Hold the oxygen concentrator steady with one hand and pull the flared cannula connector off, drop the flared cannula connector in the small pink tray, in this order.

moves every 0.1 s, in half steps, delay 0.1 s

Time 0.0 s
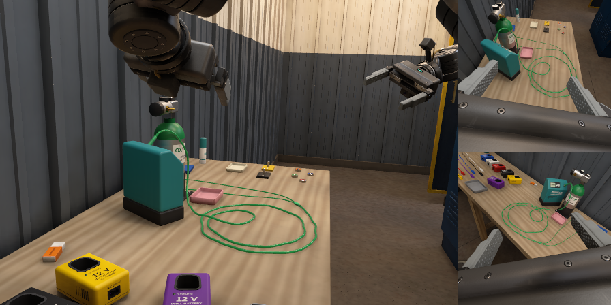C512 R595512493413534463451456575110e703525528 L484509407514543589596517477110e524447310

hold
L496502502498498498500
L487504505497494494500
L470510513493488487500
L453518523490482479496
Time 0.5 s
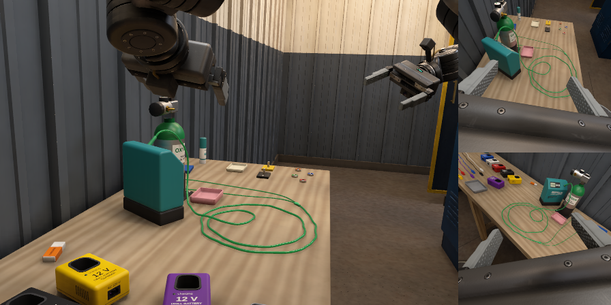C512 R595512493413534463451456575110e703525528 L482510407513544589597514479110e524447311

L446528534487478472500
L445534540485476472495
L451536545483478472500
L454538547483478472500
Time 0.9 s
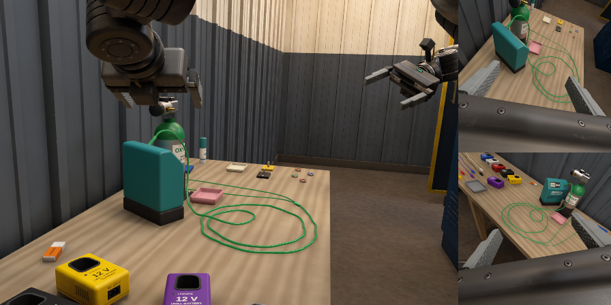C512 R595512493413534463451456575110e703525528 L471516414509550586600494493105e516452316

L460542554481478474500
L463544560479478475496
L468546567475480475500
L472546571474480477500
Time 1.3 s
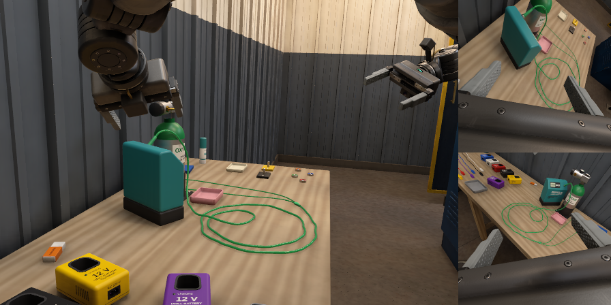C512 R595512493413534463451456575110e703525528 L463524425507560580596475510101e506460325

L476544570474480479500
L483538562474482483500e451642593
L489536561474484485497e459616610
L492532572471486489500e463572631
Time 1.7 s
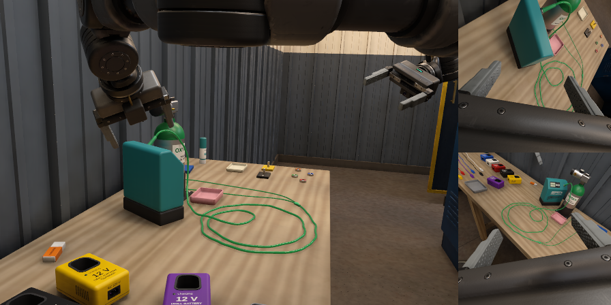C512 R595512493413534463451456575110e703525528 L458534440507573568588464530098e493488346

L493532578467484490500e466530641
L495526582462482494500e475504644
L493520578462482498500e484476637
L494512572464480502500e489454630
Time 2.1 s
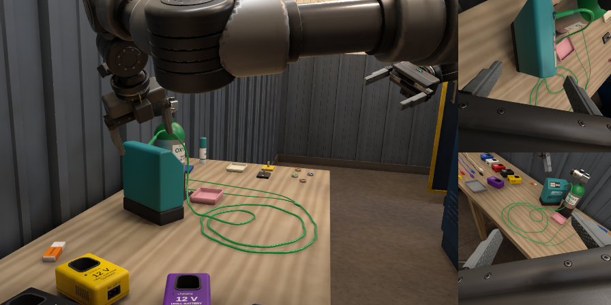C512 R595512493413534463451456575110e703525528 L457540454506585552582466546098e488492367

L493504562465480506497e499438615
L496498554466480512500e504434607
Re500498500 L496492548468480514500e514434604
R502500500 L497488540472480515500e519442593
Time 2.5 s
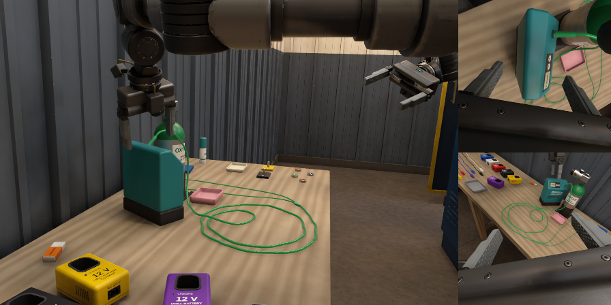C512 R595512493413534463451456575110e703525527 L456541467497595531576482563095e487482392

L497484530476482515500e521448575
L498486518484488512500e516462550
L499490508491492509500e510480531
L500496502e505490513
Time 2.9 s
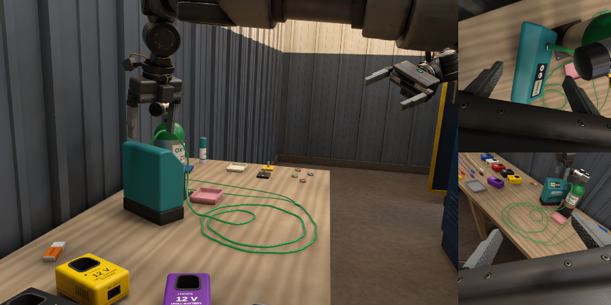C512 R595512493413534463451456575110e704525528 L456539472486598516569498572095e491472407

L498500500498500502500
hold
hold
L502502500
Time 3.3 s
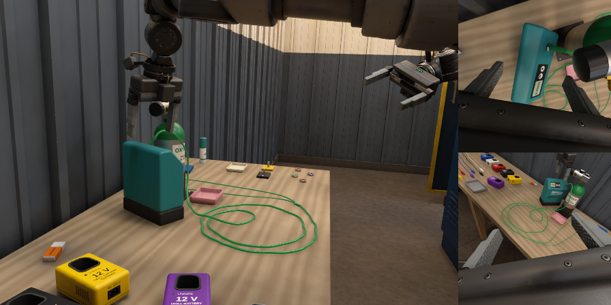C512 R595512493413534463451456575110e703525528 L456539472485598514569500572095e492470409

L502512500
L500526500e498504496
L500542500e498502496
L500554502e500506502
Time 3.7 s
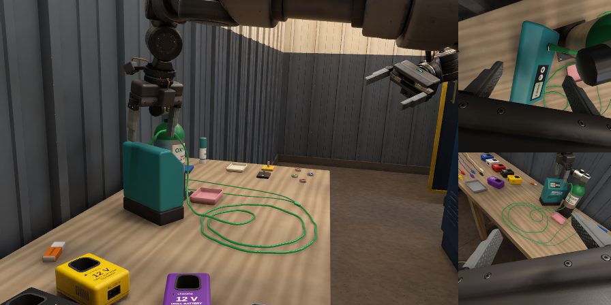C512 R595512493413534463451456575110e704525528 L456542473485598514569500572095e492471409

L500562502e500514502
L500562504e500522504
L500556502e500526504
L500548500
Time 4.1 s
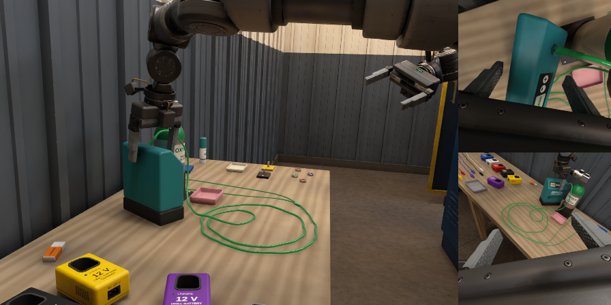C512 R595512493413534463451456575110e704525528 L456554473485598514569500572095e492473410

L500534500
L502520502
L502508502
L500502500
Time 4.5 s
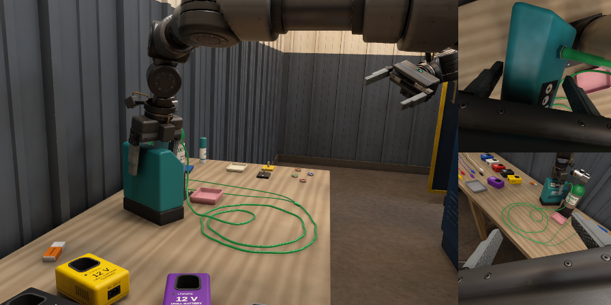C512 R595512493413534463451456575110e704525527 L456561473485598514569500572095e492478411

hold
L500500498500500500460
L500500500500500500460
L500500500500500500460
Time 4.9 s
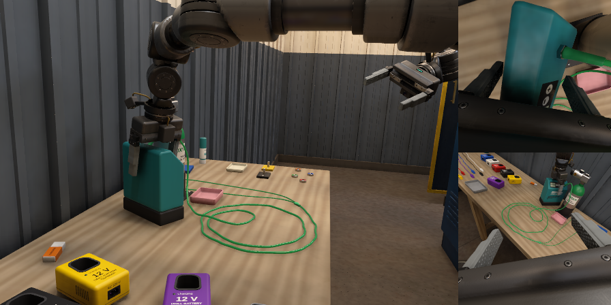C512 R595512493413534463451456575110e704525527 L456561473485598514569500572095e492478410

hold
L500500500500500500460
L502498500500500500460
L502498500500500500490
L502496500500500500490
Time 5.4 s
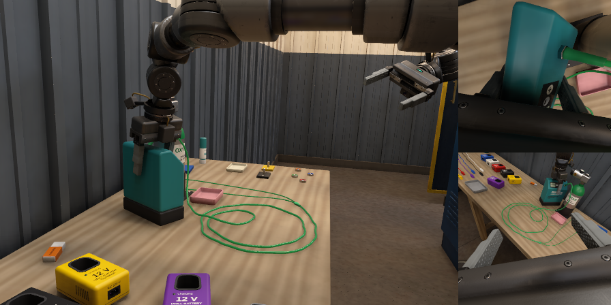C512 R595512493413534463451456575110e704525527 L456561473485598514569500572070e492478411

L502492500500500500490
L502482500
L502472500
L502466500
L504466500
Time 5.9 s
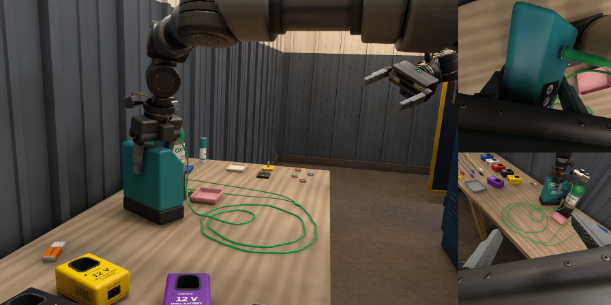C512 R594512493413534463451456575110e704525528 L456560473486598514569500572070e492477410

L504466498
hold
hold
hold
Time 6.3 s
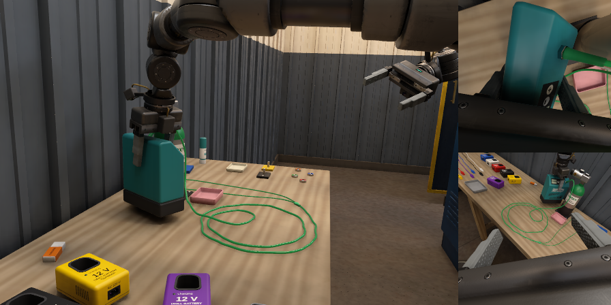C512 R595512493413534463451456575110e704525528 L456556473485598514569500572070e492475410

hold
hold
hold
L506486499
L506486499
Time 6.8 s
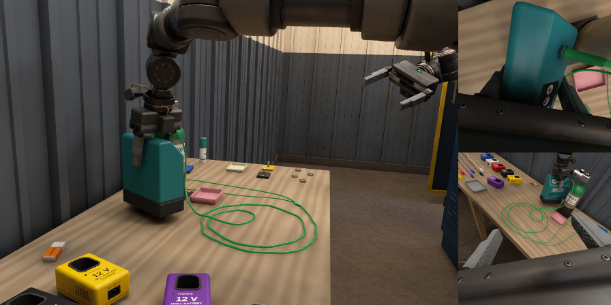C512 R595512493413534463451456575110e704525527 L456556473485598514569500572070e492475410

hold
hold
L511486491502496502500
L522484484502492502500
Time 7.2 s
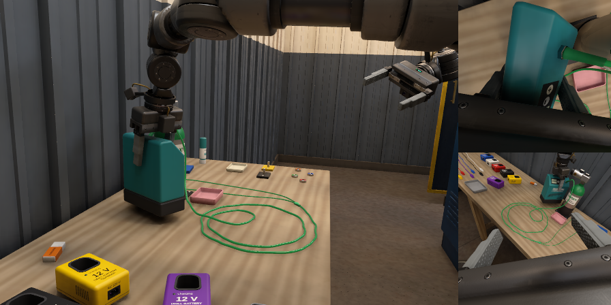C512 R594512493413534463451456575110e704525527 L456556473485598514569500573070e492475410

L545480477500486500500
L565476475500482498500e492484467
L586472488500476500500e498466484
L597474501500472500500e507450509
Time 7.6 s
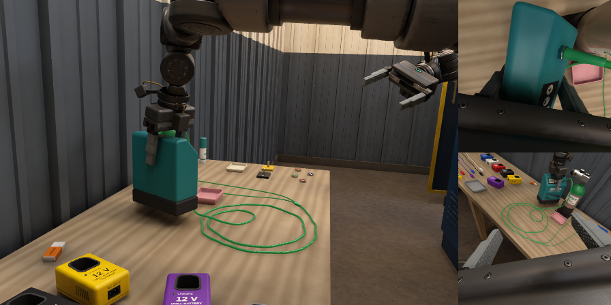C512 R594513493413534463451456575110e704525528 L465553469483598513560500580070e490474403

L603474518500470500500e516448536
L601478528500470498500e522454551
L596480539500472500500e529464566
L593482547500472500500e539464581
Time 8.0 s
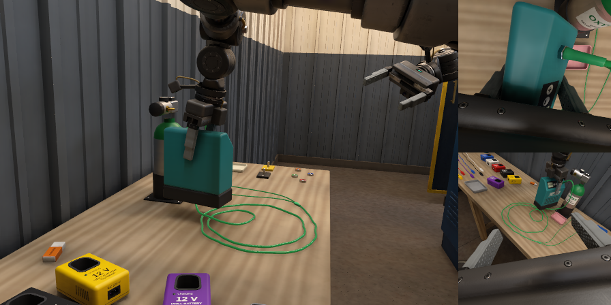C512 R595512493413534463451456575110e704525528 L485550473481598509542500591070e492465408

L593484553500470500500e548462588
L588484555500470500500e554466589
L588486559500470500500e558478589
L584488560500472500500e564482588
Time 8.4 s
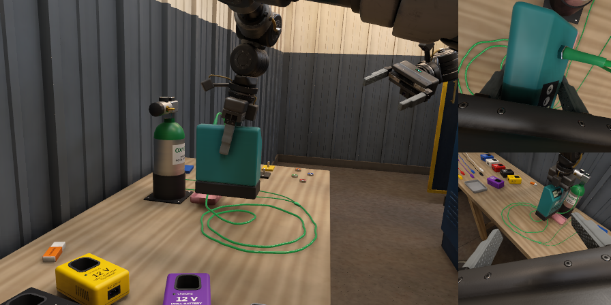C512 R595512493413534463451456575110e704525528 L502549484480598504521500598070e501459425

L581492564500472500500e572482587
L579492566502472502500e575492583
L579494568502480502500e574504577
L577496567e572512571
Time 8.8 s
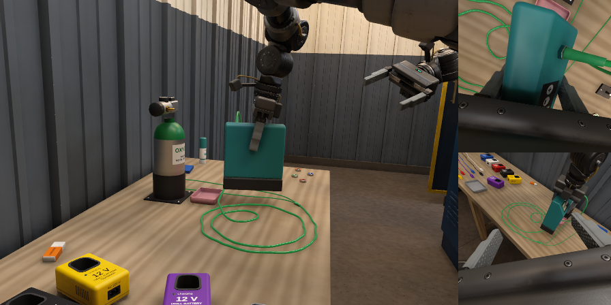C512 R595512493413534463451456575110e704525528 L518549498479598500501500600070e515457443

L574500571e579516570
L572500573e585520568
L570504573e589522563
L568506574e598522560
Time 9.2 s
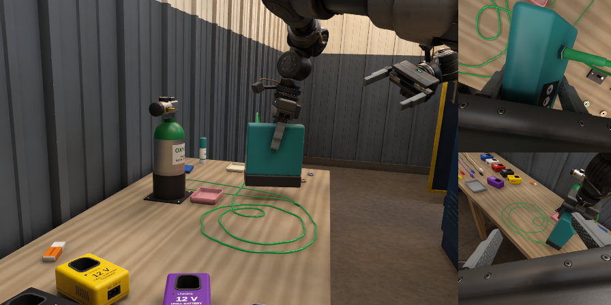C512 R595512493413534463451456575110e704525528 L533551513479598499500501600070e530461457

L564510572e604532556
L555508567e605538548
L544508553e594542537
Re500500500 L533504542e587536528
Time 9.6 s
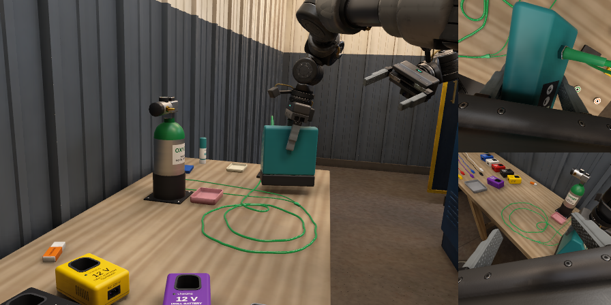C512 R595512493413534463451456575110e704525528 L545555527480598499500501600070e550468468

L521502527e563526515
L512498516e543520507
L505490509e522504505
Le510500501
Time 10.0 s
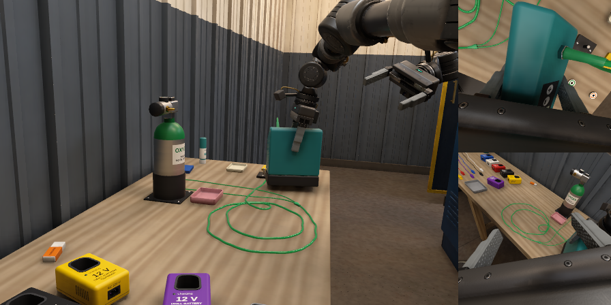C512 R595512493413534463451456575110e704525527 L549557533479598500500500600070e564475472

Le502498500
L500488498500498500500e502492500
Le500492502
hold
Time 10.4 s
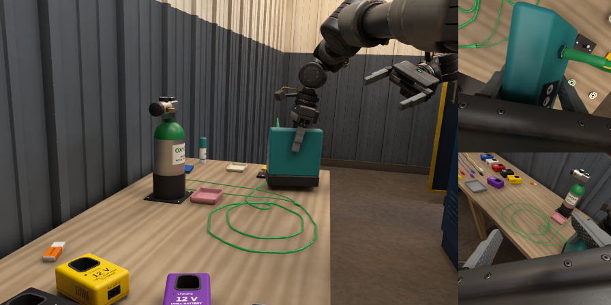C512 R595512493413534463451456575110e704525528 L549557533479598500499500600070e565475473

hold
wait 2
L498492496
hold
hold
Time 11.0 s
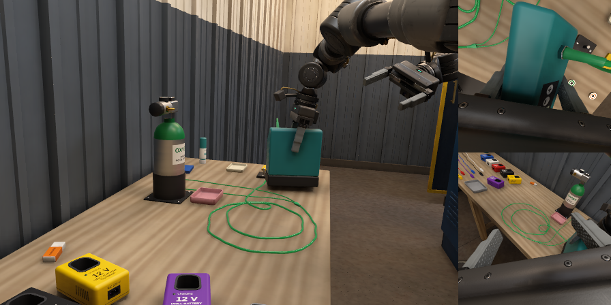C512 R595512493413534463451456575110e704525528 L548557533479598500499500600070e565475472

hold
hold
L506490497500498500500
L511492493500496500500
L517496492500494500500
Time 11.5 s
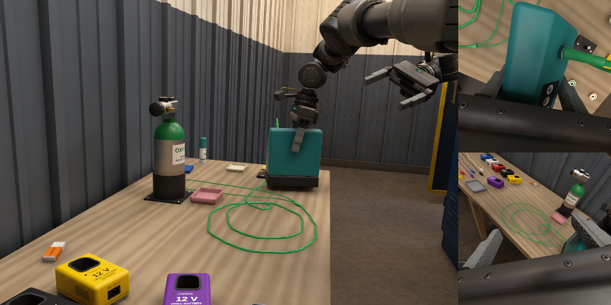C512 R595512493413534463451456575110e704525528 L549557533480598499498500600070e565475472

L517500490500492502500
L515504492500492500500
L511506493500492500500
L504502496500494500500
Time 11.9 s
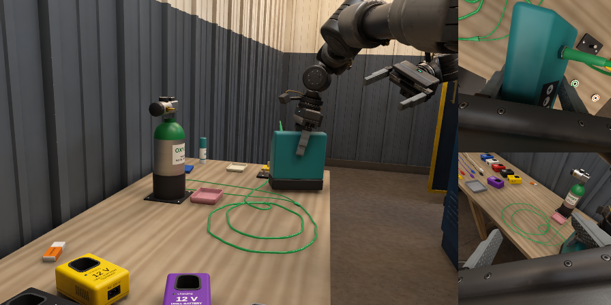C512 R595512493413534463451456575110e704525528 L552560531480598498493500600070e566476473

L500504498500496500522
L502500498
hold
L502500496500500500500
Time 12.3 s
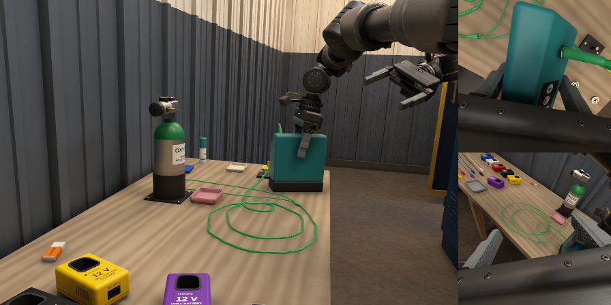C512 R595512493413534463451456575110e703525528 L552560531480598498490500600085e567478473

L500504498
hold
hold
hold
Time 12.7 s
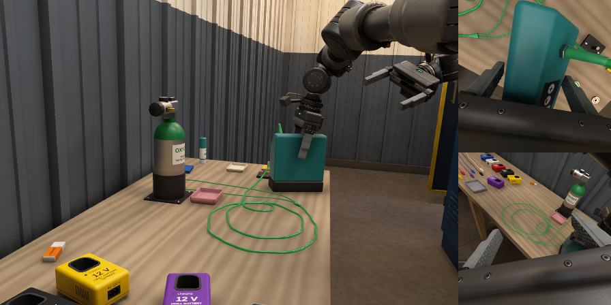C512 R595512493413534463451456575110e704525528 L552561531480598498490500600092e566477473

hold
L500500500
L500492500
L500478500
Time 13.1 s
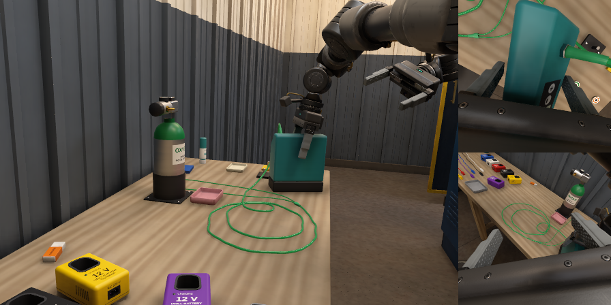C512 R595512493413534463451456575110e704525528 L552561531480598498490500600092e566477473

L500458500
L500438500e495444495
L498426498
L498422498
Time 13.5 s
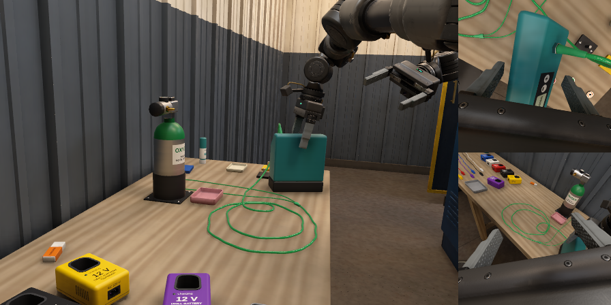C512 R595512493413534463451456575110e704525528 L552549531479598498491500600092e565468472

L500440498500502500497
L500466500500510502500
L498486500502518502500
L498488502504528504494
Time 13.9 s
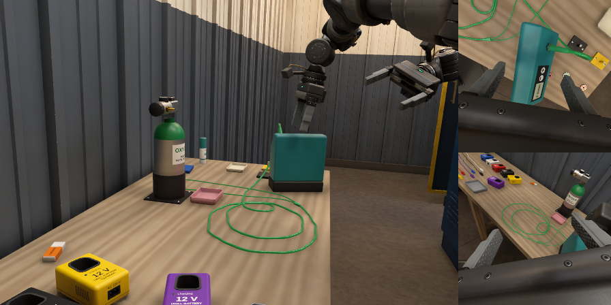C512 R595512493413534463451456575110e704525528 L552541531479598499495500600089e565462471

L496486502504536504488e468460484
L496486502504538504500
R500502502500502498500 L494486501504538504494
R497508510498504496500 L494486501505538505500
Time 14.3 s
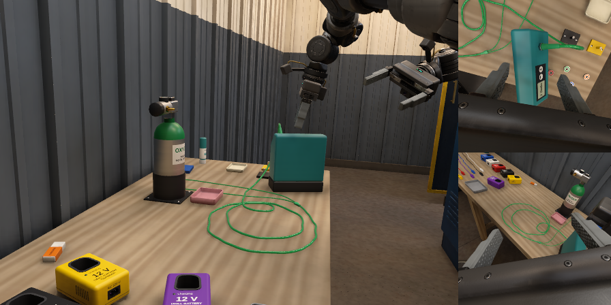C512 R595512493413534463451456575110e704525528 L551539531476597507519497598071e559455468

R491518525495508493500 L494488501505538505493
R487532543491514489500 L492490501504536504500
R486540553490518485500 L490492499504536504494
R486544555490518483500 L490490499504538504500
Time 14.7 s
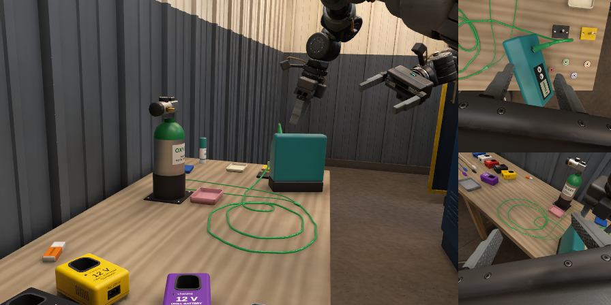C512 R593517499413537468454462580110e703525528 L550537532476596516544496590058e552450464

R484544554490518481500 L490490499504538504494
R482544554490520481500 L488494499504538504500
R482544554490520483500 L488494499505538505494
R482544552492520483500 L488494499505538505500
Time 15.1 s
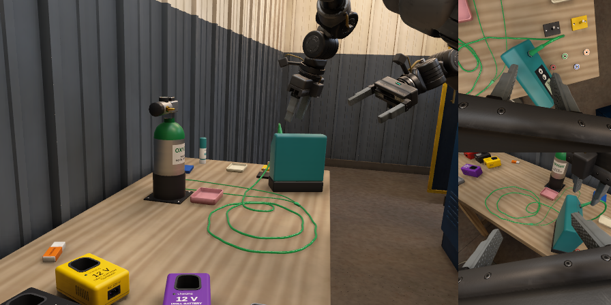C512 R589527512415547477462476589110e701525528 L547535532479594527569495572046e544445459

R482544552492520483500 L490494499504536504493
R482546552490520483500 L490496497504536504500
R480548550490518483500 L488496497505538505497
R478548548490518483500 L488498499505538505500
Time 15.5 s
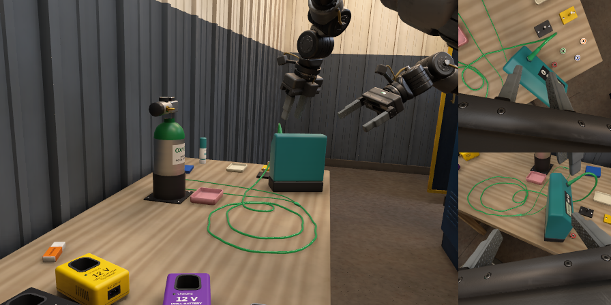C512 R585537522419556484472486595110e696524529 L545534531484592535586496551036e537443455

R476548548490520483500 L488498499504538504500
R475550543490520481500 L490498497504538504500e462508479
R474546537492518483500 L490496497504536504500e458512477
R473542527494516485500 L490498497504536504500
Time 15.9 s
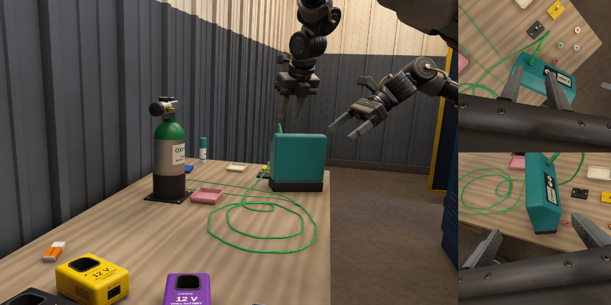C512 R580547531425565490483496598110e688523529 L543533531490591540596499527036e530443450

R478534518493514487500 L490498497504530504500
R485524508495510491500 L494500497504522504500
R492512503498506496500 L498500498502512502500
R496504502
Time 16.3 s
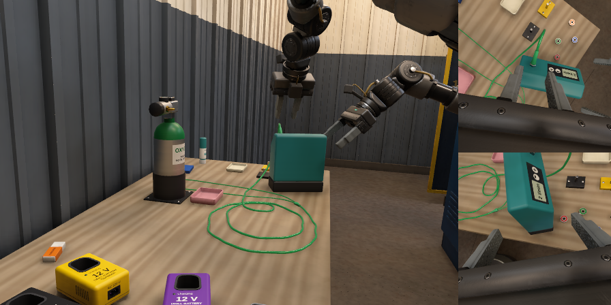C512 R576552534428569493490500599110e683523529 L542533530494590543599501511036e527443448

hold
R500500500
L500498500
hold
hold
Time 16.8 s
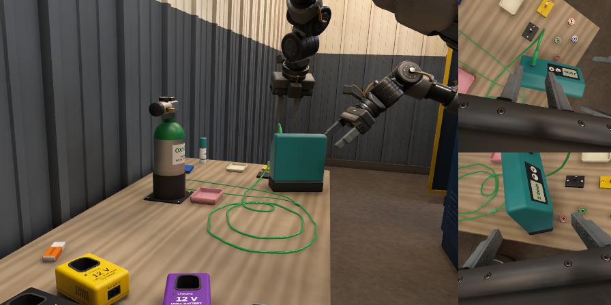C512 R576552534428570493491500600110e683523529 L542533530495590543599501510036e526443447

L500500502
hold
hold
hold
R490510499500500500496 L500504502
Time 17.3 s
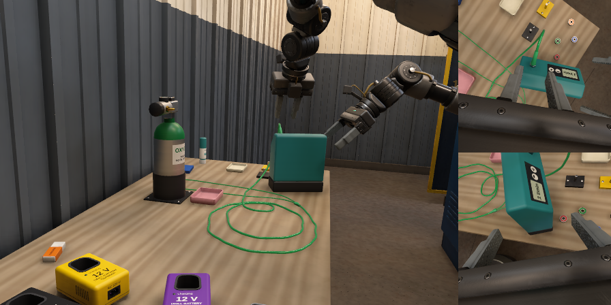C512 R576552534428570493491500600110e683523529 L542533531495590543599501510036e526444448

R478520497500500500489 L499508506
R464534498 L499512510
R456542499500500500488 L499516512
R456544497 L499516512
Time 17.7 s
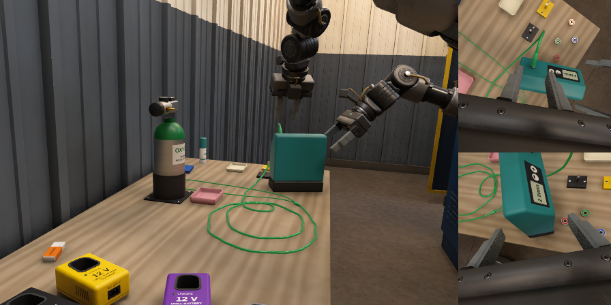C512 R571557534429570493490500600096e677525527 L541535532495590543599501510036e527446449

R462538498 L499514510
R472526497 L499508506
R484516498 L500504504
Le494510501
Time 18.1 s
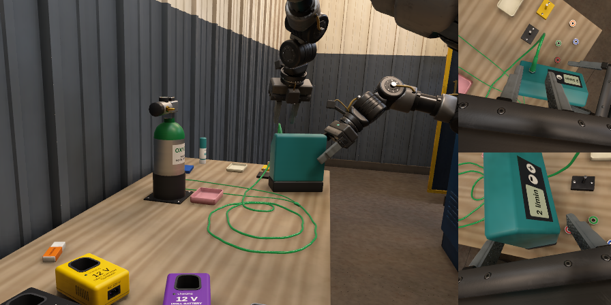C512 R564564533429570493490500600096e673526525 L541538534495590543599501510036e527447450

R498502500 L500502500
hold
R500500500500498500460
R502498500500498500460
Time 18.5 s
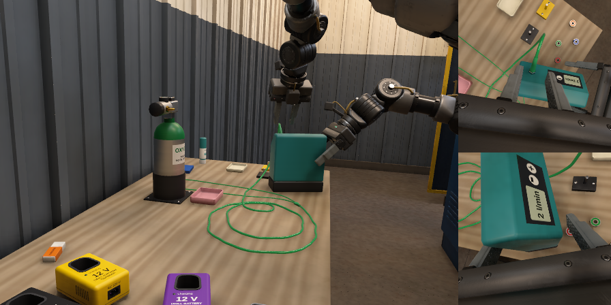C512 R563565533429570493490500600096e672526524 L541538534495590543599501510036e527449451

R502498500500500500460
R500500500500502500460
R500500502500502500460
R500500502500500500490
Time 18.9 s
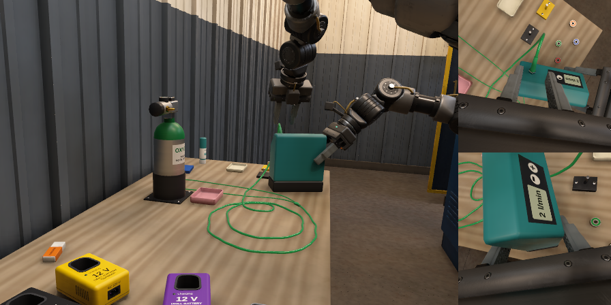C512 R564564533429570493490500599070e672526524 L541538534495590543599501510036e527449451

R500500502500500500490
R500500500500500500490
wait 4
L499510506500500500494
L499522512500498500486
L498536518
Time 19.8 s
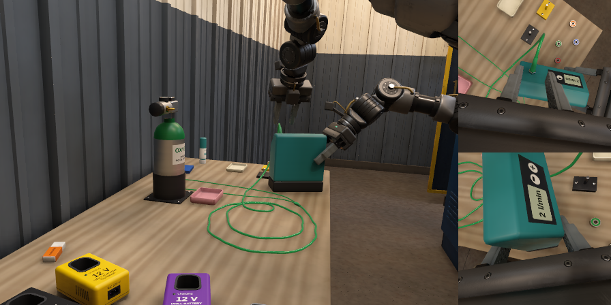C512 R564564533428569492489500599070e672526524 L541539535495590543599501510034e527449451

L498538520500500500492
L498530516500500500500
L499520510
L500514500
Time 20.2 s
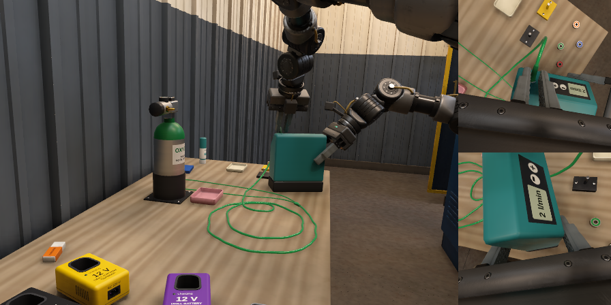C512 R564564533428569492490500599070e672526524 L541546538495590543599501511014e529455454

L501512492
hold
L500502496
hold
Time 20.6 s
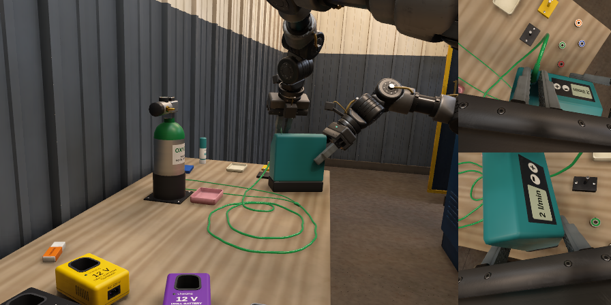C512 R564564533428569492489500599070e672526524 L541548538494590543599501511014e528457454

L500500498500500500486
hold
hold
hold
L502500500
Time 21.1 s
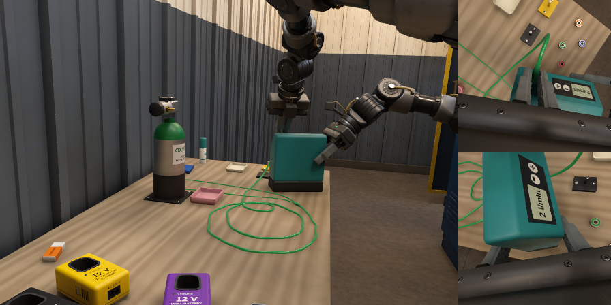C512 R564564533428569492489500599070e672526524 L541548538494590543599501511011e528457454

R500502498 L502496504
R498504498 L501492508500498502500
R498504496 L499492508499488510500
L499492508500478520500
L499492506501474526500e554504535
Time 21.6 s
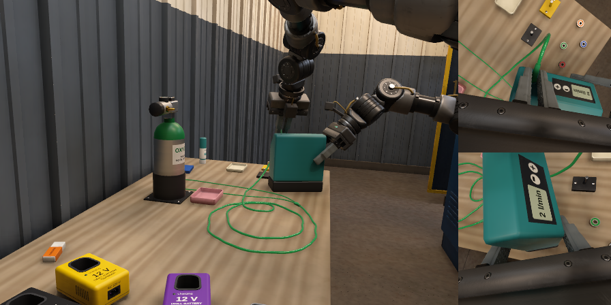C512 R563564533428569493491500600070e672527524 L540548538491590542599503514011e530456456

L499492506501476524500e545516529
L502492504501494506500e501520506
L502492504504514486500e456512479
L500494504505526474500
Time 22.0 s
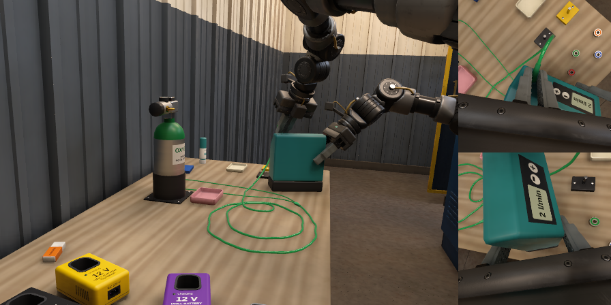C512 R564564533428569494492500600070e672527524 L541548538473588538595517527011e538459461

L500492504505528472500
L502492504505528472500
R501506494 L503492506505528472500
L503492506505528472500
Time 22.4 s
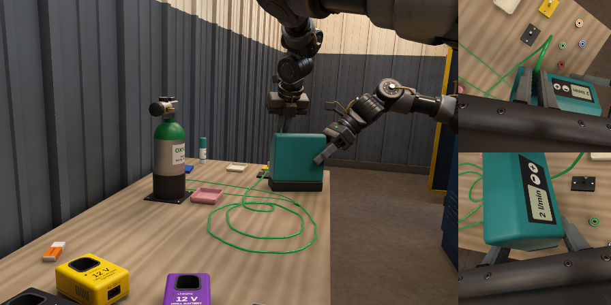C512 R564565533428569494491500600070e672527524 L541548538497591542600498509011e526461454

L504492504507524475500
L501492506505506493500
L501492506502488514500
L501492506499476526500
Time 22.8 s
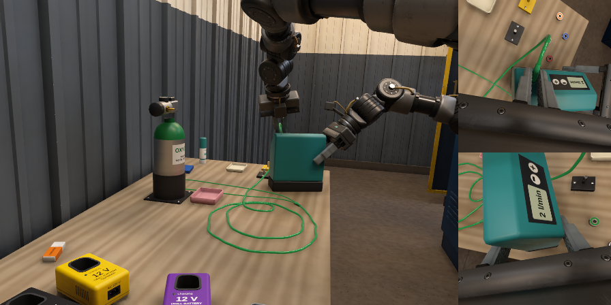C512 R564565533428570494491500600070e672527524 L541548538517589543599484496011e520464450

L499492506499472528500
L500492504499472528500
L498494504501472528500
L498492504501472528500
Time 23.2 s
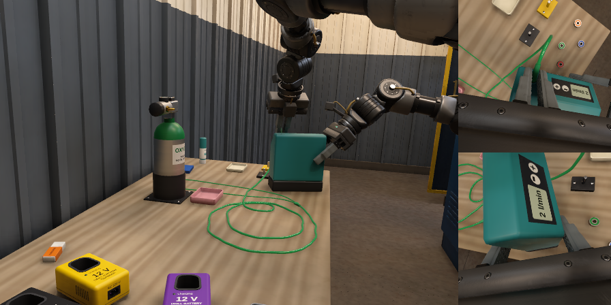C512 R564564533428569494492500600070e672527524 L541547539492590542599503513011e528461455

R501506492 L499492506499474524500
L499492506501492506500
L499492506504512486500
L498492504505526474500
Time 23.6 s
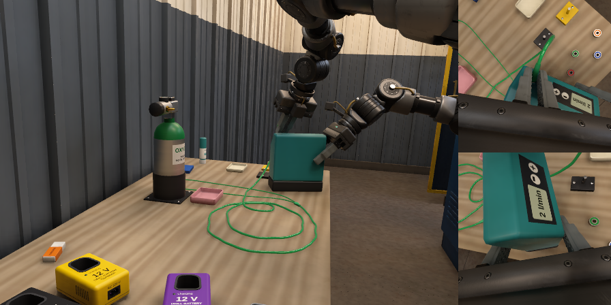C512 R564564533428569494492500600070e672527524 L541547539473589538595517527011e537460461

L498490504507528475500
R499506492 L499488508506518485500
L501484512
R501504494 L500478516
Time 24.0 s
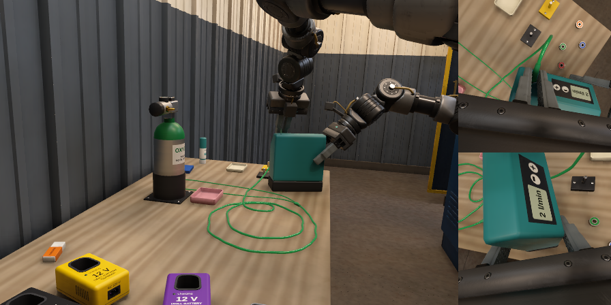C512 R563565533428569494492500600070e672527524 L540547539494590542599501512011e527461455

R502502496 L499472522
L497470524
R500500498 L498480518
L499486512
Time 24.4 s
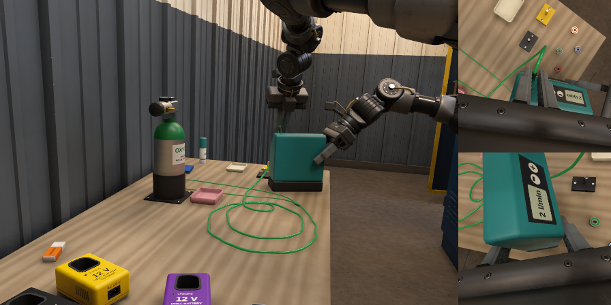C512 R563565533428569493490500600070e672526524 L540543542494590543599501511011e529460456

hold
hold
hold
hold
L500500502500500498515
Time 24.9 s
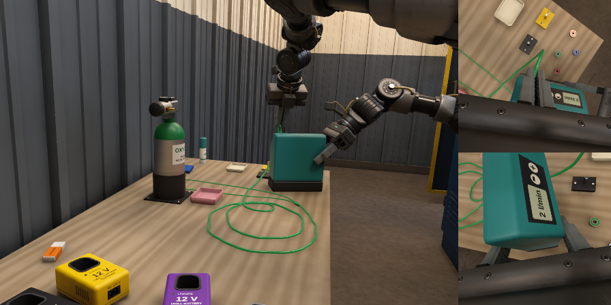C512 R564565533428569493490500600070e672526524 L540542543494590543599501512004e530459456

hold
hold
hold
hold
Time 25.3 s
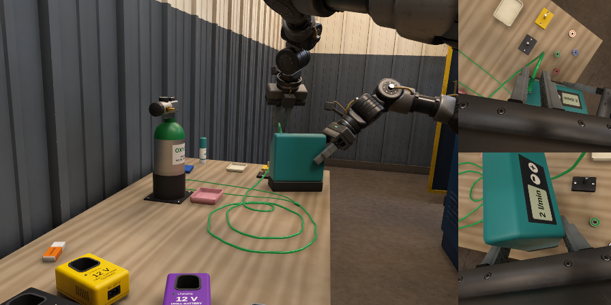C512 R563565533428569493490500600070e672526524 L540542544495590543599500511019e530459456

L500504496
L501512490
R500500498 L502520484
L500524480500502500496
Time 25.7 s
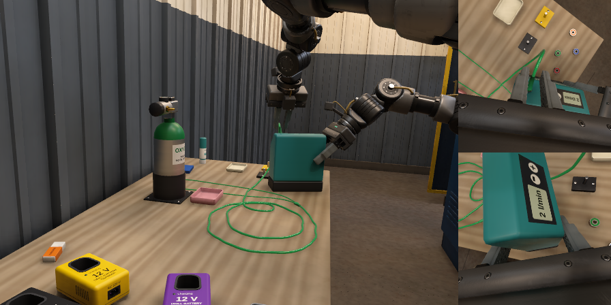C512 R563565533428570493490500600070e672526524 L540543543495590543599500511019e529460456

L500522482
L499516488
L501510492
L501508494
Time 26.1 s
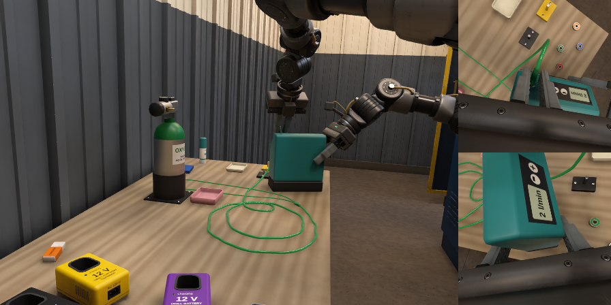C512 R564565533428570493490500600070e672526524 L540547540495590543599500511015e526462454

hold
hold
L500500498500500502485
hold
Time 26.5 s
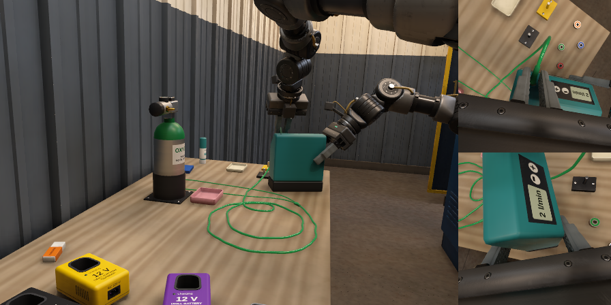C512 R564565533428570493490500600070e672526524 L540548539495590543599500511015e526462454

hold
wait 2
L500496502
R498502496 L500494504
R498504496 L500494504500494504500
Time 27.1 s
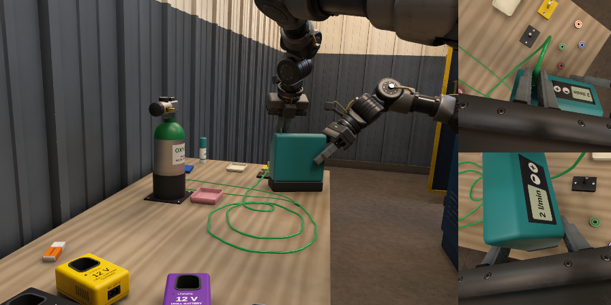C512 R564565533429570493490500599070e672526525 L540548539494590543599501511011e526462454

R501504494 L500492504500484514500
L500492504499478522500e553482530
L500492504499476526500
L500492504501486512500
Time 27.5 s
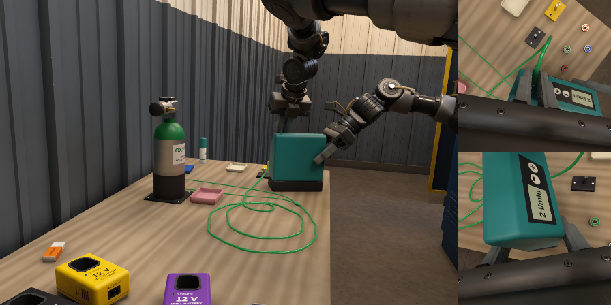C512 R563565533428570494491500600070e672527524 L540548539481590540597511521011e535460460

L502494504503506494500
L500494504505520478500
L500494502505526474500
L502492502505526474500
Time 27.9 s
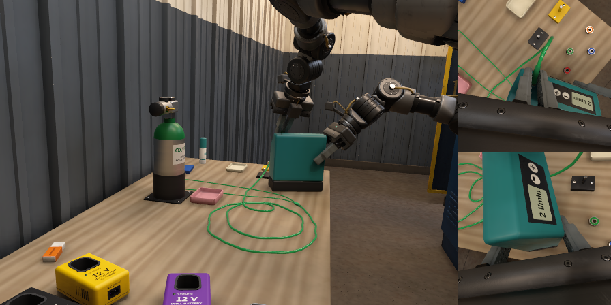C512 R564565533429570494491500600070e672527524 L540548540487590542598506516011e529461456

R501506494 L504492504505526474500
L504492504505526474500
L504492504505526474500
L504492504505526474500
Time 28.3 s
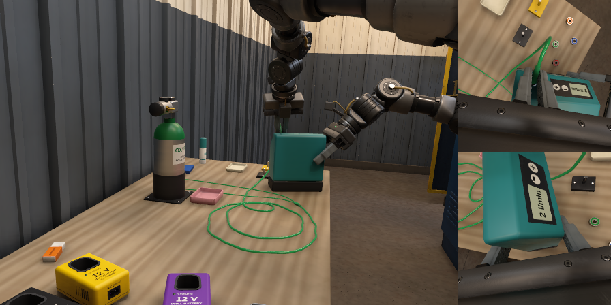C512 R563565533429570494491500600070e672527524 L541548540511589543599488499011e521464451

L504492504505526474500
L504492504505526472500
L502492504505526474500
L502492504504520480500
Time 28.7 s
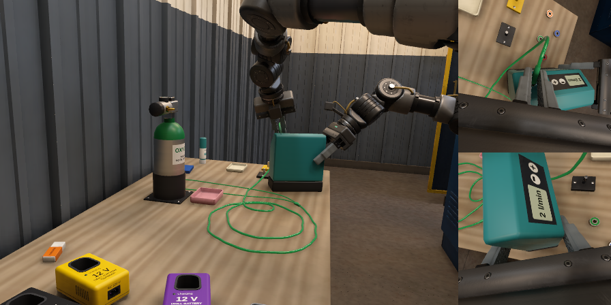C512 R563565533429570494491500600070e672527524 L541548540535584541594471481011e518470449

hold
hold
L500492504502498500500
L500492504501490508500
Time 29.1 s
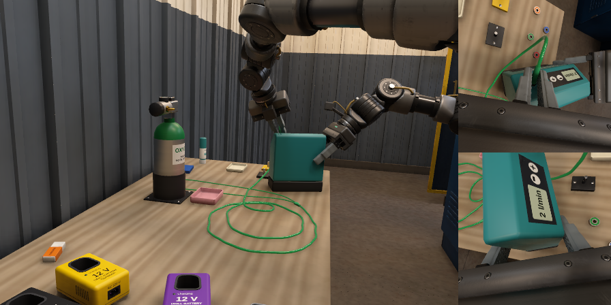C512 R563565533429570494491500600070e672527524 L541548540543582539590465474011e518471450

L500494504500480518500
L498494504499474524500
L498492504499474526500
L498492504499474526500
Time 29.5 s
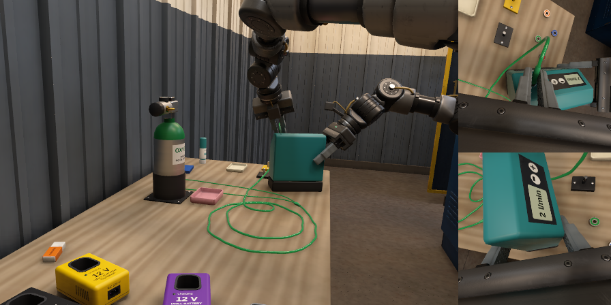C512 R563565533428569494491500600070e672527524 L541548540526587543597477487011e519467450

L498492504499474526500
L500494504499474524500
L498494502499474524500
L498494502499474526500
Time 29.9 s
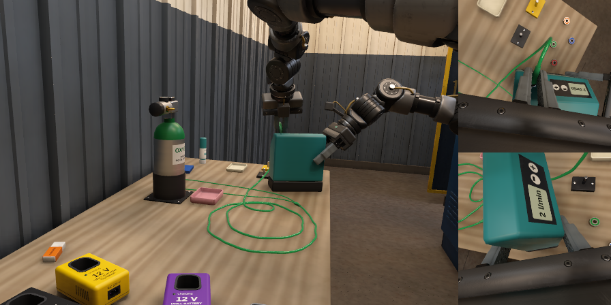C512 R563565533428569494491500600070e672527524 L540548540505590544600493503011e524463453

L498494502499474526500
L500494502499474526500
L500494502499476522500
L500494502499494506500
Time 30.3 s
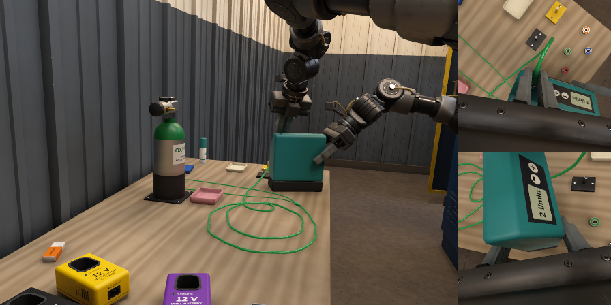C512 R563565533428569494491500600070e672527524 L540547540479589541597513522011e535461460

L502496502502512486500
L502496502503522476500
L502496502505526474500
R501506494 L502496502503526474500
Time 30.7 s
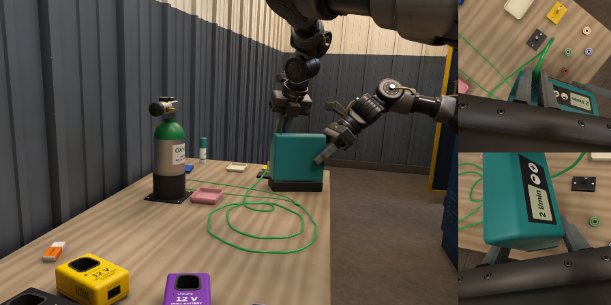C512 R564565533428569494491500600070e672527524 L540547540487590542598507517011e531461457

L502496502503526474500
L502496502503526474500
L502496502505526474500
L502496502505526474500
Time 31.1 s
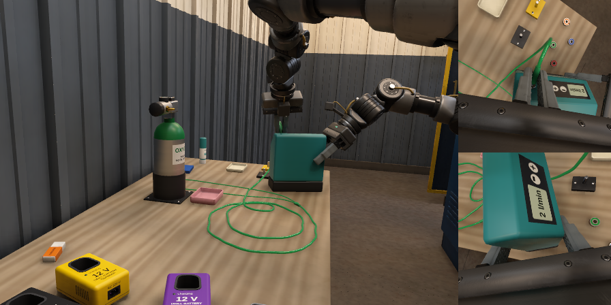C512 R564565533428569494491500600070e672527524 L541547540511589544599488499011e522464452

L502496502503526474500
L502496502503526474500
L502496502503524476500
L500500500502514486500
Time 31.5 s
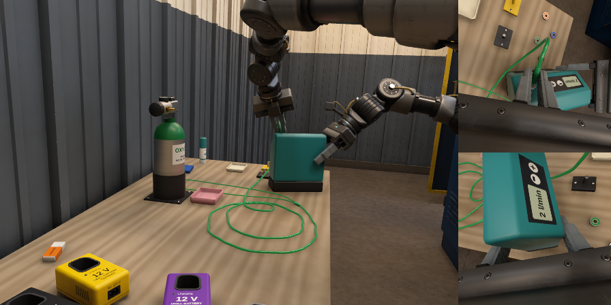C512 R564565533428569493491500600070e672527524 L541546541538583541593469478011e519470450

L500502498
hold
L500500498500500500500
hold
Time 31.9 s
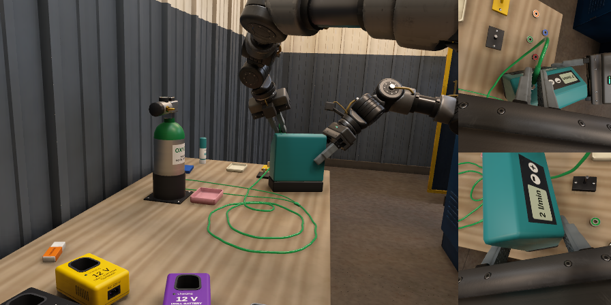C512 R564565533428569493490500600070e672527524 L541546541542581540590465474011e519471450

hold
R500504498 L500498504
R500502500 L499492508
R500500500 L498486514
L498480520
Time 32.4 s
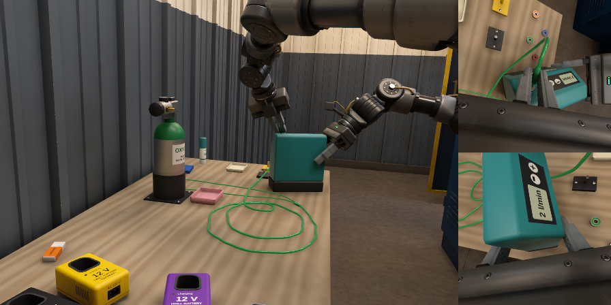C512 R564565533428570493490500600070e672527524 L541545541543581540590465474011e519471450

L488480513500496500500
R500500500500500500532 L476488499500488498500
L460494483500478496500
L443498471500470496500
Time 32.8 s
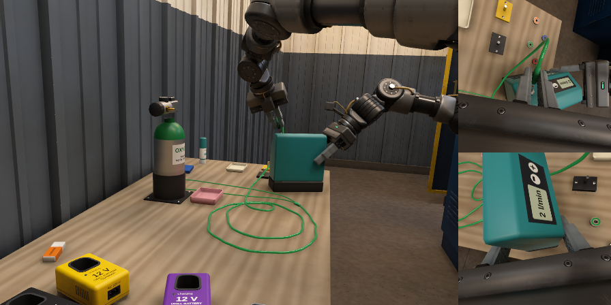C512 R564565533428570493490500599070e672527524 L539542544542581541591465477011e521470451

L433498466501466494500
L430500464501464494500e445498439
L432504462499462494500
L434508460498462496500
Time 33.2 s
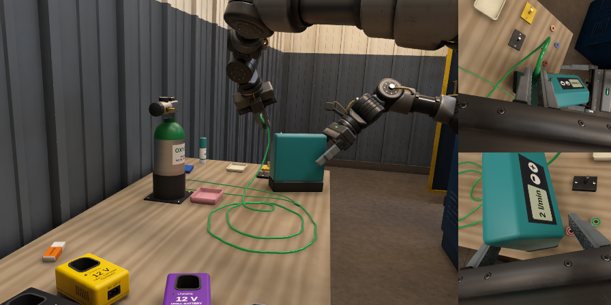C512 R564565533429570493490500599102e672527524 L526542537534580550592462498011e509470440

R504494500 L438514459500464496500
R512488501 L441522457501464494500
R526474503e521496507 L445528455501464494500
R542458503e533492512 L447534454498462496500
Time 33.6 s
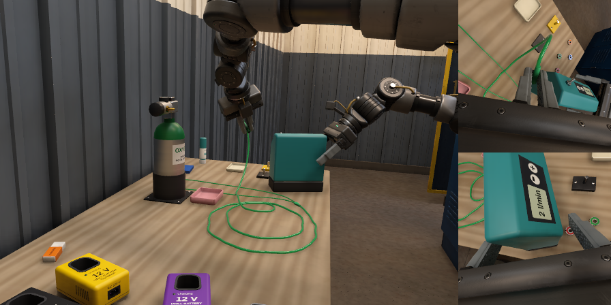C512 R565563533429570493490500599102e674526525 L512545528521579558587458525011e499473425

R552446504e540484517 L453538454498462496500
R556440504 L457542455499464494500
R552438506 L459544455501464494500
R550438506e543458525 L459550453500464496500
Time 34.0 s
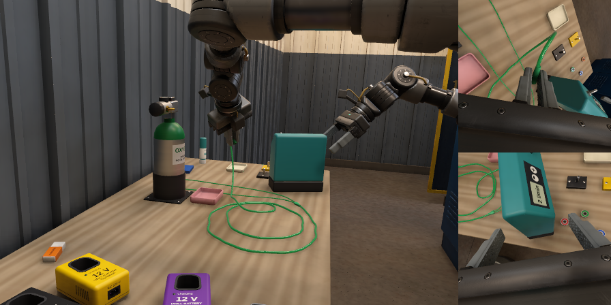C512 R574554534428569493490500600102e681524528 L503552520510579561578455544011e495477418

R544442503e543450527 L461552453500462496500
R540446503e539450525 L463552453500462496500
R530458501e528460517 L469548456500466496500
R520470502e521468512 L470544460498468496500
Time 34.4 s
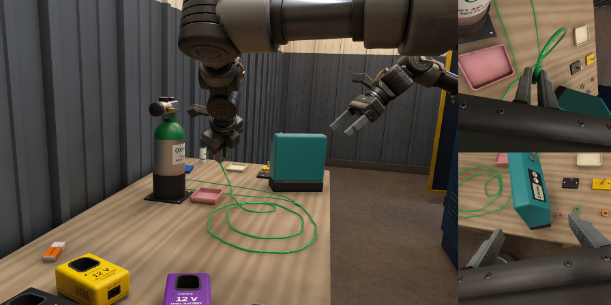C512 R583542535428570493490499600102e689515533 L495563510496578562562453563011e492484410

R510484501e511480507 L476538467498472496500
L483532474500480498500
L490518485500488498500
L495508491
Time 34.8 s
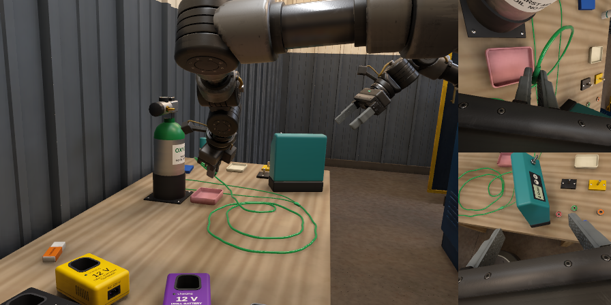C512 R586538535428570493490500600102e692510535 L491570503487579560548452574011e491488405

hold
hold
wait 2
L500502500
L504512502498500500500
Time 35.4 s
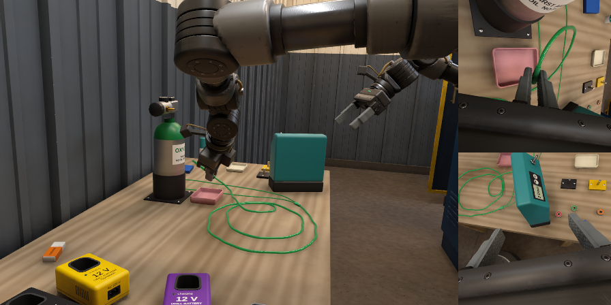C512 R586538535429570493490500599102e692510535 L490572502486579560545451575011e491489405

L509526505496498498500
L511540505494496497500
L510546503495496495500
L504538500
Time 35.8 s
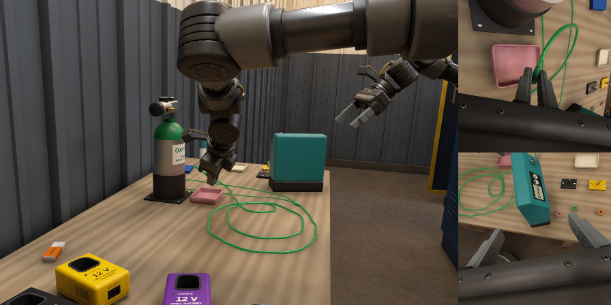C512 R586538535429570493490500599102e692510535 L491576503486580558544453576011e492491407

L502526500498498498515
L500512500498498500513
hold
hold
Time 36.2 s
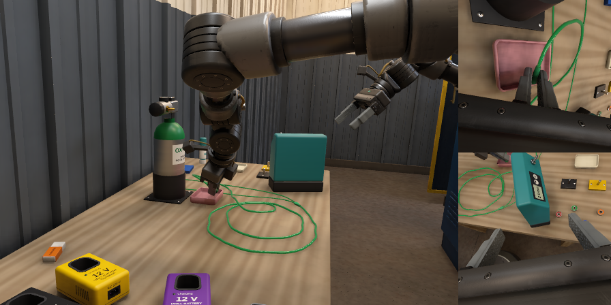C512 R586538535429570493490500599102e692510535 L492582503487582556542453578014e493495410

hold
hold
hold
hold
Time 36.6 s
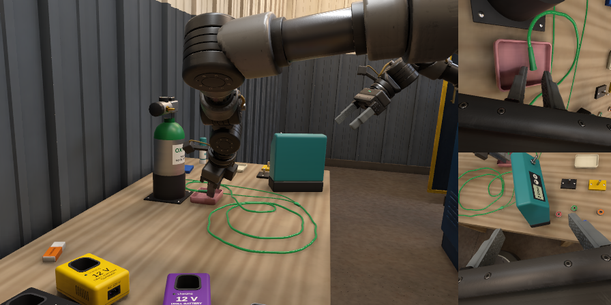C512 R586538535429570493490500599102e692510535 L492582503486582556542454578024e493495410

hold
hold
hold
hold
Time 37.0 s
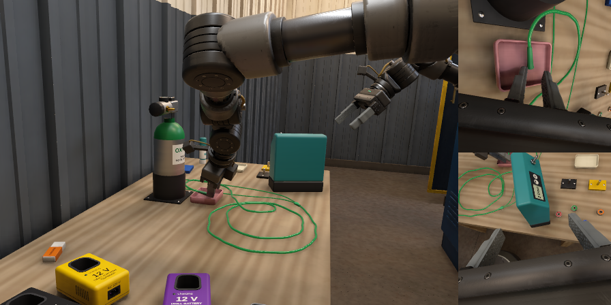C512 R586538535429570493490500599102e692510535 L492582503486582556542454578024e493494410

hold
L502490496498500500500
L503476492496496500500
L506454487494492499500
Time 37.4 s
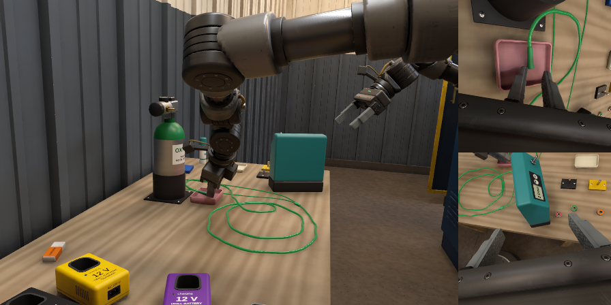C512 R586538535429570493490500599102e692510535 L492581503486582555541454579024e493493410

L512434483490490499511e494448501
L522416484486486496500e500436516
L533408492484484498519e506432531
L546410503482484498500e518434550
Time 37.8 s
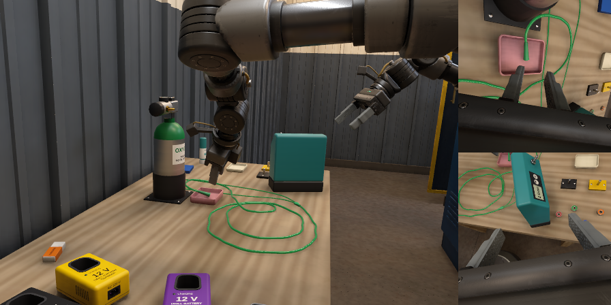C512 R586538535429570493490500599102e692511535 L494570500484585549535458584035e492485410

L556414517482484498510e530432568
L565424528482482498500
L572434535482482498510
L578444541482482496500
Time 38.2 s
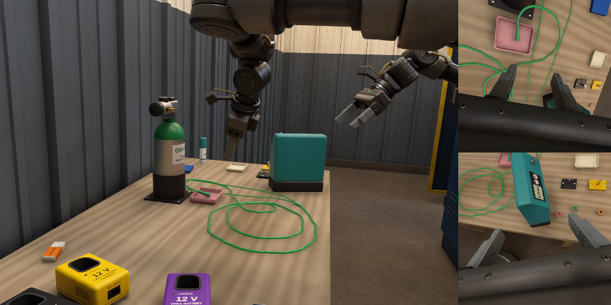C512 R586538535429570493490500599102e692510535 L504552502480591537525468591055e497472422

L581452546482482496510e581440600
L585460550482484498500e599424600
L585464552482484498511e614422596
L587470552482484498500e622442591
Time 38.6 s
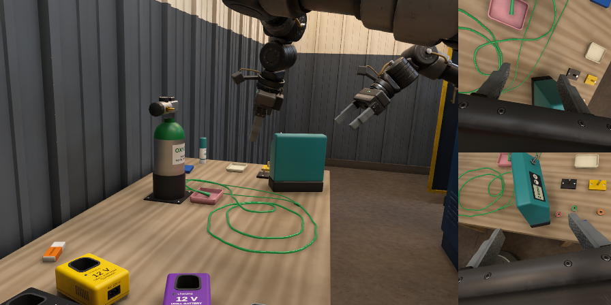C512 R586538535429570493490500599102e692510535 L520543511479595524512478597075e512460441

L586476554484482498510e627468585
L584486554484482498500e634488580
L582494556484484498500e642508575
L575500551486486498500e639530567
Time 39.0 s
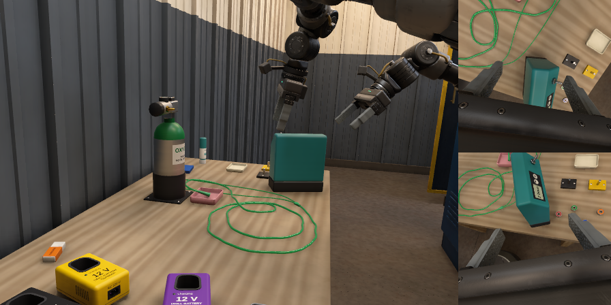C512 R586538535429570493490500599102e692510535 L538538522478597510500490600096e538452459

L567508544488488499500e636550556
L547514530492490499500e608548539
L526516517496494500500e564534520
L505510505
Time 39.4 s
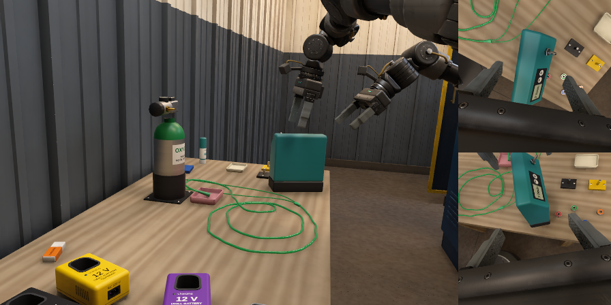C512 R586538535428570493490500599102e692510535 L551539531479598499491499600096e565460471

hold
L498500500
hold
hold
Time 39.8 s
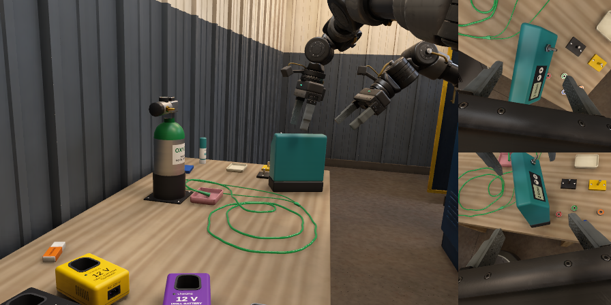C512 R586538535429570493490500599102e692510535 L552540532479598498490500599096e567462471

L500516500
L498536498
L498558498
L498570500
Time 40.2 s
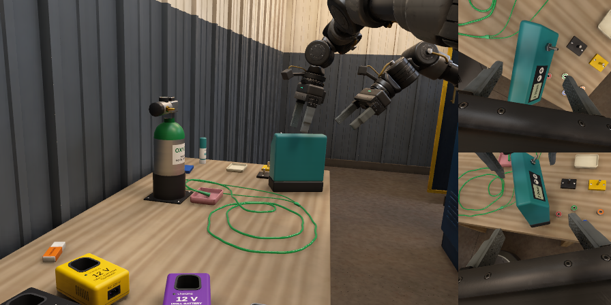C512 R586538535428570493490500599102e692510535 L552545532479598498490500599096e567466472

L500572500
L502562500
L500544500500498500500
L500528498
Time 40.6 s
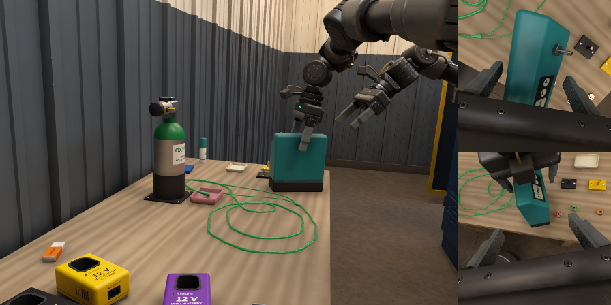C512 R586538535429570493490500599102e692510535 L552557532479598498490500599096e567473473

L498512498500500500500
hold
L500500500
L500500500500500500460
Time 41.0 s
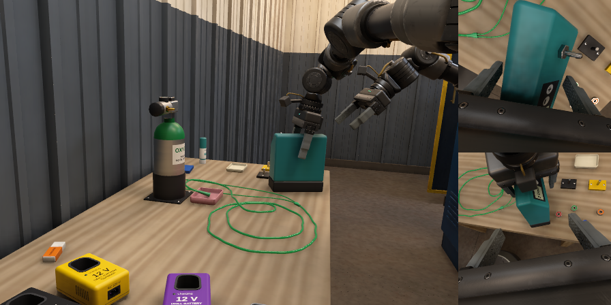C512 R586538535429570493490500599102e692510535 L552561532479598498490500599096e567476473

L500500500500500500460
L500500500500500500460
L500498500500500500460
L500498500500500500460
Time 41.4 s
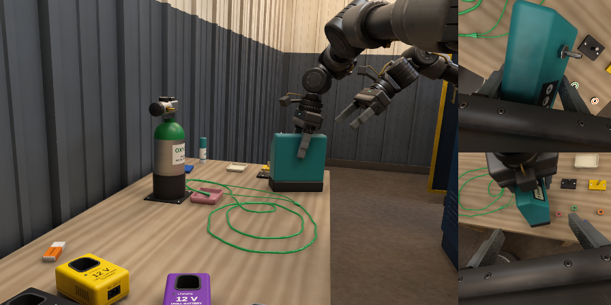C512 R586538535429570493490500599102e692510535 L552561532479598498490500599070e568476473

L500498500500500500490
L500498500500500500490
L500494500500500500490
L500486500
L500470500
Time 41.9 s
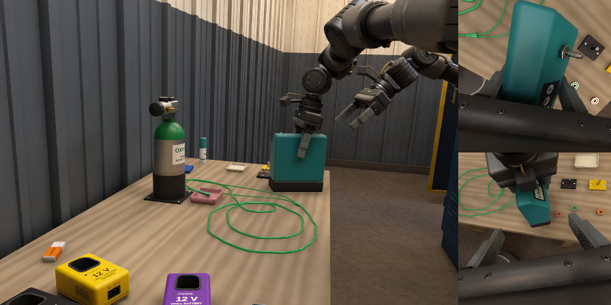C512 R586538535429570493490500599102e692511535 L552561532479598498490500599070e567476473

L500454500
L502448498
L504448496
L502462498
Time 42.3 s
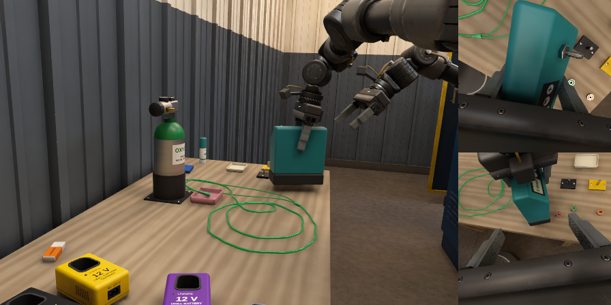C512 R586538535429570493490500599102e692510535 L552555532480598497490500599070e567472473

hold
hold
hold
hold
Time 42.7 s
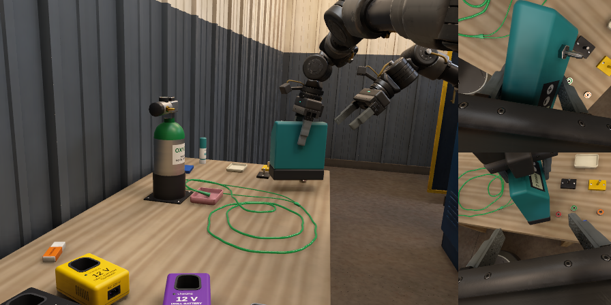C512 R586538535429570493490500599102e692510535 L552552532479598498490500599070e567470472

hold
L502490496
L503490494
L503490494
hold
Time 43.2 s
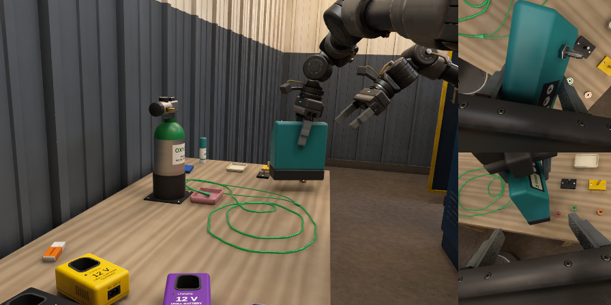C512 R586538535429570493490500599102e692510535 L552552532479598498490500599070e567470472

hold
L497490488500502500500
L491488477500504500500
L477484455500508500500
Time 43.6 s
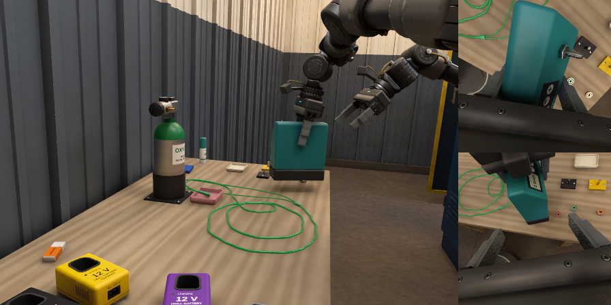C512 R586538535429570493490500599102e692510535 L551552530479598498491500600070e562467471

L465480438500514500500
L451478420500518500500
L446480413500520498500e386454440
L440482408498520498500e391460433
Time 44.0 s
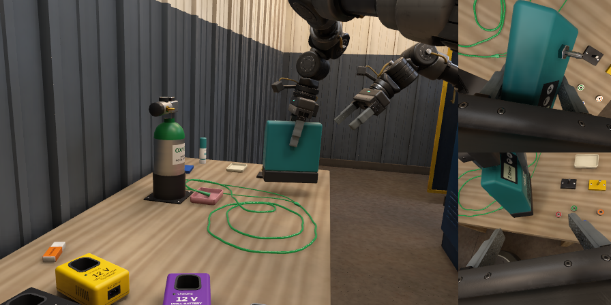C512 R586538535429570493490500599102e692511535 L542550516479598501503499600070e539458461

L438486410498520500500e405466433
L433486416498520500500e414472430
L431488419498520500500e420476426
L429488421500520500500e424482423
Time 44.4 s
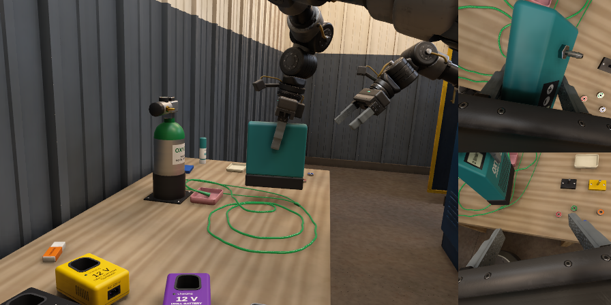C512 R586538535429570493490500599102e692510535 L530549501480598503516500599070e524454451

L424492423500520500500e429484419
L424492427498522500500e435488418
L420494428498520500500e441494419
L419496434500520500500e436514410
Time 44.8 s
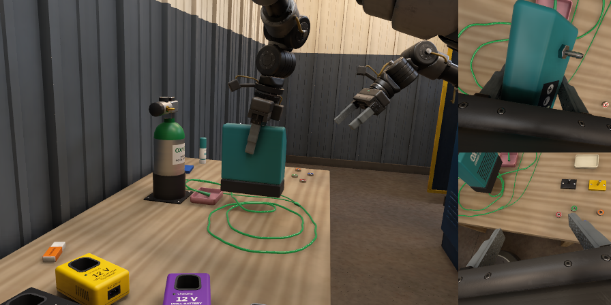C512 R586538535429570493490500599102e692510535 L512549484481598506532500595070e506451430

L415496438500520502500e442520411
L412498441500520502500e446528409
L409500447500520500500
L407502455500520500500
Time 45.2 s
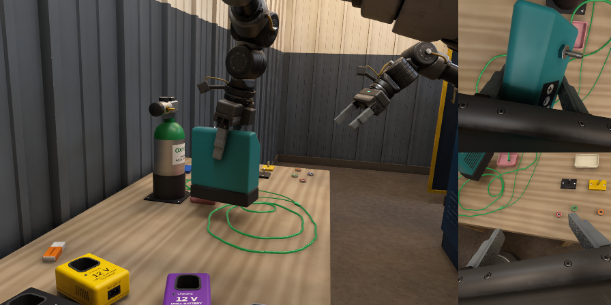C512 R586538535429570493490500599102e692511535 L496551474481598509544500590070e497456416

L402504462500520500500e471534436
L402504477502520502500e478534449
L401508486502520502500e487526472
L407508503502520502500e498512502
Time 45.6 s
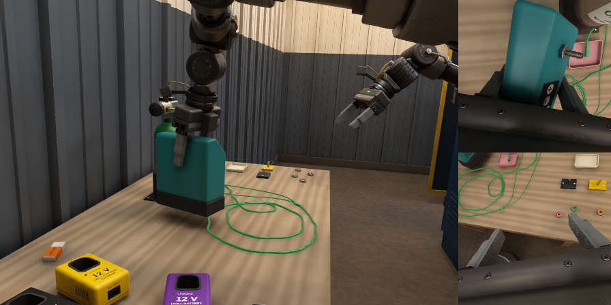C512 R586538535429570493490500600102e692511535 L476554467483598512557500582070e491462403

L416506516500518502500e505512527
L434502529500514502500e510514539
L454500529500510502500e511512542
L473496525502508502500
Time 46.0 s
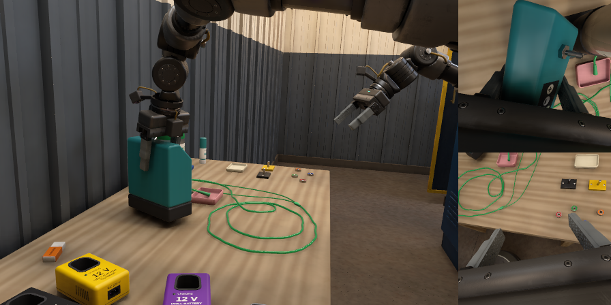C512 R586538535429570493490500600102e692511535 L459557470485598513566500575070e491466406

L486492516
L497496508
L502502502500502500500e499520506
L504504500e498516500
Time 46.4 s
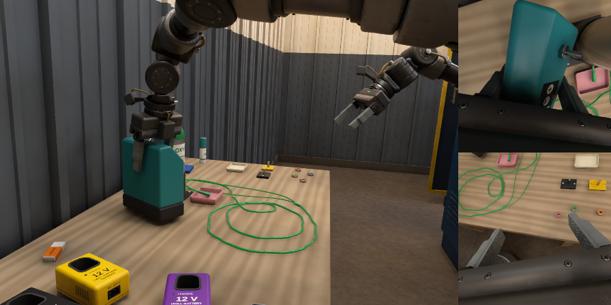C512 R586538535429570493490500599102e692510535 L456559473485598514568500573070e493468411

L504502500e498510498
L504496500
L504500498500500500522
L504500498500500500500
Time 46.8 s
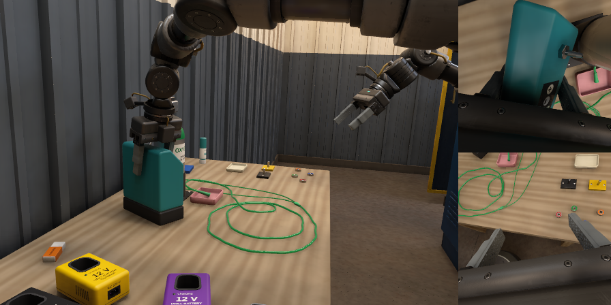C512 R586538535429570493490500599102e692510535 L456561473485598514569500572070e492472411

hold
L500502498
hold
hold
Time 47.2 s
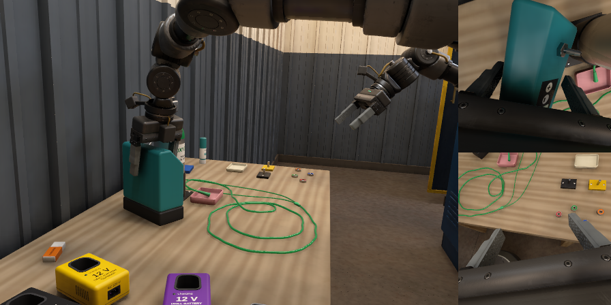C512 R586538535429570493490500599102e692510535 L456561473485598514569500572092e492472411

hold
hold
hold
hold
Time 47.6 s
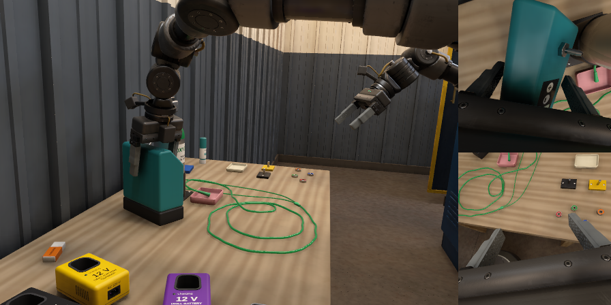C512 R586538535428570493490500599102e692510535 L456561473485598514569500572092e492472411

hold
hold
L500500502
hold
hold
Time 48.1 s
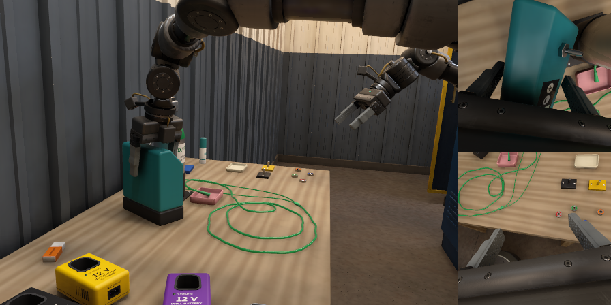C512 R586538535429570493490500599102e692510535 L456561473485598514569500572092e493472411

hold
L500490500502500502500
L502476498504500504500
L507452495509500509500e490464463
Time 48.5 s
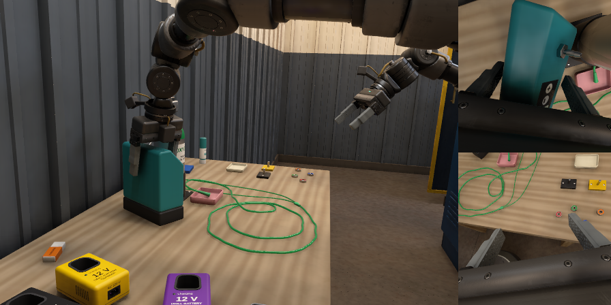C512 R586538535429570493490500599102e692510535 L456559473484597515569500572092e492471410

L512434487511500511500e487458440
L521418478515500514500e485456420
L530414469516500516500e487462408
L541416462518500518500e489470400
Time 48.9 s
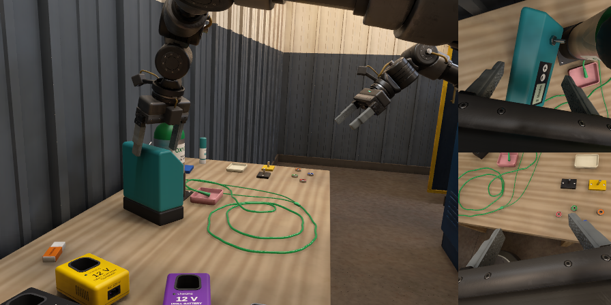C512 R586538535429570493490500599102e692510535 L459546470476594523569500572092e490464400

L547422455518500518500e493478401
L554430450516500518500e497486405
L554440448516500516500e502490418
L543458457513500512500
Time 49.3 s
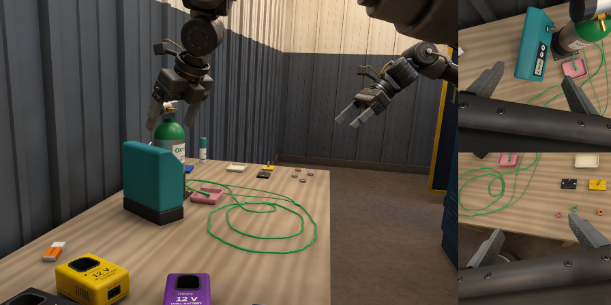C512 R586538535429570493490500599102e692510535 L469531461464587534569500572092e489459380

L530476471507500507500
L514490487
L502498496500500502500
hold
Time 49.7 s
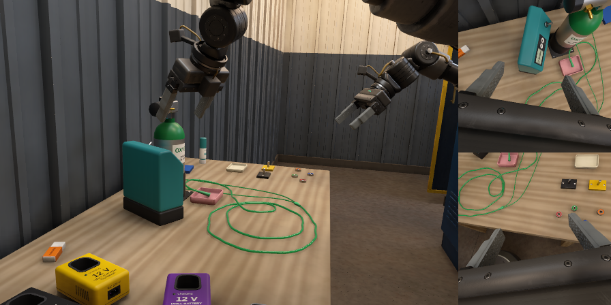C512 R586538535429570493490500599102e692510535 L474526456460583539569500572092e489459371

hold
L502500500
hold
hold
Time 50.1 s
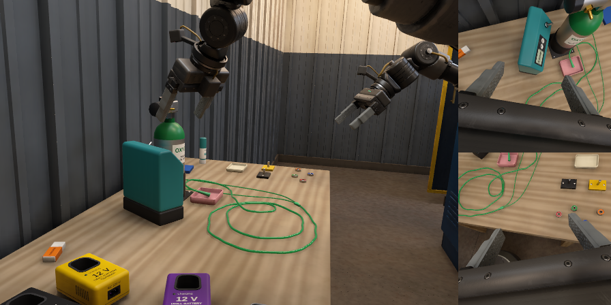C512 R586538535429570493490500599102e692510535 L474526456459583539569500572092e489459371

L500500500
hold
hold
hold
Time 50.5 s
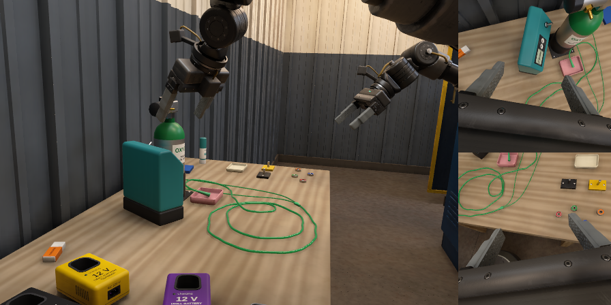C512 R586538535429570493490500599102e692510535 L474526456459583539569500572092e489459371

hold
hold
hold
hold
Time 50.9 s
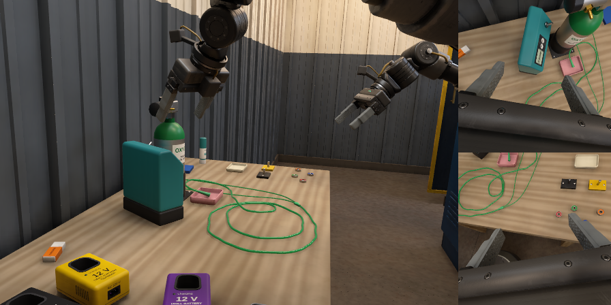C512 R586538535429570493490500599102e692510535 L474526456459583539569500572092e489459371

done
